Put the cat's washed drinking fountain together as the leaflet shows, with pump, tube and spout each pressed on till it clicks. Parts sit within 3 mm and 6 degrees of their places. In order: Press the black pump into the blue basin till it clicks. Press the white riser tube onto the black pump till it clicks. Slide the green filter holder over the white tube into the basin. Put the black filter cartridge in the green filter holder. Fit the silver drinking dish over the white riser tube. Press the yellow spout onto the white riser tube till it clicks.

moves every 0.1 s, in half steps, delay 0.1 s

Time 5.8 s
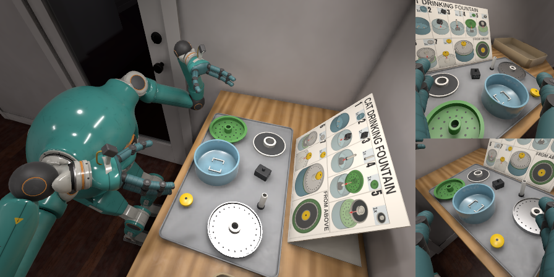C548 R464607327580542542544505410126t500425646i512574647m488574647e385625249 L505606410552516416417486446126t500575645i512426647m488426647e482671471

hold
R500496500 L500496500e496494511
R498486500e500488500 L498484500e490482531
R498472500e500476500 L498472500e484466542
R498460500500500498500e498464500 L498462500500500498500e480454543
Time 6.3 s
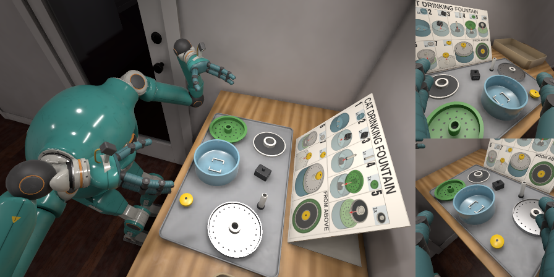C548 R464603327580542542544505410126t500425646i512574647m488574647e385622249 L504603411552516416417486446126t500575645i512426647m488426647e480666477

R498450500e496452503 L498450500e484444540
R498448500e496448503 L498446500e487440535
R498454502e494452501 L498454500e485446526
R498460502e492456502 L498458500e484454520
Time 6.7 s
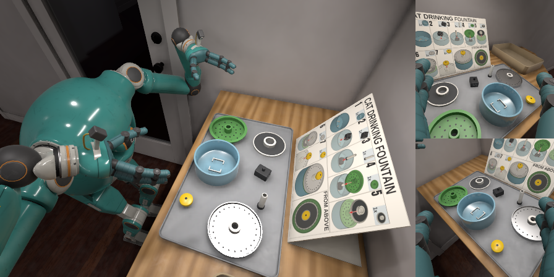C548 R463592326581541542544505410126t500425646i512574647m488574647e384611250 L504592410552515416417486446126t500575645i512426647m488426647e477654484

R498458502500500498500e490456502 L498456502500500498500e482452520
R499500506500500500500e502504500 L499504506500500500500
Re502494502
hold
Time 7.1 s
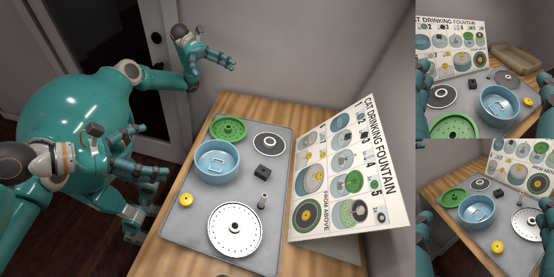C548 R463591326581541542544505410126t500425646i512574647m488574647e384610250 L504590410552515416417486446126t500575645i512426647m488426647e476652485

L503500504
hold
L503502505
Le505504487
Le509508476
Le511506475
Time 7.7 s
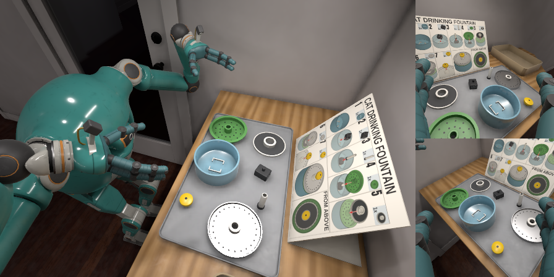C548 R463590327581541542544505410126t500425646i512574647m488574647e384610250 L504590410552515416417486446126t500575645i512426647m488426647e476653484

L497498496500500500500
hold
hold
hold
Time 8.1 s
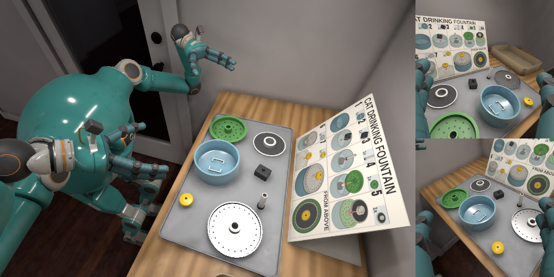C548 R463590327581541542544505410126t500425646i512574647m488574647e384610250 L504590410552515416417486446126t500575645i512426647m488426647e478654480

hold
B500497497
L500500500 B499489491
B497481484
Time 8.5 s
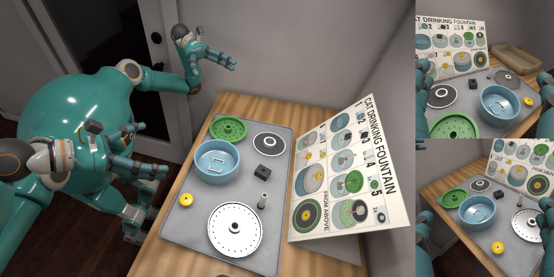C548 R463590327581541542544505410126t500425646i512574647m488574647e384610249 L504590410552515416417486447126t500575645i512426647m488426647e478654480

B496475478
B496471475
B496471475
B496474478
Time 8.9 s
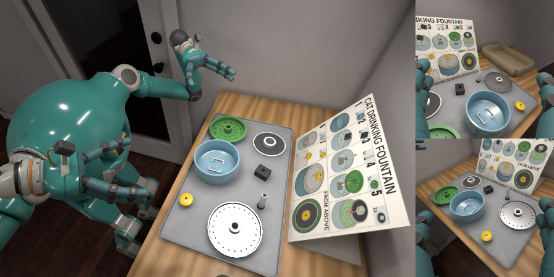C548 R455590312583541537538505408126t500425646i512574647m488574647e371610240 L501590392546515413413486452126t500575645i512426647m488426647e479654464

B497480482
B498487488
hold
hold
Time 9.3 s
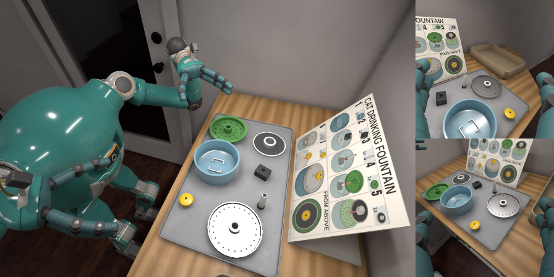C548 R446590298585541532533505406126t500425646i512574647m488574647e359610232 L497590376541515410411486457126t500575645i512426647m488426647e480654449

B500500500
R498494501 L498494501e496492512
R495480497499500498500e498484501 L495478497e488472534
R496464501e496468501 L496462501499500498500e482452546
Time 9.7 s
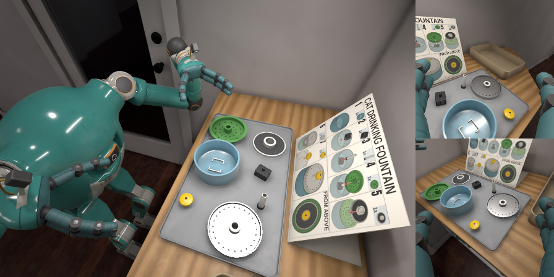C548 R446590299585541532533505406126t500425646i512574647m488574647e358609232 L497590377541515410411486457126t500575645i512426647m488426647e479653450

R498450505499500498500e492452503 L497450503e480438547
R497442503e487442506 L496442501499500498500e480428541
R496446499e483440506 L496444499e479434532
R498452501499500498500e481444506 L496450501e477444525
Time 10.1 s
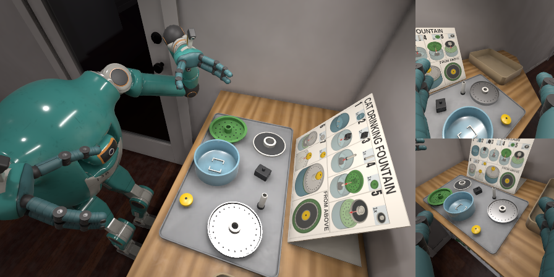C548 R445579299586540532533504406126t500425646i512574647m488574647e357599233 L496578377542514410411487457126t500575645i512426647m488426647e476639460

R499454503e479446507 L498454501e475448519
R498458501e475444508 L500458500500500500500e470452519
R500458500e470438510 L500460500e468450519
R502464499501500502500e468436513 L502464499e467452520
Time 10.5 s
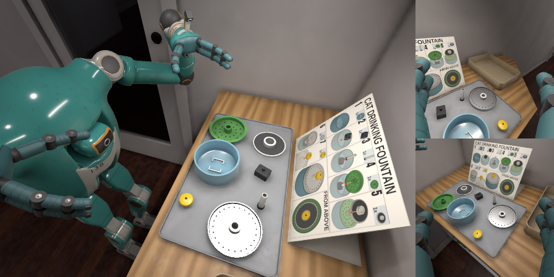C548 R445568299587539532533503406126t500425646i512574647m488574647e352587234 L495567377542514410411488457126t500575645i512426647m488426647e470626465

R504476499e463436515 L504476499501500502500e462460519
R508492497501500504500e465446514 L509494497501500504500e463474517
R509506497e484472508 L509510497501500504500e477490512
R508508497501500502500e500496500 L508512497
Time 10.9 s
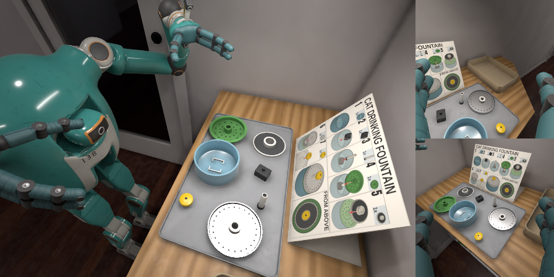C548 R446562299586540532533504406126t500425646i512574647m488574647e344573237 L496562377541515410411487457126t500575645i512426647m488426647e463617468

hold
hold
hold
R496498501500500500500 E505505
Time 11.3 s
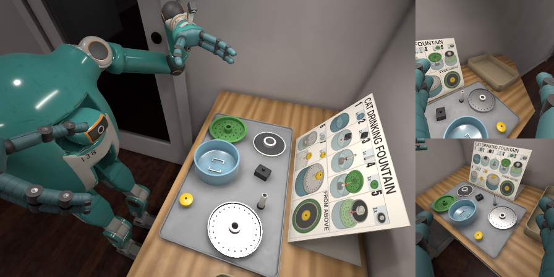C548 R447564298585541532533505406126t500425646i512574647m488574647e344572237 L497564376541515410411486457126t500575645i512426647m488426647e462617469

R498498501 E524525
E548551
E565570
E563567
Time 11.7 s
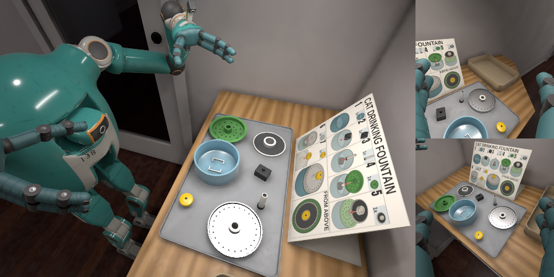C548 R447564298585541532533505406126t500425646i512574647m488574647e344572237 L497564376541515410411486457126t500575645i512426647m488426647e462617469

E542544
hold
hold
hold
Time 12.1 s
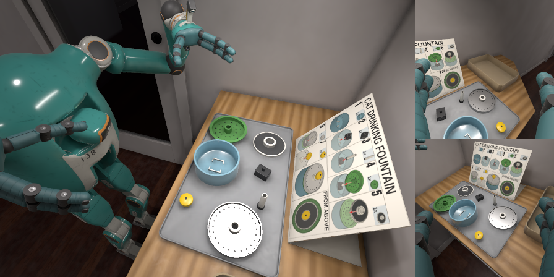C548 R447564298585541532533505406126t500425646i512574647m488574647e344572237 L497564376541515410411486457126t500575645i512426647m488426647e462617469

hold
hold
hold
L508514496504498504500t500495500i500505500m500505500
L518530492510496508500t500488500i500512500m500512500
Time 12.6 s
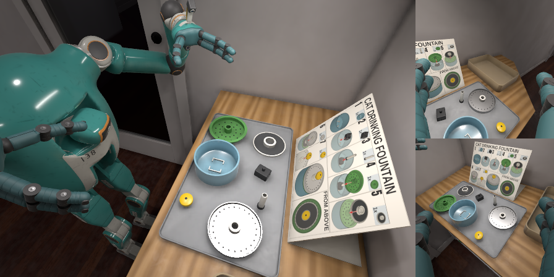C548 R446564298585541532533505406126t500425646i512574647m488574647e344572237 L497564376541516410411486457126t500575645i512426647m488426647e462617469

L530548485516494510500t500488500i500512500m500512500
L540564479522492512500t500490500i500511500m500511500
L546576475526492516500t500493500i500511500m500511500
L550582475526490518500t500494500i500511500m500511500
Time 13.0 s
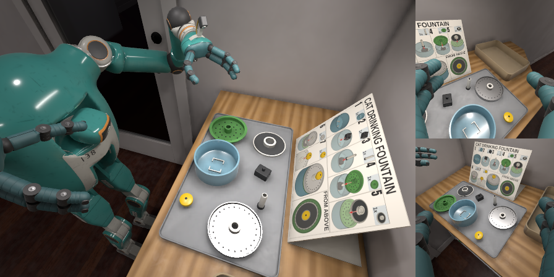C548 R446564298585541532533505406126t500425646i512574647m488574647e344572237 L505577373544532416415485450104t500561646i512440647m488440647e463616469

L552584473528490517500t500495500i500511500m500511500
L551586471528490517500t500494500i500511500m500511500
L551586471528490517500t500493500i500511500m500511500
L551586471528490517500t500492500i500511500m500511500
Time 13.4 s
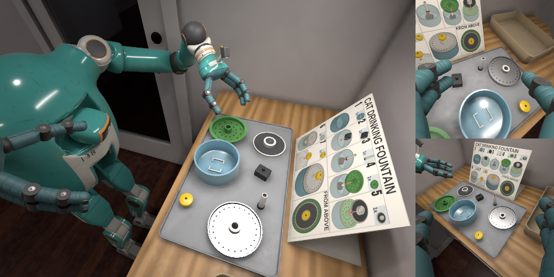C548 R446563298585541532533505406126t500425646i512574647m488574647e344572237 L516596367544555428421486441084t500555646i512453647m488453647e467613463

L554584473528490517500t500491500i500505500m500505500
L554586473528490517500t500491500i500505500m500505500
L551588471530490517500t500491500i500504500m500504500
L551586469528490517500t500492500
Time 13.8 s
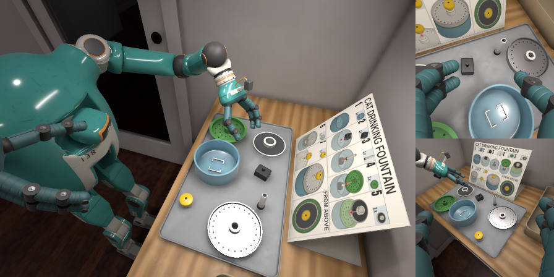C548 R446563298585541532533505406126t500425646i512574647m488574647e344572237 L530619361538577449428490431064t500543646i512462647m488462647e474610448

L551586469528490515500t500497499i500506499m500506499
L551586471528490515500t500481496i500517497m500517497
L546576473524490516500t500495499i500504499m500504499
L540564477520492512500t500500501i500496500m500496500
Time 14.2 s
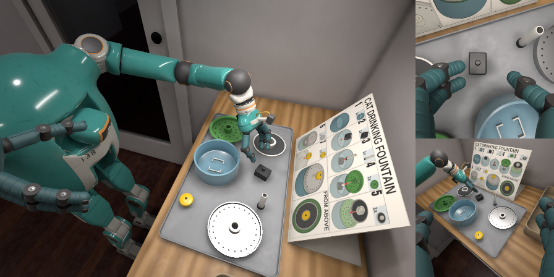C548 R447563298585541532533505406126t500425646i512574647m488574647e344572237 L541638355531590469434496425039t500530644i512473645m488473645e478607429

L528546485516494508500i500491501m500491501
L518530490510496506500t500505501i500494501m500494501
L510516496t500502500
hold
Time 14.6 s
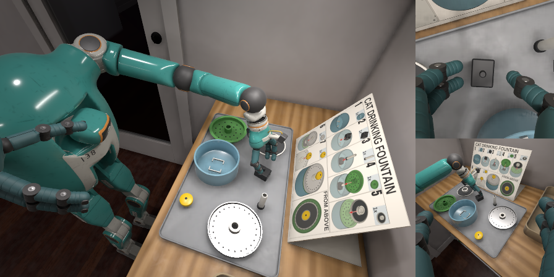C548 R446563298585541532533505406126t500425646i512574647m488574647e344572237 L545645353527594477437500423055t500537646i512465646m488465646e478605419

hold
hold
L498516500t500499500
L498532502500502500500t500493499i500505500m500505500
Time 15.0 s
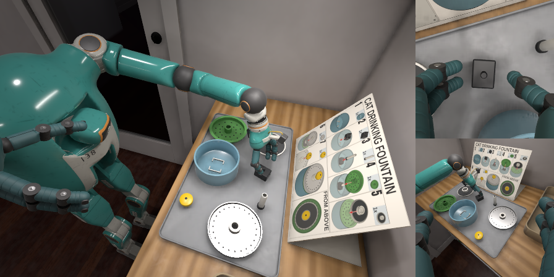C548 R446563298585541532533505406126t500425646i512574647m488574647e344572237 L545647353528593477437500423055t500537646i512465647m488465647e478606419

L498542502t500499500i500501500m500501500
L498540502t500491498i500507499m500507499
L498532500t500501500i500499500m500499500
L500522500i500499500m500499500
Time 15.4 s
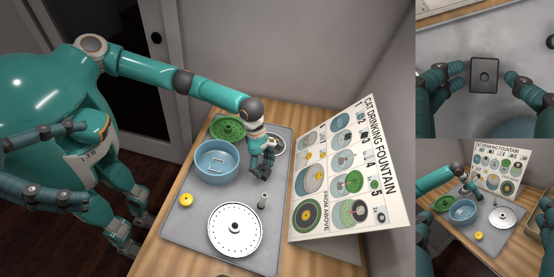C548 R447563298585541532533505406126t500425646i512574647m488574647e344572237 L545654353527593477436500423046t500531645i512469646m488469646e477609420

Lt500504501
hold
L500500500
hold
Lt500496500i500504500m500504500
Lt500495500i500505500m500505500
Lt500495500
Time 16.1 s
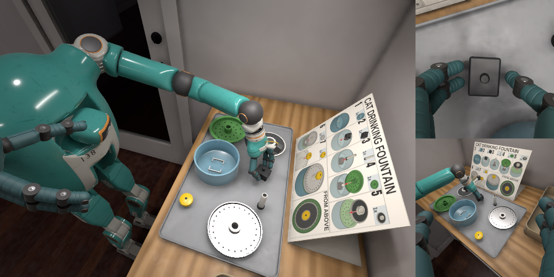C548 R446563298585541532533505406126t500425646i512574647m488574647e344572237 L545656353527593477436500423050t500534646i512467646m488467646e476611420

Lt500495500i500505500m500505500
Lt500495500i500505500m500505500
Lt500495500i500505500m500505500
Lt500495500i500505500m500505500
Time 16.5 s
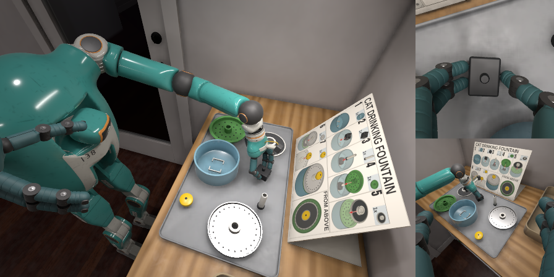C548 R446563298585541532533505406126t500425646i512574647m488574647e344572237 L545656353527593477436500423036t500527646i512474647m488474647e476611420

Lt500491498i500506499m500506499
Lt500473488i500520493m500520493
Lt500458475i500533485m500533485
L500496500t500455471i500537482m500537482
L498482500500504500500i500538482m500538482
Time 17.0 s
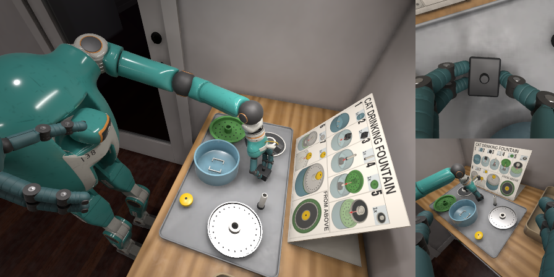C548 R446563298585541532533505406126t500425646i512574647m488574647e344572237 L545656353527593477436500423031t500524645i512475646m488475646e476611420

L492464502500508498500
L482450504500516498500m500539481
L474440508500524500500
L466432511500530500500
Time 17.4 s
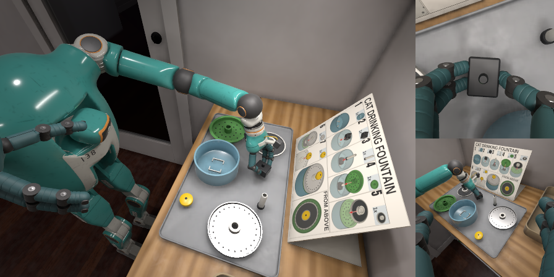C548 R446563298585541532533505406126t500425646i512574647m488574647e344572237 L542648354526593475429500429031t500523644i512475646m488475646e477608424

L462434509500534500500e507474532
L462452509500536502500
L462472511500536502500
L460490511500534502500
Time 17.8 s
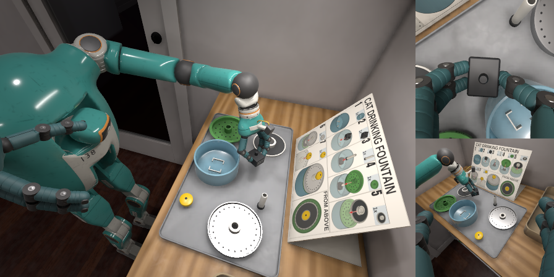C548 R446563298585541532533505406126t500425646i512574647m488574647e344572237 L535636355520593470415501447031t500523644i512475646m488475646e478604429

L462496509500534500500
L462498509500536500500
L462500509500536500500
L462498509498534500500
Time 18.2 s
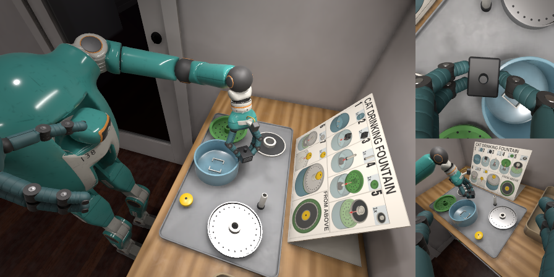C548 R446563298585541532533505406126t500425646i512574647m488574647e344572237 L526635357510593466404500472031t500523644i512475646m488475646e478606434

L462500511500534500500
L460500511500536500500
L460498507500536502500
L462500509500536502500
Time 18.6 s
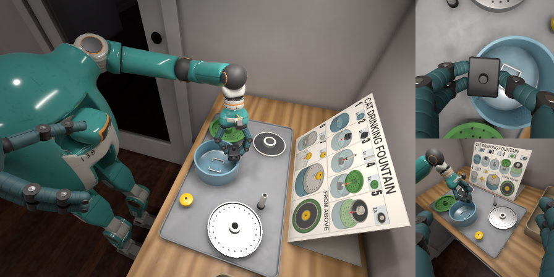C548 R446563298585541532533505406126t500425646i512574647m488574647e344572237 L515635360500593464400501502031t500523644i512475646m488475646e477608439

L464500509500534500500
L466500509500530500500
L472502507500526500500
L480506502500518500500
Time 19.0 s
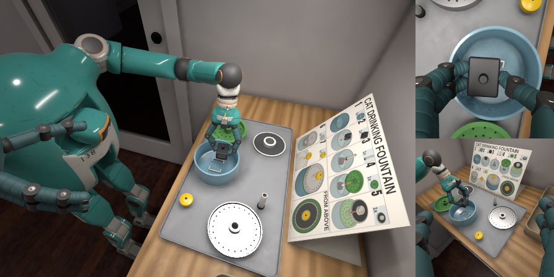C548 R446563298585541532533505406126t500425646i512574647m488574647e344572237 L508635361492593465403500524031t500523644i512475646m488475646e476608441

L486506502500512500500t500457474i500539481
hold
hold
L500500500
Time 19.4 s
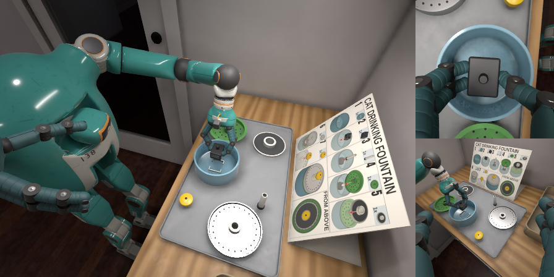C548 R446563298585541532533505406126t500425646i512574647m488574647e344572237 L505636362488593466406500534031t500523644i512475646m488475646e476609441

hold
L500504500
L498518502
L496534504502498500500
L496544502510498504500
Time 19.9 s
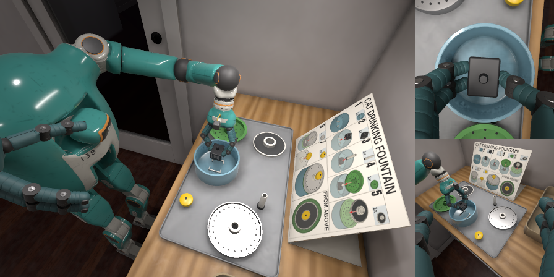C548 R446563298585541532533505406126t500425646i512574647m488574647e344572237 L505638362488593466406500534031t500523644i512475646m488475646e475610442

L500546498516498508500
L502542496516500510500
L502538498514500508500
L500528498508500504500
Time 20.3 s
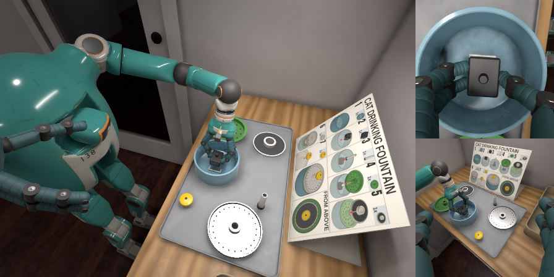C548 R446563298585541532533505406126t500425646i512574647m488574647e344572237 L504649362483596477406491532031t500523644i512475646m488475646e475612436

L500518498
L500510496
L500504494
L502500494498500498500
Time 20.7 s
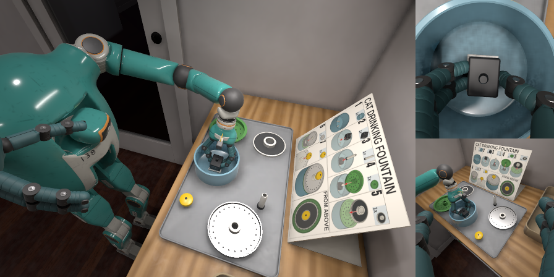C548 R446563298585541532533505406126t500425646i512574647m488574647e344572237 L505653362482596479406490532031t500523644i512475646m488475646e475613435

L504500494494500496500
L502502498488500494500
L498504500484500492500
L498506502484500490500
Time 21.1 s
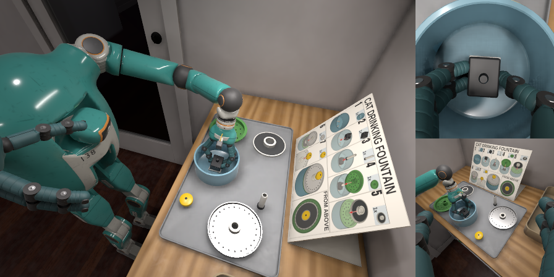C548 R446563299585541532533505406126t500425646i512574647m488574647e344572237 L505653362485595474406494532031t500523644i512475646m488475646e474616439

L498508500488500492500
L498504498492500496500
L500502498
hold
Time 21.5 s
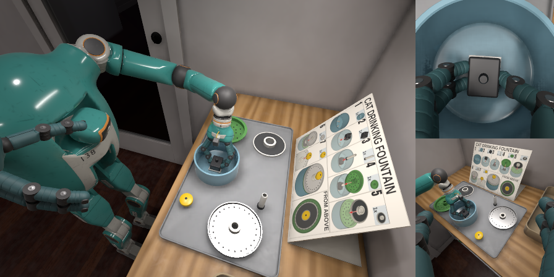C548 R446563299585541532533505406126t500425646i512574647m488574647e344572237 L504654362489594467405500533031t500523644i512475646m488475646e472618443

R500500500
L500500496
L500506498
L498512500
L498518500
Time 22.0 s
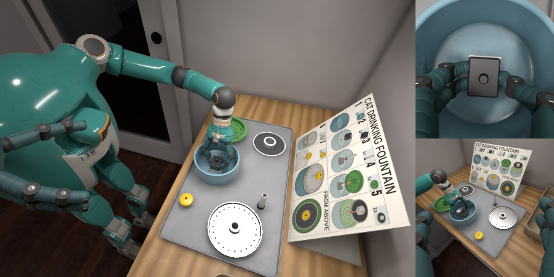C548 R446563299585541532533505406126t500425646i512574647m488574647e344572237 L504655362489594467406501533031t500523644i512475646m488475646e472618443

L500524500
L500528500
L500532502t500457472i500537483m500537483
L500532500
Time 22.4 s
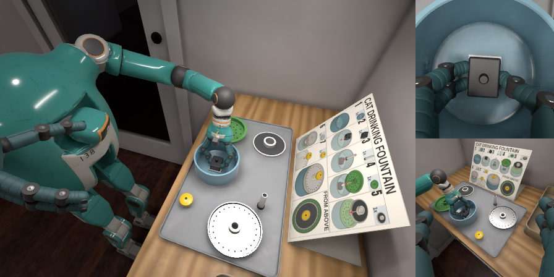C548 R446564299585541532533505406126t500425646i512574647m488574647e344572237 L504655362490593466406502533031t500523644i512475646m488475646e471618444

hold
hold
hold
L500516500e502498502
L500504500
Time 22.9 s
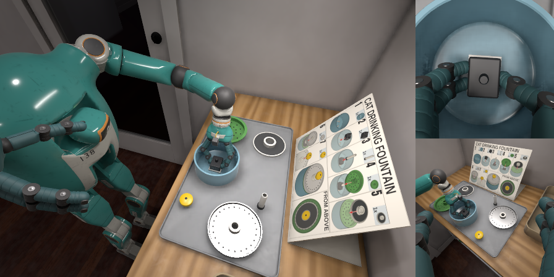C548 R446564299585541532533505406126t500425646i512574647m488574647e344572237 L504655362490593466406502533031t500523644i512475646m488475646e472618444

L500498498
L498496498
hold
hold
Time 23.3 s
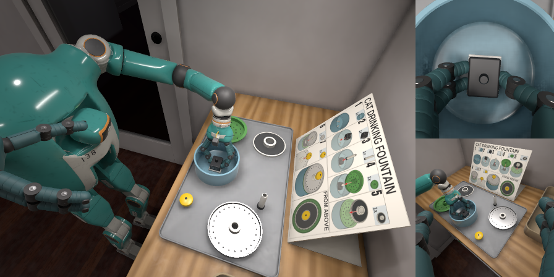C548 R447563299585541532533505406126t500425646i512574647m488574647e344572237 L504655362490594467405502533031t500523644i512475646m488475646e472618444

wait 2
L500498500t500465482i500529489m500529489
L500500500t500487496i500511498m500511498
Lt500501500i500499500m500499500
Lt500502500i500498500m500498500
L498500498t500502500i500497500m500497500
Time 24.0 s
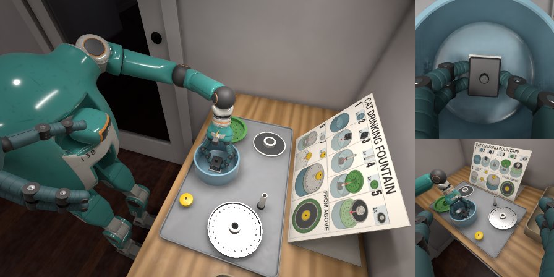C548 R446563299585541532533505406126t500425646i512574647m488574647e344572237 L505655362490594466406502533036t500526644i512473647m488473647e472617444

L498496500t500503500i500496500m500496500
L500482500t500506500i500495500m500495500
L502464502t500506501
L502444500m500498500
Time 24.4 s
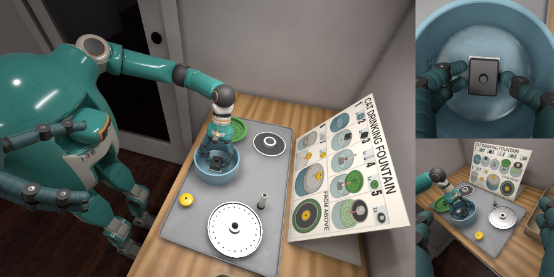C548 R446563299585541532533505406126t500425646i512574647m488574647e344572237 L504651362489594466406501533043t500530644i512470647m488469647e472617444

L506432496496498500500
L520444480484494502500
L535470463474490506500
L543488455468488507500
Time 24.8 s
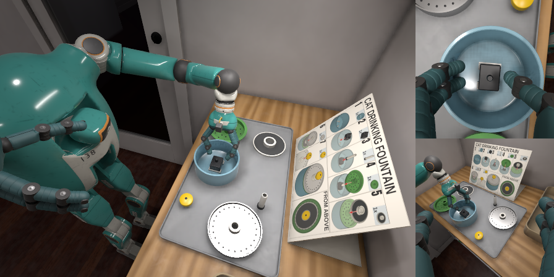C548 R446563299585541532533505406126t500425646i512574647m488574647e344572237 L509638358489589456404502528048t500533645i512468647m488468647e475612441

L545496453466488505500
L545500453466488505500
L545500455466486505500
L545500455466486507500
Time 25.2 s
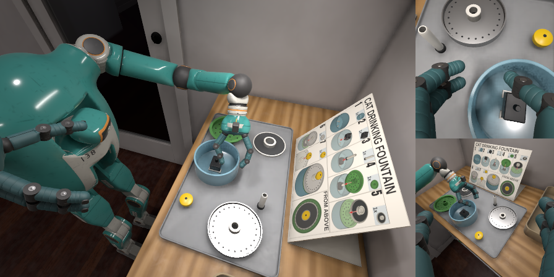C548 R446563299585541532533505406126t500425646i512574647m488574647e344572237 L519637347491574434402505518048t500533645i512468647m488468647e474617436

L545502453466486507500
L545500453466486505500
L543500453466488505500
L543500453466488505500
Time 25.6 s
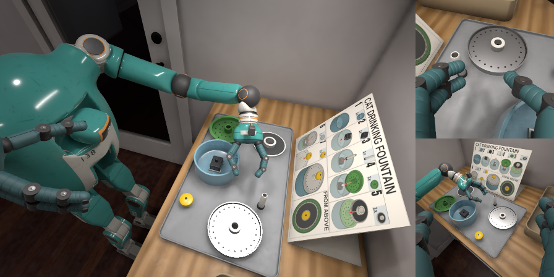C548 R446563299585541532533505406126t500425646i512574647m488574647e344572237 L529637336495554416400503508048t500533645i512468647m488468647e472621428

L543502453466486505500
L539502459470488505500
L533504465476490502500
L524504474482492502500
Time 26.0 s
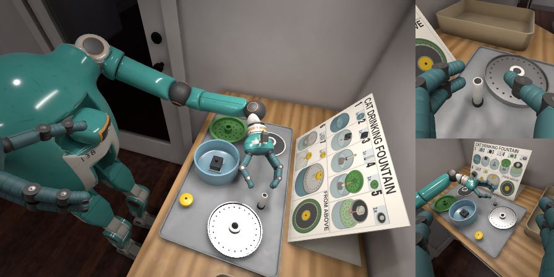C548 R446563299585541532533505406126t500425646i512574647m488574647e344572237 L537636327500536407400501500048t500533645i512468647m488468647e471622420

L516506484488494502500
hold
L502500498
hold
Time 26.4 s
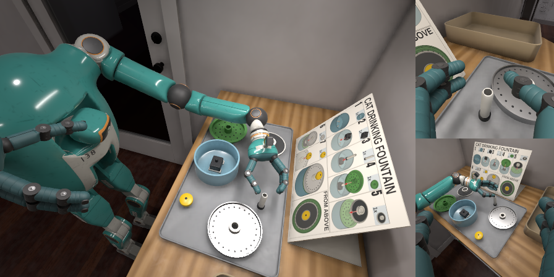C548 R446563299585541532533505406126t500425646i512574647m488574647e344572237 L540637324503529404400500497048t500533645i512468647m488468647e471621414

hold
L494518502t500495500i500505500m500505500
L490534504
L490542502t500495500i500505500m500505500
L496540502t500495500i500505500m500505500
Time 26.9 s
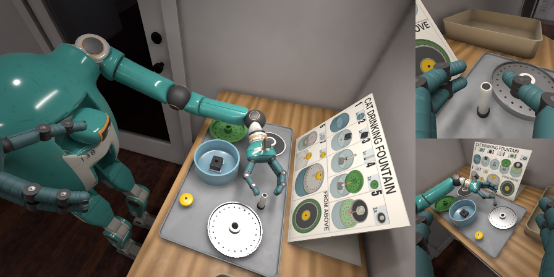C548 R446564298585541532533505406126t500425646i512574647m488574647e344572237 L538641325503529404400500497042t500530645i512471647m488471647e470623414

L498534502t500495499i500504499m500504499
L500522500t500482494i500514496m500514496
L500512498t500495499i500504499m500504499
Lt500487495i500511497m500511497
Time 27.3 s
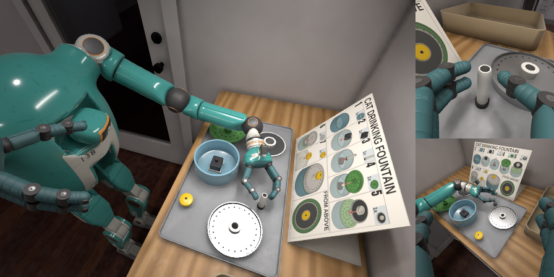C548 R446563299585541532533505406126t500425646i512574647m488574647e344572237 L538648325503529404400500497027t500522644i512477646m488478646e468624413

Lt500509503i500495502m500495502
hold
Lt500504503i500497502m500497502
Lt500492498i500506499m500505499
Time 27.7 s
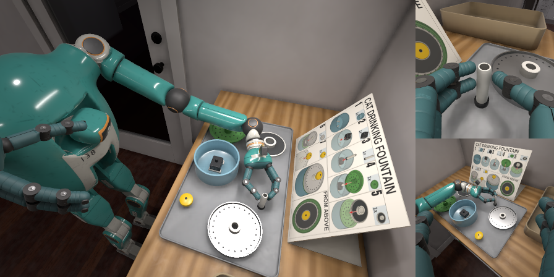C548 R446563299585541532533505406126t500425646i512574647m488574647e344572237 L538648325503529404400500497024t500520644i512480646m488480646e468624413

Lt500498501i500502501m500502501
Lt500497501i500504501m500504501
Lt500499502i500503501m500503501
Lt500496500i500505500m500505500
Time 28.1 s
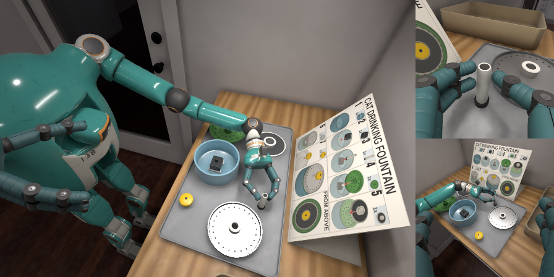C548 R446563299585541532533505406126t500425646i512574647m488574647e344572237 L538648325503529404400500497019t500518645i512482647m488482647e469624413

Lt500495500i500506500m500506500
Lt500499500i500506500m500501500
Lt500493497i500505498m500505498
Lt500486494i500509496m500510496
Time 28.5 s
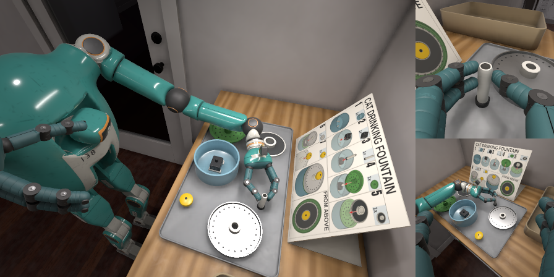C548 R446563299585541532533505406126t500425646i512574647m488574647e344572237 L538648325503529404400500497014t500517646i512485648m488485647e469624413

L500498500t500480491i500513494m500514494
L500484500i500513494
L500466502i500514494
L496446504500498500500m500514495
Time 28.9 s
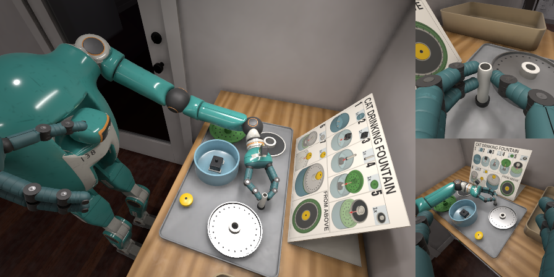C548 R447563299585541532533505406126t500425646i512574647m488574647e344572237 L538647325503529404400500497011t500514645i512486647m488486646e469624413

L492436510500496500500
L480446526500490500500e491528562
L465460541500486500500
L453470551500482500500
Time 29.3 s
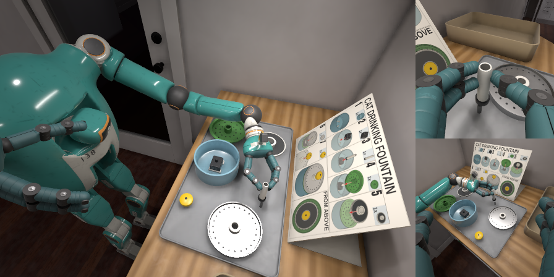C548 R446563298585541532533505406126t500425646i512574647m488574647e344572237 L536635327507530405400500493011t500514645i512486647m488486647e468628422

L445470557500478500500
L437474563500476500500
L433480567498474500500
L433486569498472500500
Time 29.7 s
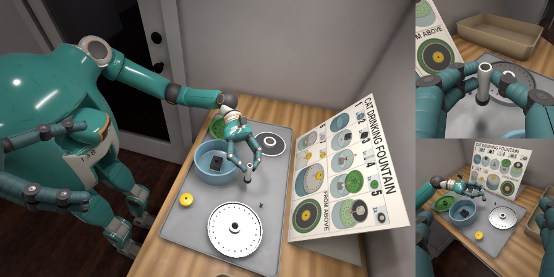C548 R446563299585541532533505406126t500425646i512574647m488574647e344572237 L525629340523530407403501476011t500514645i512486647m488486647e460637443

L433492569498472502500
L437496565498474502500
L445500555500478500500
L457502545500482500500
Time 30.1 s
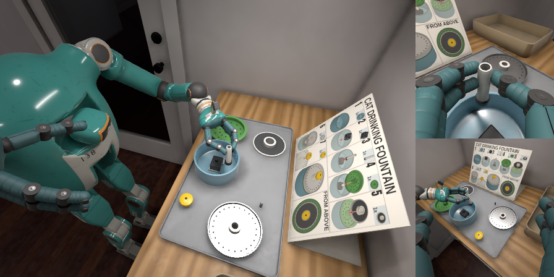C548 R446563299585541532533505406126t500425646i512574647m488574647e344572237 L509627357544529415411500454011t500514645i512486647m488486647e442647460

L471506531500488500500
L482508518500494500500
hold
hold
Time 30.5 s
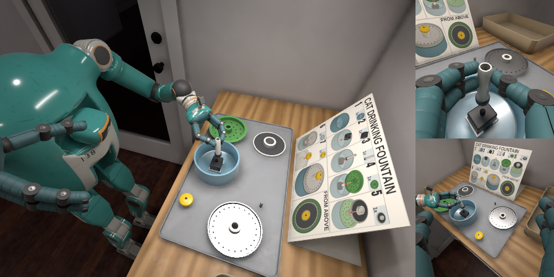C548 R446563299585541532533505406126t500425646i512574647m488574647e344572237 L503628363550529419415500447011t500514645i512486647m488486647e435650463

hold
hold
L500508500506500504500
L498518500510500506500
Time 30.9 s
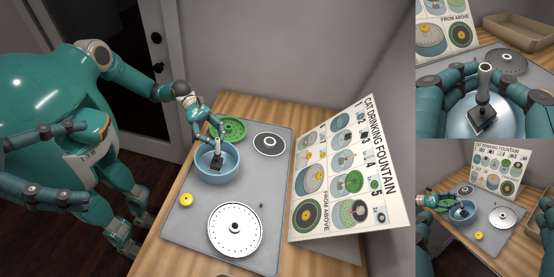C548 R446563299585541532533505406126t500425646i512574647m488574647e344572237 L503628363550529419415500447011t500514645i512486647m488486647e435650463

L500524498506500504500
L500526498502500502500
L500522500
L500518500
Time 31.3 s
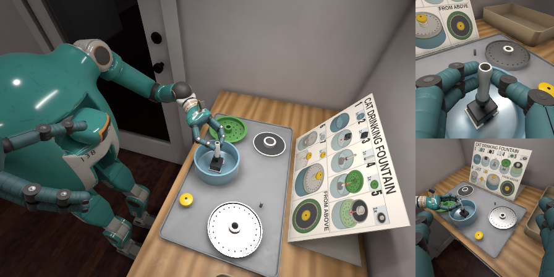C548 R447563299585541532533505406126t500425646i512574647m488574647e344572237 L503634363549534420415500447011t500514645i512486647m488486647e435650463

L500518500
L500518500
hold
L500504500
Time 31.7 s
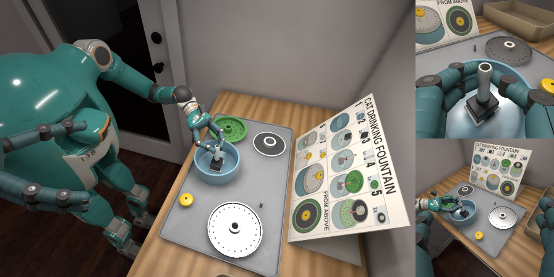C548 R446563299585541532533505406126t500425646i512574647m488574647e344572237 L503637363549534420415500447011t500514645i512486647m488486647e433651463

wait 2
Lt500486494i500511496m500510496
Lt500495499i500504499m500504499
Lt500501500i500499500m500499500
L500496500t500502500i500498500m500498500
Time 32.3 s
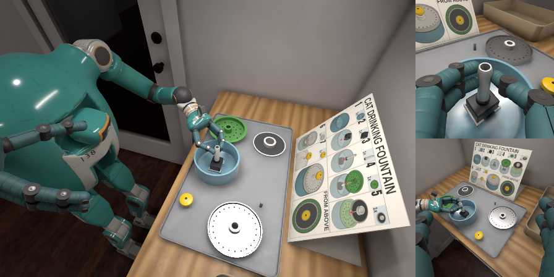C548 R446563299585541532533505406126t500425646i512574647m488574647e344572237 L503638363549534420415500447012t500515646i512486647m488486647e433651463

L500486500t500503500i500497500m500497500
L500478502t500504500i500496500m500496500
L508472504t500512500i500489500m500488500
L516472508t500514500i500486500m500486500
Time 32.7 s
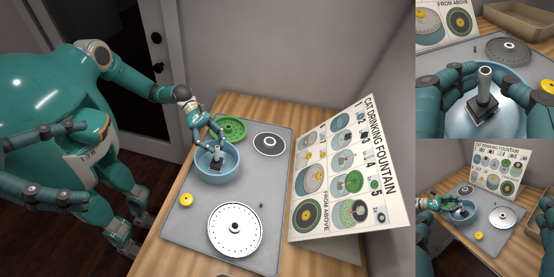C548 R446563299585541532533505406126t500425646i512574647m488574647e344572237 L503635363549534420415500447018t500518646i512483647m488483647e434651463

L526482516
L532492517
L524504512
L512512506
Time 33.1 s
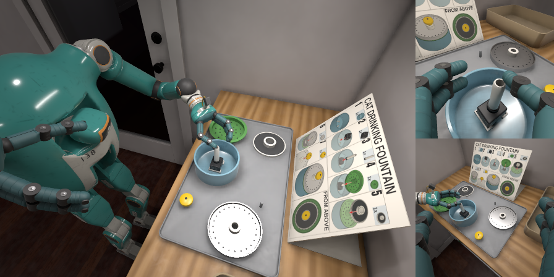C548 R447563299585541532533505406126t500425646i512574647m488574647e344572237 L509631366549534420415500447045t500532646i512470647m488470647e439647465

L504516504
L500518504
L498524504
L498528504t500499499
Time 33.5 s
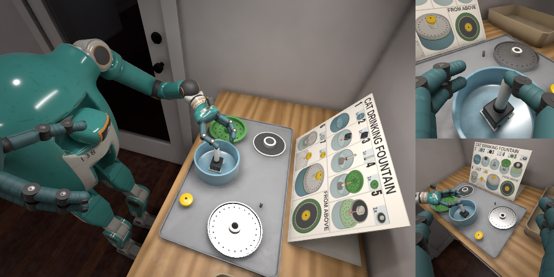C548 R446563299585541532533505406126t500425646i512574647m488574647e344572237 L510633367549533420415499447047t500533646i512469647m488469647e437647465

L500532504
L500534504
L498532504508500502500
Lt500499500
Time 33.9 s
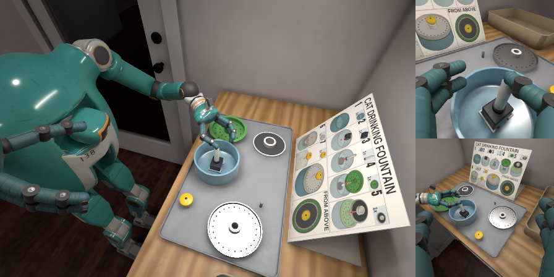C548 R446564298585541532533505406126t500425646i512574647m488574647e344572237 L510633367550531419415497447046t500532645i512469647m488469647e436648465

hold
hold
L500516502
L502500500
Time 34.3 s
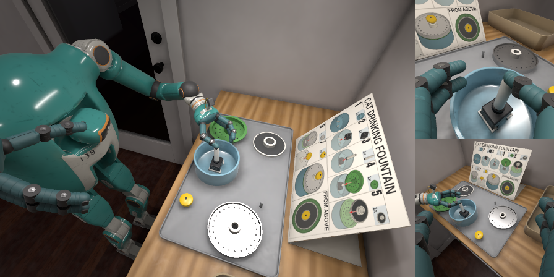C548 R446564298585541532533505406126t500425646i512574647m488574647e344572237 L510633367549532419415496447046t500532645i512469647m488469647e437648465

L502488500
L502476502
L502472512506498498500
L502484522510494502500
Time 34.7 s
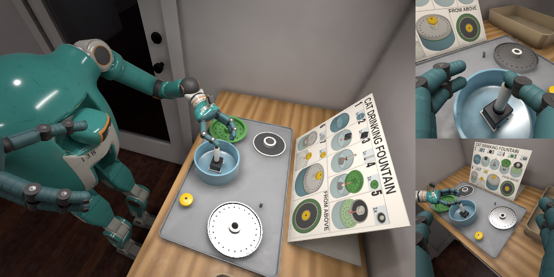C548 R446563299585541532533505406126t500425646i512574647m488574647e344572237 L510629368550536421416499446046t500532645i512469647m488469647e440646465

L507498536514490504500
L511510548518486506500
L511524558522484508500
L511532566524482510500
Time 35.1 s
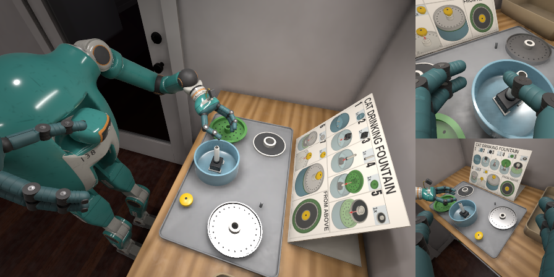C548 R446563299585541532533505406126t500425646i512574647m488574647e344572237 L512630377555545430420503440046t500532645i512469647m488469647e441643468

L513536566524482510500
L515538566524482508500
L515540566524480510500
L513538564524482510500
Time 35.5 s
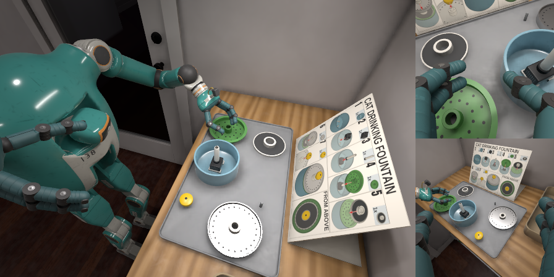C548 R446563299585541532533505406126t500425646i512574647m488574647e344572237 L515639392560560448429510430046t500532645i512469647m488469647e440639474

L511532558522484508500
L511528548518486506500
L509522534512490506500
L504514524508494504500
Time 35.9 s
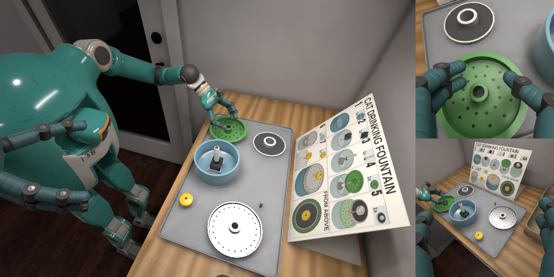C548 R446563299585541532533505406126t500425646i512574647m488574647e344572237 L518645404562570464437517424046t500532645i512469647m488469647e439637478

L502506512
L500502504502498500500
hold
hold
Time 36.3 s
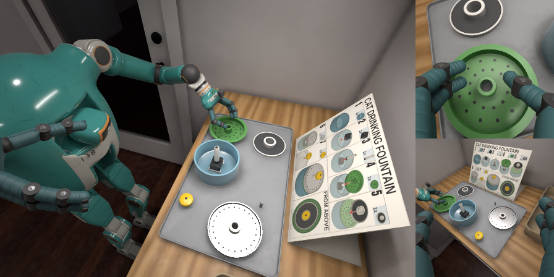C548 R446563299585541532533505406126t500425646i512574647m488574647e344572237 L518646407562572468439519423046t500532645i512469647m488469647e439636479

hold
hold
L500516500t500498500i500503499m500503499
L500530502t500492498i500507498m500507498
L500534504t500497499i500503499m500503499
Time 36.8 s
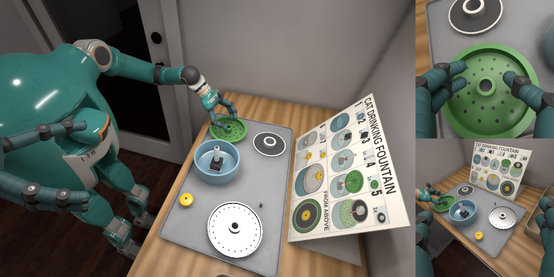C548 R446563299585541532533505406126t500425646i512574647m488574647e344572237 L518650407562572468438519423041t500530645i512471646m488472646e438637478

L500534504t500491498i500508499m500507499
L500528500498502502500t500503501i500498501m500497501
L500518500m500497501
L500510500500500500500t500505502
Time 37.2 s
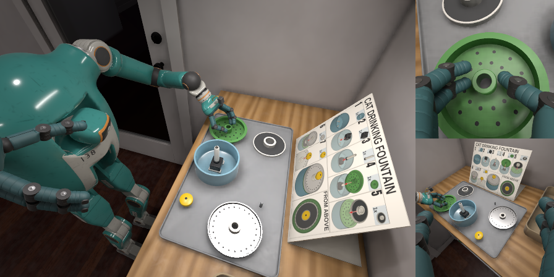C548 R446563299585541532533505406126t500425646i512574647m488574647e344572237 L519655407561572467438518424037t500527645i512474646m488473646e435639479

hold
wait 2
Lt500492500i500509500m500508500
Lt500498500i500502500m500501500
Lt500494498i500505499m500504499
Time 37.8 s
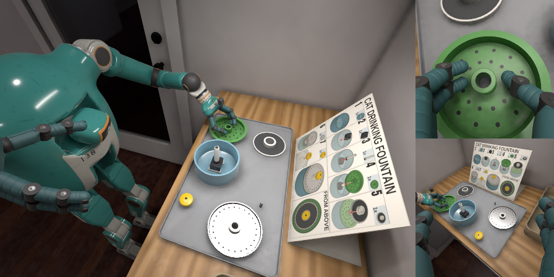C548 R446563299585541532533505406126t500425646i512574647m488574647e344572237 L518656407561572467438518424039t500528646i512473647m488472647e435639478

Lt500494500i500505500m500505500
Lt500495500i500505500m500505500
Lt500497501
Lt500499500i500501500m500501500
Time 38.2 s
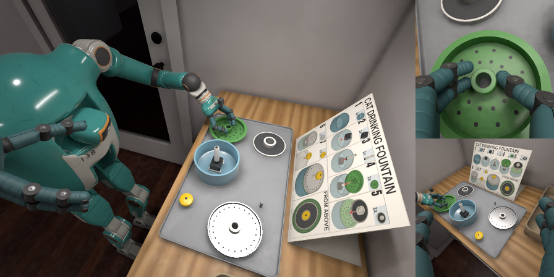C548 R446563299585541532533505406126t500425646i512574647m488574647e344572237 L518656407561572467438518424026t500522646i512480647m488478647e435639478

L500500500t500495498i500503499m500504499
Lt500491497i500505498m500507498
Lt500490496i500506497m500508497
L500490500t500490496i500506498m500510497
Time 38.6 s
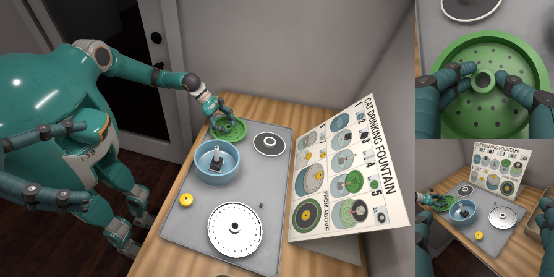C548 R447563299585541532533505406126t500425646i512574647m488574647e344572237 L518656407561572467438518424022t500520645i512483645m488478647e435639478

L500474498t500491497
L498454494500502500500m500511497
L496436488500504500500e534470503
L494422478500508500500m500512497
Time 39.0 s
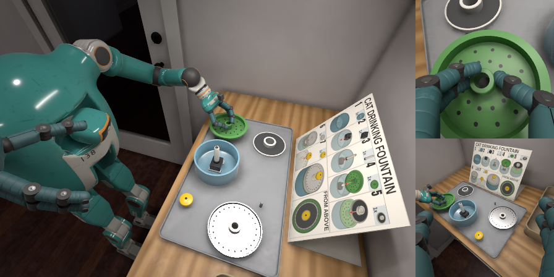C548 R446563299585541532533505406126t500425646i512574647m488574647e344572237 L518649406561572467437518424019t500519644i512488644m488477647e437638478

L489416464500512500500
L483420450500516500500
L479432436500522500500
L477446424500526500500
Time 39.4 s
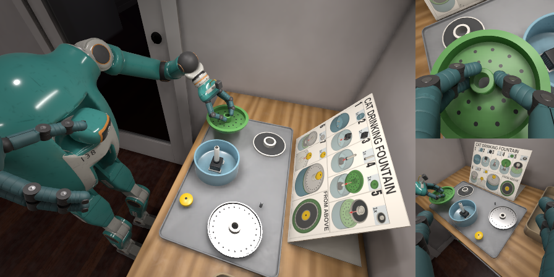C548 R446563299585541532533505406126t500425646i512574647m488574647e344572237 L514629395556572459428518433019t500519645i512488644m488477647e451628474

L474460416500528500500
L472474412500530500500
L470488409500530500500
L472498412498528500500
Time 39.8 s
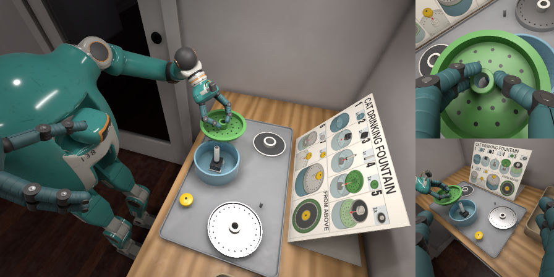C548 R447563299585541532533505406126t500425646i512574647m488574647e344572237 L509623378548572450417518448019t500519645i512488644m488477647e459626466

L477502422498526500500
L483502442500520500500
L487504460500514500500
L494506478
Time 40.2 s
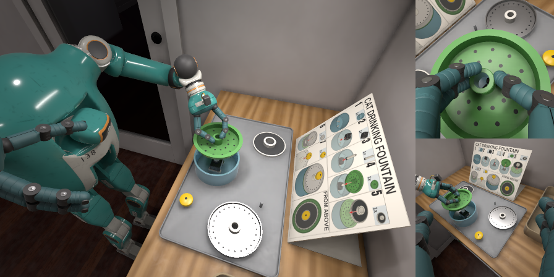C548 R446563298585541532533505406126t500425646i512574647m488574647e344572237 L504624362538572442409518464019t500519645i512488644m488477647e464626454

L498504492498502500500
hold
hold
L500504502504500498500
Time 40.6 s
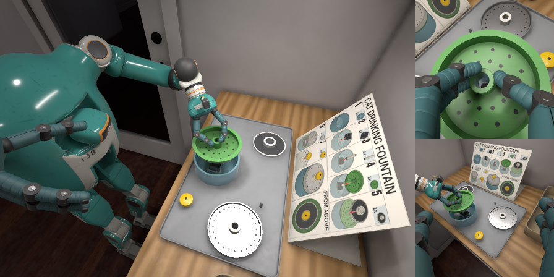C548 R446563299585541532533505406126t500425646i512574647m488574647e344572237 L503624361537572441408518465019t500519645i512488644m488477647e464627453

L498510502506500496500
L498516502504500496500
L500520500
L500528500502500500500
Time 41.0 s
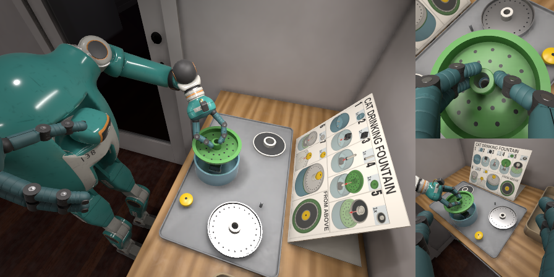C548 R446563299585541532533505406126t500425646i512574647m488574647e344572237 L503628361539573443409521465019t500519645i512488644m488477647e463628454

L500536500
L500542500
L500544500
L500542500
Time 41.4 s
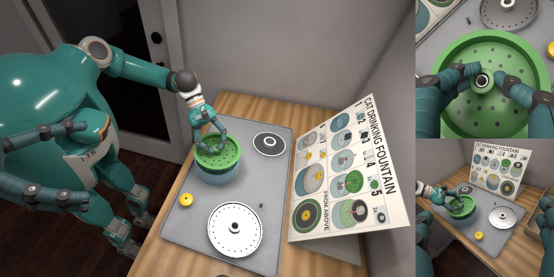C548 R446563299585541532533505406126t500425646i512574647m488574647e344572237 L503637361538573444409521465019t500519645i512488644m488477647e460632455

L500534500t500492498i500501500m500513496
L500526502
L500520502
hold
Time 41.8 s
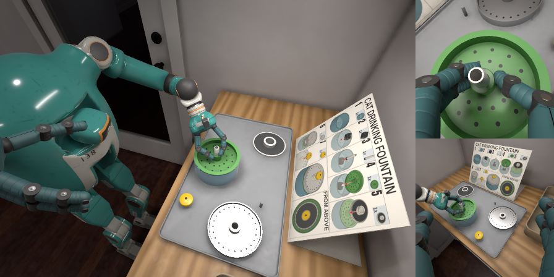C548 R447563298585541532533505406126t500425646i512574647m488574647e344572237 L504643361539573444409522466019t500519645i512488644m488477647e457635456

hold
L498502500i500503499m500514496
hold
Lt500494498i500502499m500510497
L500500500t500498499i500501500m500504499
Lt500501500i500499500m500499500
Lt500502500i500498500m500498500
L500496500t500503500i500496500m500497500
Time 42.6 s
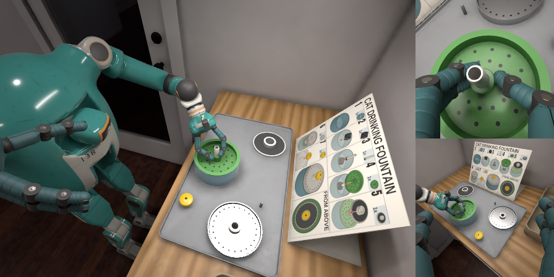C548 R447564298585541532533505406126t500425646i512574647m488574647e344572237 L503643361538573444409521466021t500520645i512487645m488476647e457635456

L500480500t500504500i500495500m500496500
L500462500t500513500i500483501m500489499
L502442502t500518501i500478502m500485500
L508428504t500515500m500489500
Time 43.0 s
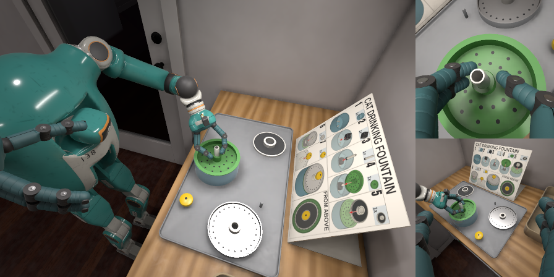C548 R446563299585541532533505406126t500425646i512574647m488574647e344572237 L503638361538573444409521466038t500528645i512477645m488469647e460632455

L532434515496496500500i500488501
L561452529494490500500m500499500
L579480539494488500500
L585506540492486498500
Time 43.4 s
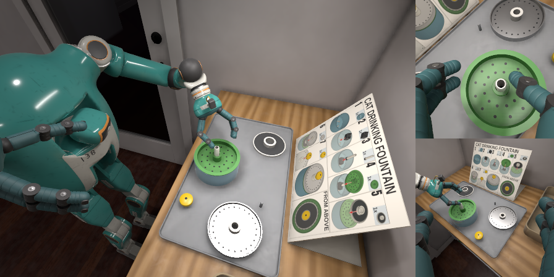C548 R446563298585541532533505406126t500425646i512574647m488574647e344572237 L511625364540572443410520462061t500539645i512462647m488461647e464626455

L587530542492486498500
L583542540494486498500
L581548539494486498500
L581548539492486498500
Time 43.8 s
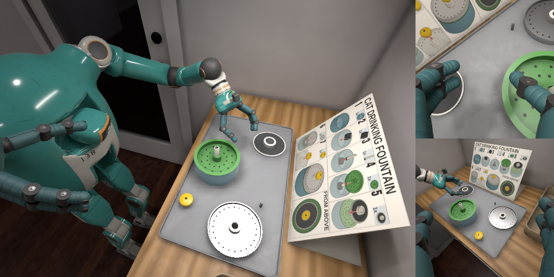C548 R446563299585541532533505406126t500425646i512574647m488574647e344572237 L530630374547569444414519452061t500540645i512461647m488461647e462627458

L581550539492486498500
L579548537494486498500
L571542533494488500500
L559534527494490500500
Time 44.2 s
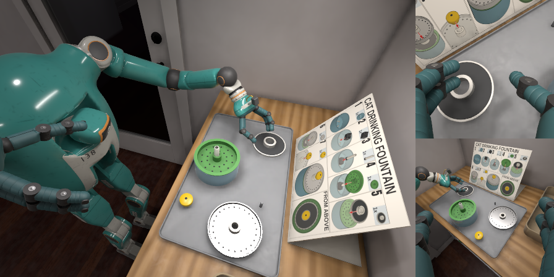C548 R446563299585541532533505406126t500425646i512574647m488574647e344572237 L548641382553565445420516442062t500540645i512461647m488461647e461630457

L542524521496492498500
L526516514498494498500
L512508506
L504504502
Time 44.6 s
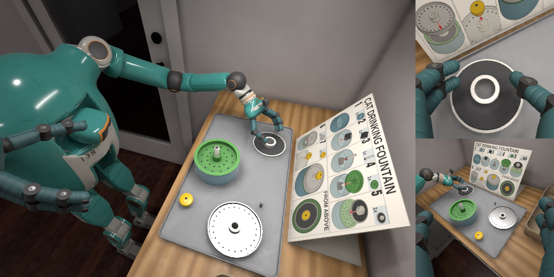C548 R446563299585541532533505406126t500425646i512574647m488574647e344572237 L558647387556563446423515437062t500540645i512461647m488461647e462630454

hold
hold
L496512500e496500506
L494526500500498500500t500496500i500503500m500503500
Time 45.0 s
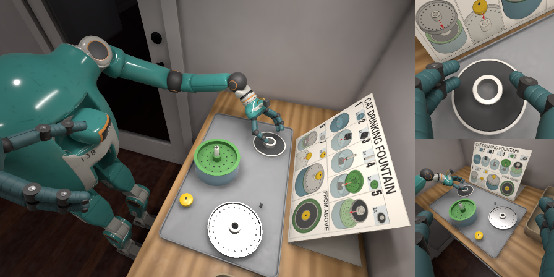C548 R446563299585541532533505406126t500425646i512574647m488574647e344572237 L558647387556563447424515437062t500540645i512461647m488461647e462630454

L496534502t500498500i500502500m500502500
L498534500t500496500i500503500m500503500
L500524500t500501500i500501500m500501500
L500518502t500501500i500499500
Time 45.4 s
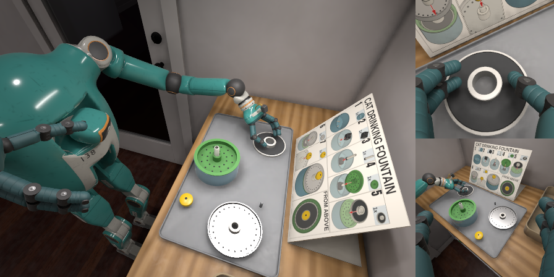C548 R447563298585541532533505406126t500425646i512574647m488574647e344572237 L558655387557563447424515436056t500537645i512464647m488463647e460633454

Li500499500
hold
L500500498
hold
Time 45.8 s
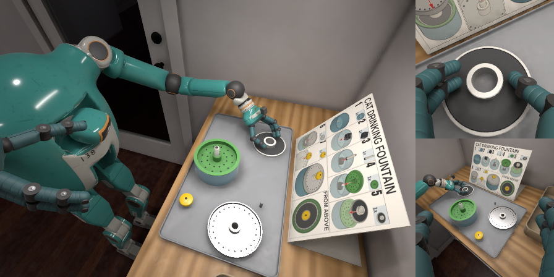C548 R446563299585541532533505406126t500425646i512574647m488574647e344572237 L558656388557563447424515436058t500538645i512463647m488463647e459633454

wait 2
Lt500492500i500508500m500509500
Lt500488500i500512500m500512500
Lt500488500i500512500m500512500
Lt500498499i500502499m500502499
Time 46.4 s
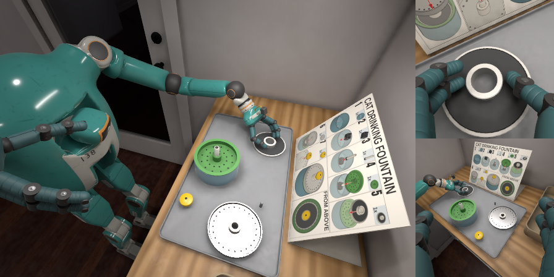C548 R446563299585541532533505406126t500425646i512574647m488574647e344572237 L558656388557563447424515436044t500531646i512470647m488470647e459633454

Lt500496498i500501499m500504498
Lt500492497i500503498m500508497
L498490500t500491498
L494474498500502500500t500490498i500506499m500511498
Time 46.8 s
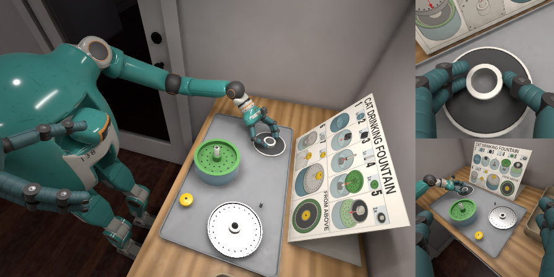C548 R447563299585541532533505406126t500425646i512574647m488574647e344572237 L557656388557563447424515436040t500529645i512474645m488470646e459633454

L480456492500506500500
L462444483500510500500m500512498
L446440475500516500500t500491498i500502500m500514497
L433436469500520500500
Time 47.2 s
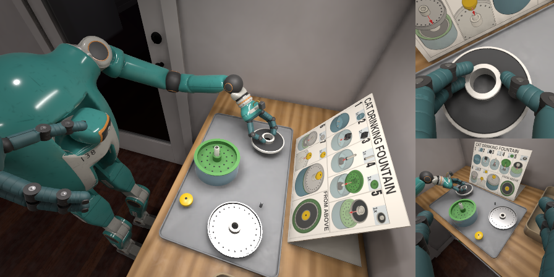C548 R447563299585541532533505406126t500425646i512574647m488574647e344572237 L553647385555563445422515440037t500528645i512479645m488469647e460631456

L427434465500520500500
L423436463500522500500
L421440463500524500500
L419444461500524500500
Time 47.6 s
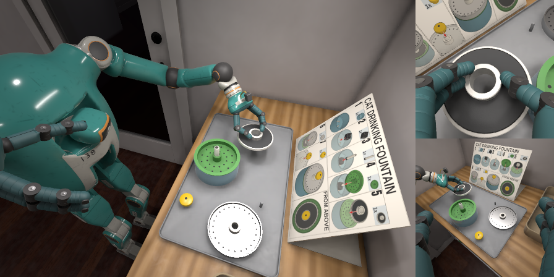C548 R446563299585541532533505406126t500425646i512574647m488574647e344572237 L537633378546563437413515452036t500528645i512480645m488469647e460629460

L417456460500524500500
L411474458500526500500
L413490460500526500500
L423498465500522502500
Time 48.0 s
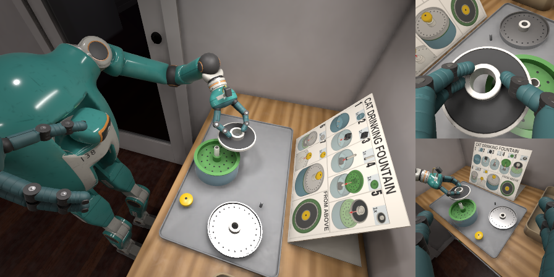C548 R447563299585541532533505406126t500425646i512574647m488574647e344572237 L515624367532563429405516471036t500528645i512480645m488469647e460628461

L441504473500516502500
L462508481500512500500
L478508488
L492502494498504500500
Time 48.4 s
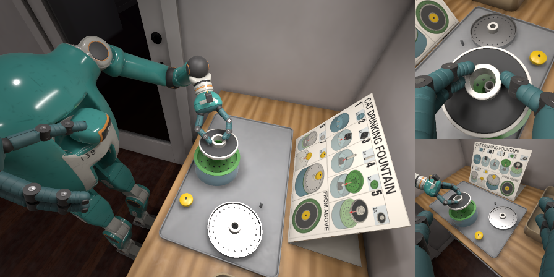C548 R446563299585541532533505406126t500425646i512574647m488574647e344572237 L504624362524563426403516482036t500528645i512480645m488469647e459630460

hold
hold
hold
L502512502502500500500
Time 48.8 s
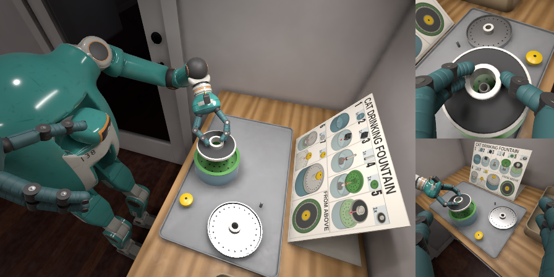C548 R446563299585541532533505406126t500425646i512574647m488574647e344572237 L503625362523563426403515483036t500528645i512480645m488469647e459630460

L502524502504500500500
L502536500
L502544500
L500540500500498498500
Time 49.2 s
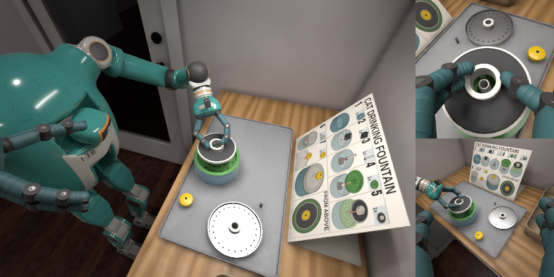C548 R446563298585541532533505406126t500425646i512574647m488574647e344572237 L503631362523564427403516484036t500528645i512480645m488469647e457633460

L500530500
L500522500
L500522500
L500522500
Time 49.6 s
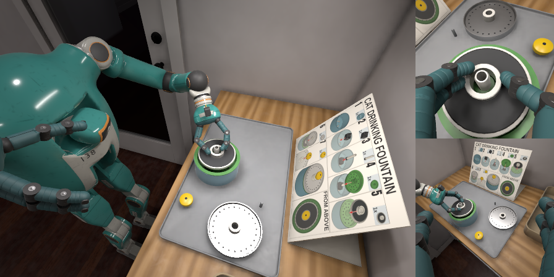C548 R446563299585541532533505406126t500425646i512574647m488574647e344572237 L503637362524564427403516483036t500528645i512480645m488469647e454635461

L500524500
L500520500
L500514500
L500506500
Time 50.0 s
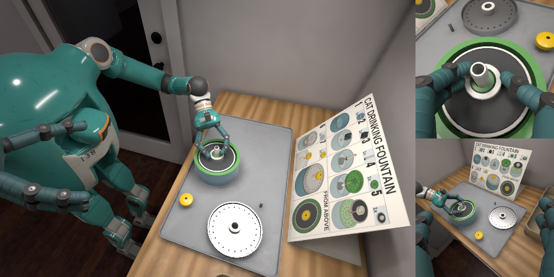C548 R446563299585541532533505406126t500425646i512574647m488574647e344572237 L503642362524564427403517483036t500528645i512480645m488469647e452638461

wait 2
Lt500496499m500508499
L502500502t500501500m500501500
Lt500502500i500498500m500499500
L502498498t500503500i500497500m500497500
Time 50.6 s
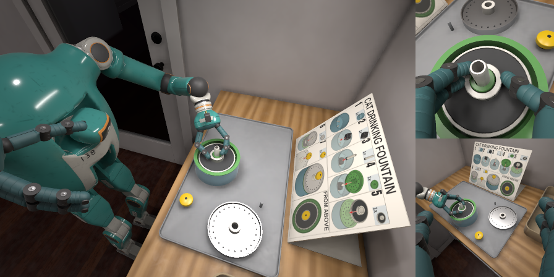C548 R446564298585541532533505406126t500425646i512574647m488574647e344572237 L503643362524564427403516483038t500529645i512480645m488468647e452638461

L502484492t500503500i500495500m500496500
L504470482t500508500i500487501m500492500
L507472456502502500500i500486502m500494500
L513484428t500506501m500498500
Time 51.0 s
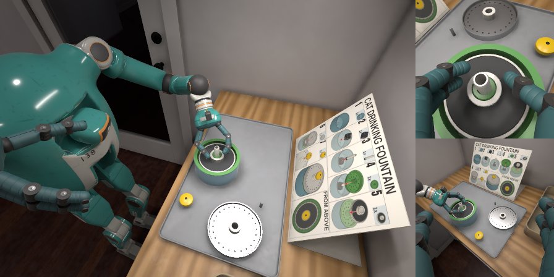C548 R446563299585541532533505406126t500425646i512574647m488574647e344572237 L504638357523564427403517483053t500536645i512469646m488462647e456635457

L516494408502502500500t500503501i500493501
L518504398504502500500
L520514398t500501500
L520520398502500500500
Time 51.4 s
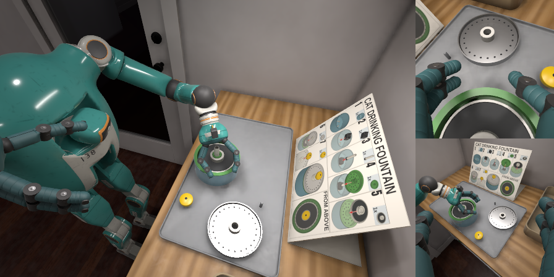C548 R446563298585541532533505406126t500425646i512574647m488574647e344572237 L509639335522566428403517485059t500539646i512463647m488462647e464633437

L518526398502500500500
L518526398502502500500
L516524410504502500500
L513520426
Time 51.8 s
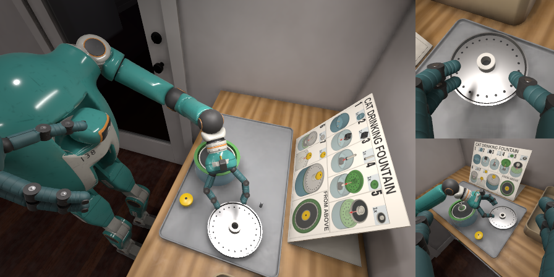C548 R446563298585541532533505406126t500425646i512574647m488574647e344572237 L512644316521568430402517487060t500539645i512463647m488462647e466630422

L509516448
L507512466
L504504482
hold
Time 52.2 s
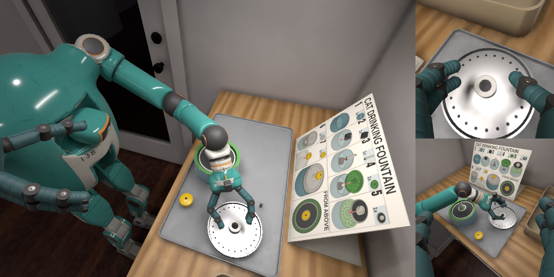C548 R446563299585541532533505406126t500425646i512574647m488574647e344572237 L514647305521568430402517487060t500539645i512463647m488462647e466627409

hold
hold
L502512504t500496500i500504500m500505500
L504526504t500495500i500505500
L502534504t500495500i500505500m500505500
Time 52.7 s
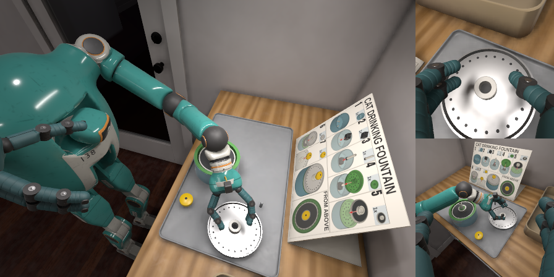C548 R446563298585541532533505406126t500425646i512574647m488574647e344572237 L514648306522568430402517487057t500538645i512464647m488464647e465628410

L500532502t500499500i500501500m500501499
L500524500t500496499i500503499m500504499
L500516500t500497500i500502500m500502500
Lt500496500i500503500m500503500
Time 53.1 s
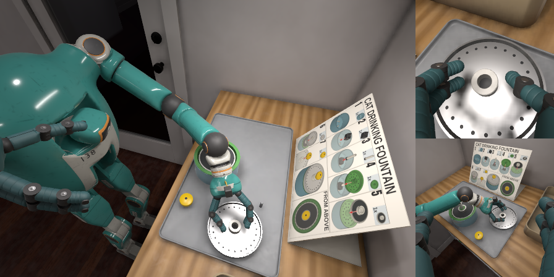C548 R446563299585541532533505406126t500425646i512574647m488574647e344572237 L514654306521568430402517487049t500533645i512468646m488468646e464630410

Lt500499500i500501500m500501500
hold
Lt500501500
Lt500496500i500504500m500504500
Lt500489500i500511500m500511500
Lt500497500i500502500m500502500
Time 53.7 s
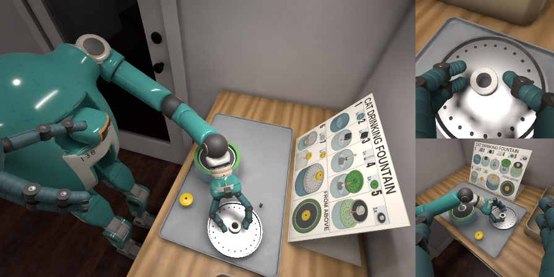C548 R446563299585541532533505406126t500425646i512574647m488574647e344572237 L514655306521568430402517487042t500530645i512471646m488471646e464630410

Lt500499500i500502500m500502500
Lt500501500i500505500
Li500505500
Lt500501500i500505500
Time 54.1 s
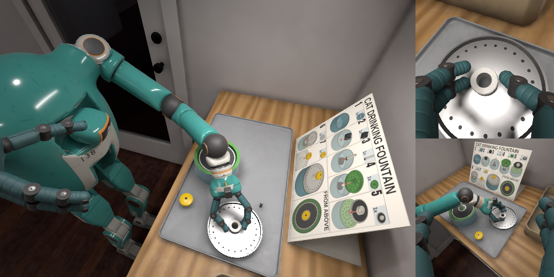C548 R446563299585541532533505406126t500425646i512574647m488574647e344572237 L514655306522568430402517487034t500527645i512477647m488474647e464630410

Lt500498500i500501500m500502500
Lt500493499i500503499m500506499
Lt500496500i500501500m500505500
Lt500500501m500501500
Lt500497499i500503500m500504499
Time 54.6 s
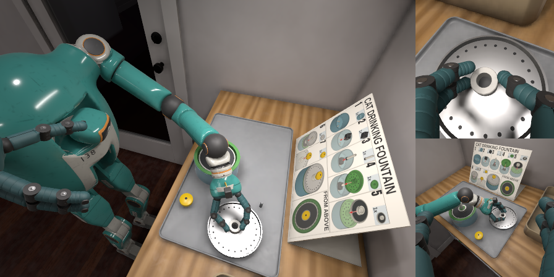C548 R446563299585541532533505406126t500425646i512574647m488574647e344572237 L514655306522568430402517487030t500525646i512480646m488475647e464630410

Lt500492497i500506498m500507498
Lt500489496i500507497m500508497
L500498500i500505498
L500482504i500504499m500510497
L500464510
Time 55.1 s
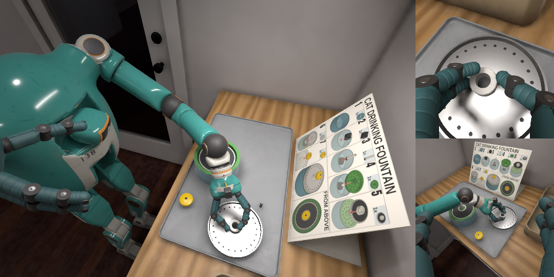C548 R446563298585541532533505406126t500425646i512574647m488574647e344572237 L514655306521568430402517487024t500522644i512487644m488475646e464630410

L496444522500498500500t500492498m500512497
L491430536500496500500e519484534
L489420552500494500500
L487420564502492500500
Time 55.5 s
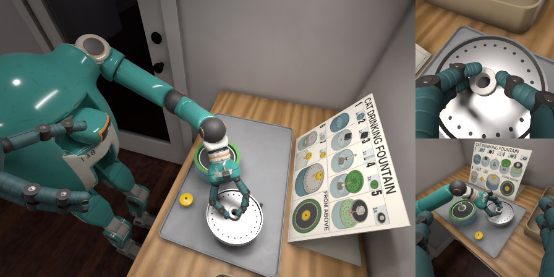C548 R446563298585541532533505406126t500425646i512574647m488574647e344572237 L513639314524568431403518484023t500522645i512489644m488475646e468627417

L485426574502490500500
L481436580500488500500
L480450588500488500500
L480464594500488500500
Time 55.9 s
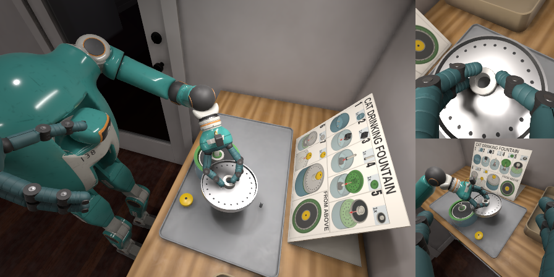C548 R447563298585541532533505406126t500425646i512574647m488574647e344572237 L510626329529568433405518476023t500522645i512489644m488475646e469626426

L480480600500486502500
L480494602500486502500
L482502590500488500500
L485506574502490500500
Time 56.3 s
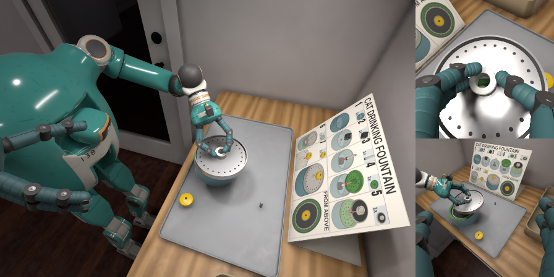C548 R447563299585541532533505406126t500425646i512574647m488574647e344572237 L505622351536568436407518467023t500522645i512489644m488475647e466628443

L489508554502494500500
L493510534500496502500
L496506516
hold
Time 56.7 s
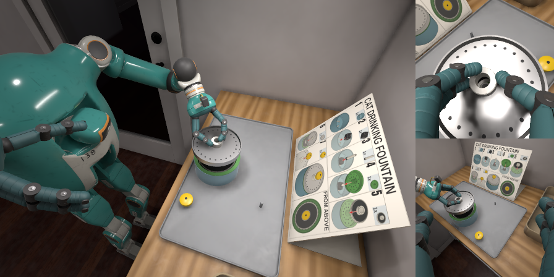C548 R446563299585541532533505406126t500425646i512574647m488574647e344572237 L503624361538568438409517463023t500522645i512489644m488475647e461631454

hold
hold
L500506500502500498500
L502512500502500496500
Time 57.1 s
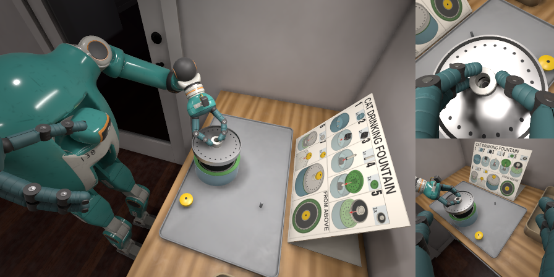C548 R447563299585541532533505406126t500425646i512574647m488574647e344572237 L503624361538568438409517463023t500522645i512489644m488475647e461631454

L502516500500500496500
L500520498
L498520498
L500520500e492506510
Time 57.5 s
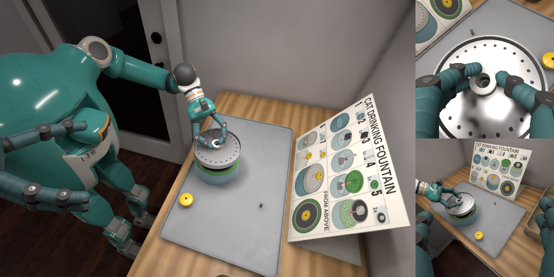C548 R447563299585541532533505406126t500425646i512574647m488574647e344572237 L503629361540568438409519463023t500522645i512489644m488475647e459633455

L500524500
L500528502
L500526500
L500522500
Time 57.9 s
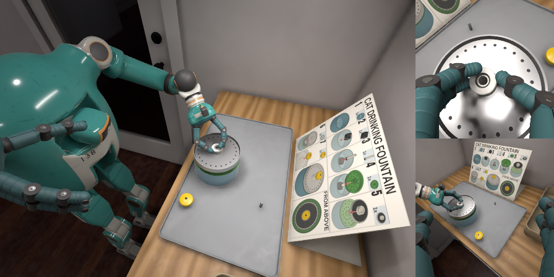C548 R447563299585541532533505406126t500425646i512574647m488574647e344572237 L503634361540568438409519463023t500522645i512489644m488475647e457635456

L500516500
L500512500
hold
Li500502500m500513497
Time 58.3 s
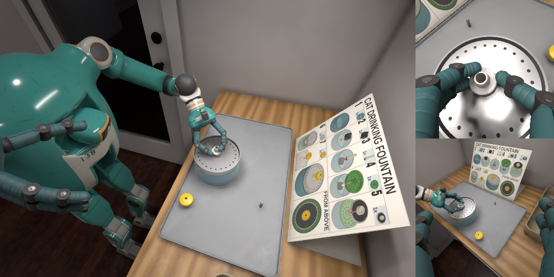C548 R446563299585541532533505406126t500425646i512574647m488574647e344572237 L503637361540568438409520463023t500522645i512488644m488475646e455636457

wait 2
Lt500496499i500501500m500506499
Lt500499500i500500499m500500499
L500500500t500502500i500498500m500498500
L500498500t500503500i500497500m500497500
L500484498t500504500i500496500m500497500
L496466494t500508500i500486501m500493500
L484456478500504500500t500513500i500480501m500489500
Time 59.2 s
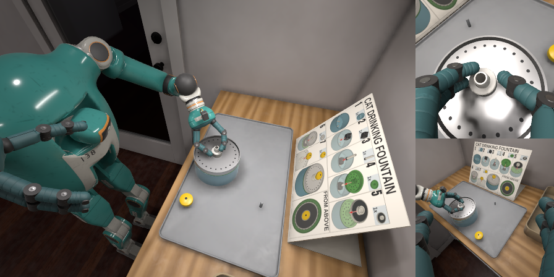C548 R447564299585541532533505406126t500425646i512574647m488574647e344572237 L503636361540568438409519463029t500525645i512485645m488472647e456636456

L467460461500508502500i500482502m500492500
L453482443498512502500i500488501m500496500
L445506431498516502500
L443524427498516502500i500497500
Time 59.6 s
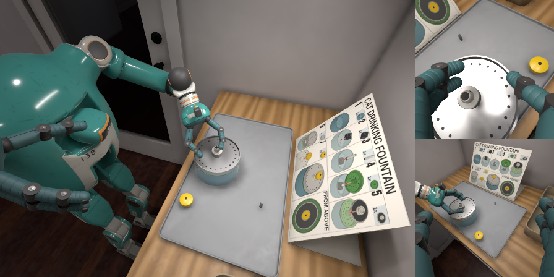C548 R446563299585541532533505406126t500425646i512574647m488574647e344572237 L497628353536568436407519468055t500537645i512466646m488463647e461633449

L443530427498514502500
L445540431498514502500
L449548437498514502500
L461554453500510502500
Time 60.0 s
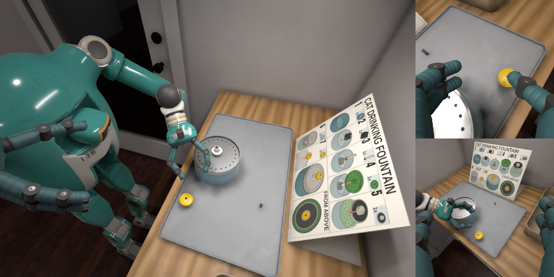C548 R446563298585541532533505406126t500425646i512574647m488574647e344572237 L484635337527568432404517479057t500538645i512464646m488463647e460638438

L475554468500508502500
L488546482
L494532492
L498516498
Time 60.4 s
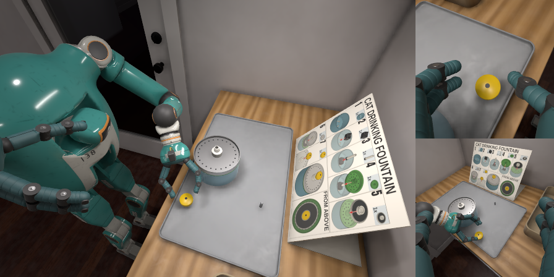C548 R446563299585541532533505406126t500425646i512574647m488574647e344572237 L477647329522568430402516485057t500538645i512463646m488463647e455644434

hold
hold
hold
L500514500t500498500i500502500m500502500
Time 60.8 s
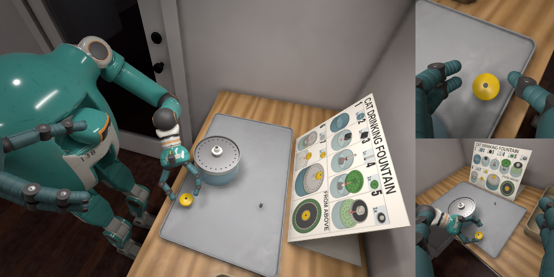C548 R446563299585541532533505406126t500425646i512574647m488574647e344572237 L477649328522568430402516485057t500538645i512463646m488463647e454645435

L498528498498500500500t500494500i500505500m500505500
L498532498t500498500i500502500m500502500
L500532498
L500526500t500502500i500499500
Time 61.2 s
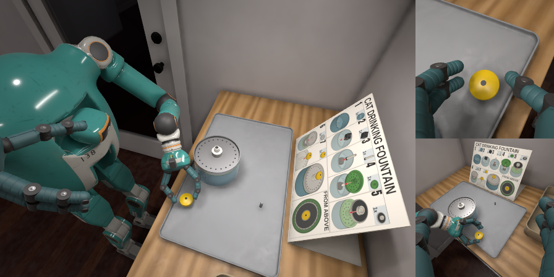C548 R446563299585541532533505406126t500425646i512574647m488574647e344572237 L477654328522567429402516485051t500534645i512466646m488466647e451647436

L498516500i500499500
L500510500500500502500e502498504
L500504500
hold
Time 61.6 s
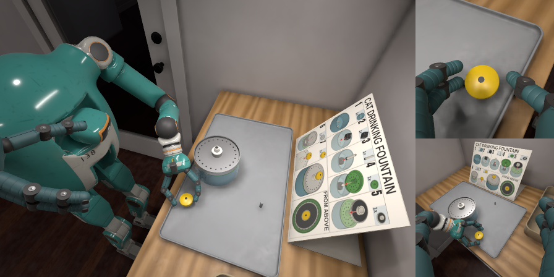C548 R446563299585541532533505406126t500425646i512574647m488574647e344572237 L477658328521568429402515485053t500536645i512466646m488465647e450648437

hold
Lt500496501i500504500m500504500
Lt500489501i500512500m500512500
Lt500488500
Lt500497499i500503499m500503499
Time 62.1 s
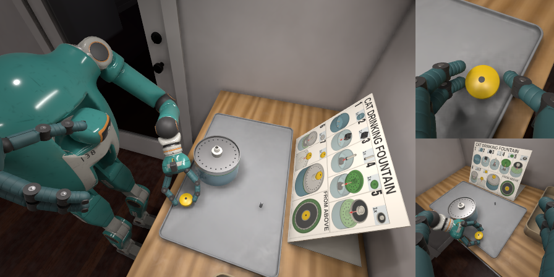C548 R446563299585541532533505406126t500425646i512574647m488574647e344572237 L477658328521567429402515485041t500530646i512471647m488471647e450648437

Lt500494498i500504499m500505498
Lt500490497i500505498m500509497
L500496500i500506499
L500482500t500490498i500505499m500511498
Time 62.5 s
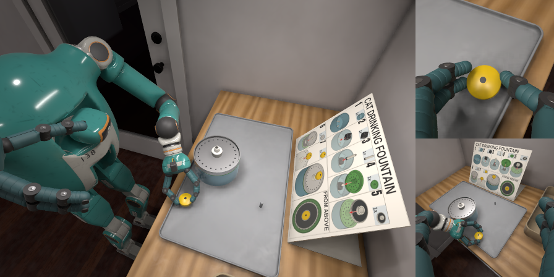C548 R446563299585541532533505406126t500425646i512574647m488574647e344572237 L477658328521568429402515485033t500526645i512479645m488472646e450647437

L500462500i500504500m500512498
L504440506
L510424514500498500500t500491498m500514497
L525420532500492500500i500502500m500515497
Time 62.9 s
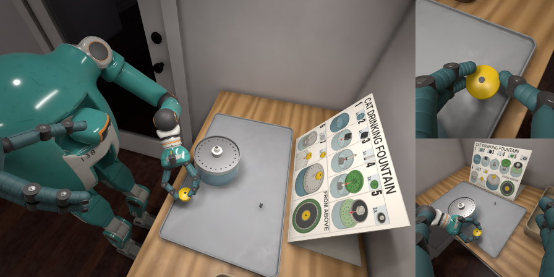C548 R446563298585541532533505406126t500425646i512574647m488574647e344572237 L478648329522567429402515484031t500525645i512482645m488472647e453645436

L537422547500488500500
L545430561500488500500
L551440569502486500500
L557454573502484500500
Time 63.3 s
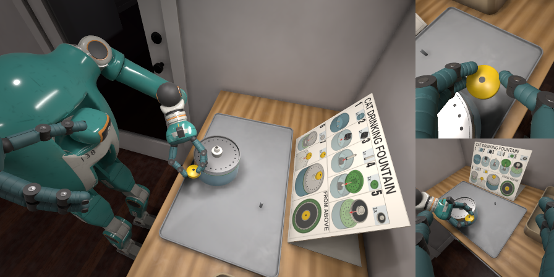C548 R446563299585541532533505406126t500425646i512574647m488574647e344572237 L486631340528567431404515476030t500525645i512484645m488472647e460638439

L559466575500482500500
L555482571500484500500e499482554
L547496559500486500500
L535504543500490498500
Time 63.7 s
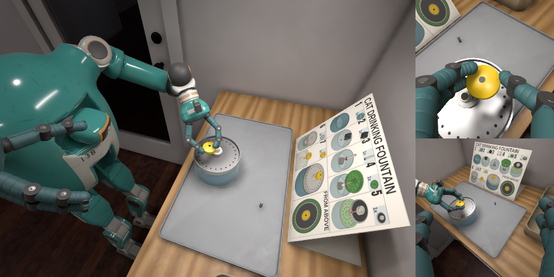C548 R446563299585541532533505406126t500425646i512574647m488574647e344572237 L499625356536568436408515464030t500525645i512484645m488472647e462632449

L523506528500494498500
L510504514500496500500
hold
hold
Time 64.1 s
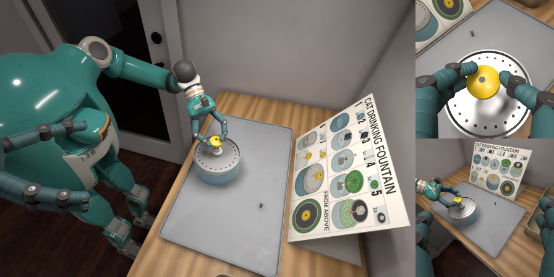C548 R446563299585541532533505406126t500425646i512574647m488574647e344572237 L503625362539567437410515460030t500525645i512484645m488472647e460632455

L500508496504500498500t500488496i500502499m500516495
L502514494504500496500t500484495i500505498m500519495
L502514494502500496500m500519494
L500514498502500498500t500483494m500520494
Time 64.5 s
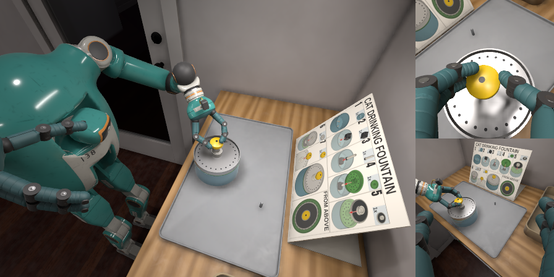C548 R446563298585541532533505406126t500425646i512574647m488574647e344572237 L503628361541568438410518460028t500524645i512487643m488472647e460633454

L498514500t500484495m500521494
L500516500i500501500
L500516500i500501500
L500516500
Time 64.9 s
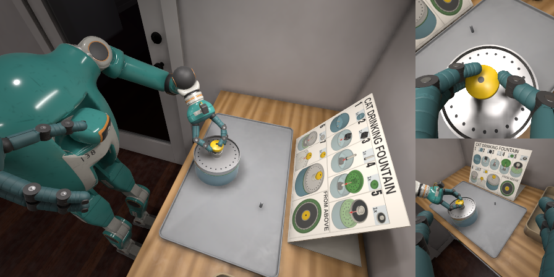C548 R446563299585541532533505406126t500425646i512574647m488574647e344572237 L503631361541568439410518460027t500524645i512488643m488471647e459634454

L498520502
L498526502t500486496m500520495
L500532502
L500534504t500486495i500500501m500519495
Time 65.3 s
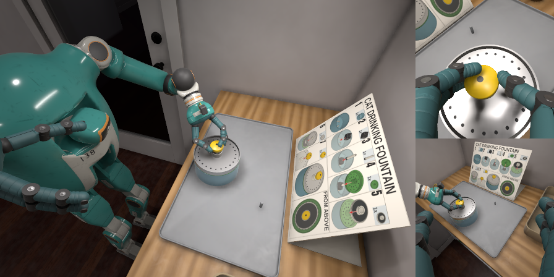C548 R446564298585541532533505406126t500425646i512574647m488574647e344572237 L503631361542566438410519460027t500523645i512488643m488470647e457635455

L500534504
Lt500485495i500501500m500520495
Lt500485495i500502500m500521495
L502534504
L502530504
L504518502
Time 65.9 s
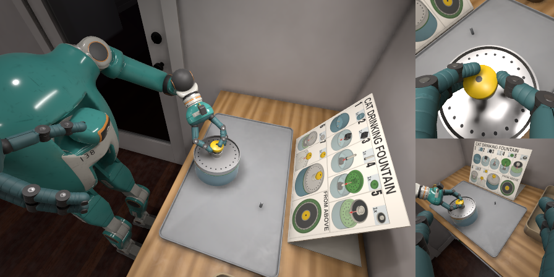C548 R446564298585541532533505406126t500425646i512574647m488574647e344572237 L503631361543565437410520460027t500522644i512487643m488469647e456636456

L504504502
L504498502
L504496500
hold
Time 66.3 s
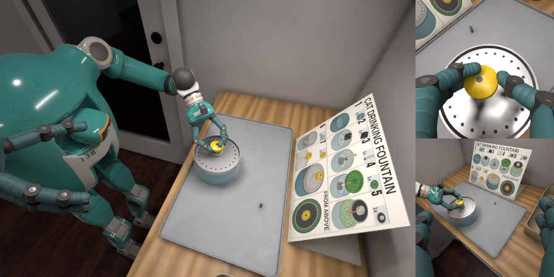C548 R447564298585541532533505406126t500425646i512574647m488574647e344572237 L503631361541568439410519461026t500522645i512488643m488470647e458635455

L502496500
Lt500486495i500499500m500519496
Lt500487496m500518496
Lt500490497m500514497
L502500500t500497499m500505499
Lt500501500m500499500
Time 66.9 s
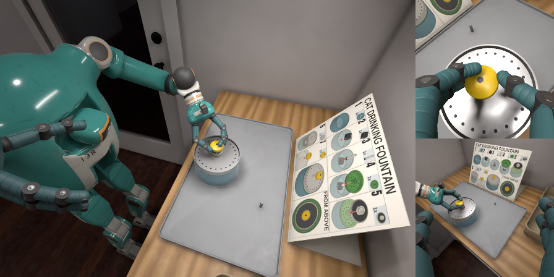C548 R446563299586541532533505406126t500425646i512574647m488574647e344572237 L503631361541568439410518460028t500524645i512488643m488470648e458634454

Lt500502500i500498500m500498500
Lt500502500i500497501m500496500
Lt500503500i500495501m500495500
L500500502t500513499i500481502m500489499
L498488504t500518499i500474502m500485499
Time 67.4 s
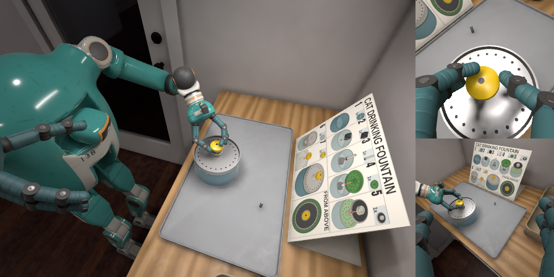C548 R446563299585541532533505406126t500425646i512574647m488574647e344572237 L503630361541568439410518460035t500527646i512485644m488466648e459634454

L494476506t500515500i500476502m500490499
L490464514m500497499
L484454524i500493501
L479446532i500497500m500502500
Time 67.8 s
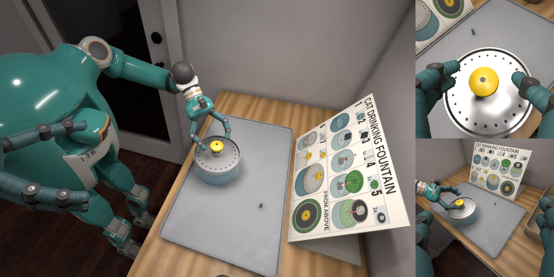C548 R446563298585541532533505406126t500425646i512574647m488574647e344572237 L502624363541568439410518460069t500544645i512460646m488455646e461630456

L477444534i500498500
L479450532
L483460528
L486472520
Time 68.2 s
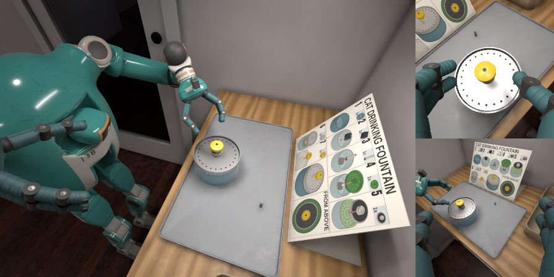C548 R446563299585541532533505406126t500425646i512574647m488574647e344572237 L497613370541568439410518460070t500544646i512457646m488457646e463626458

L490480514
hold
hold
L500502500
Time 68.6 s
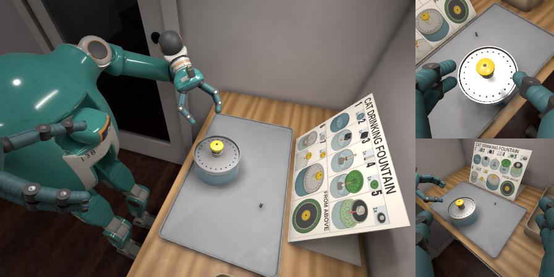C548 R446563299585541532533505406126t500425646i512574647m488574647e344572237 L495608373541568439410518460070t500544646i512457646m488457646e464623460

hold
hold
hold
hold
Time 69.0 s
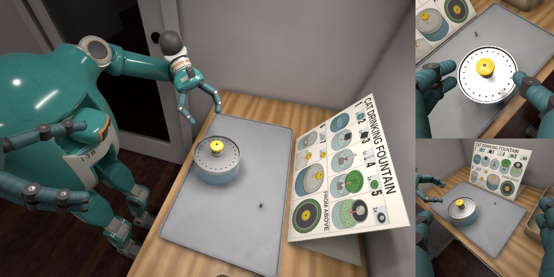C548 R446563299585541532533505406126t500425646i512574647m488574647e344572237 L495608373541568439410518460070t500544646i512457646m488457646e464623460

hold
hold
hold
hold
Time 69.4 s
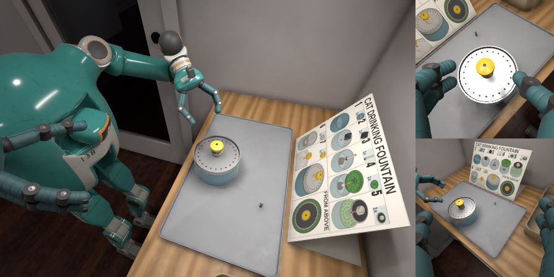C548 R446563299585541532533505406126t500425646i512574647m488574647e344572237 L495608373541568439410518460070t500544646i512457646m488457646e464623460

done
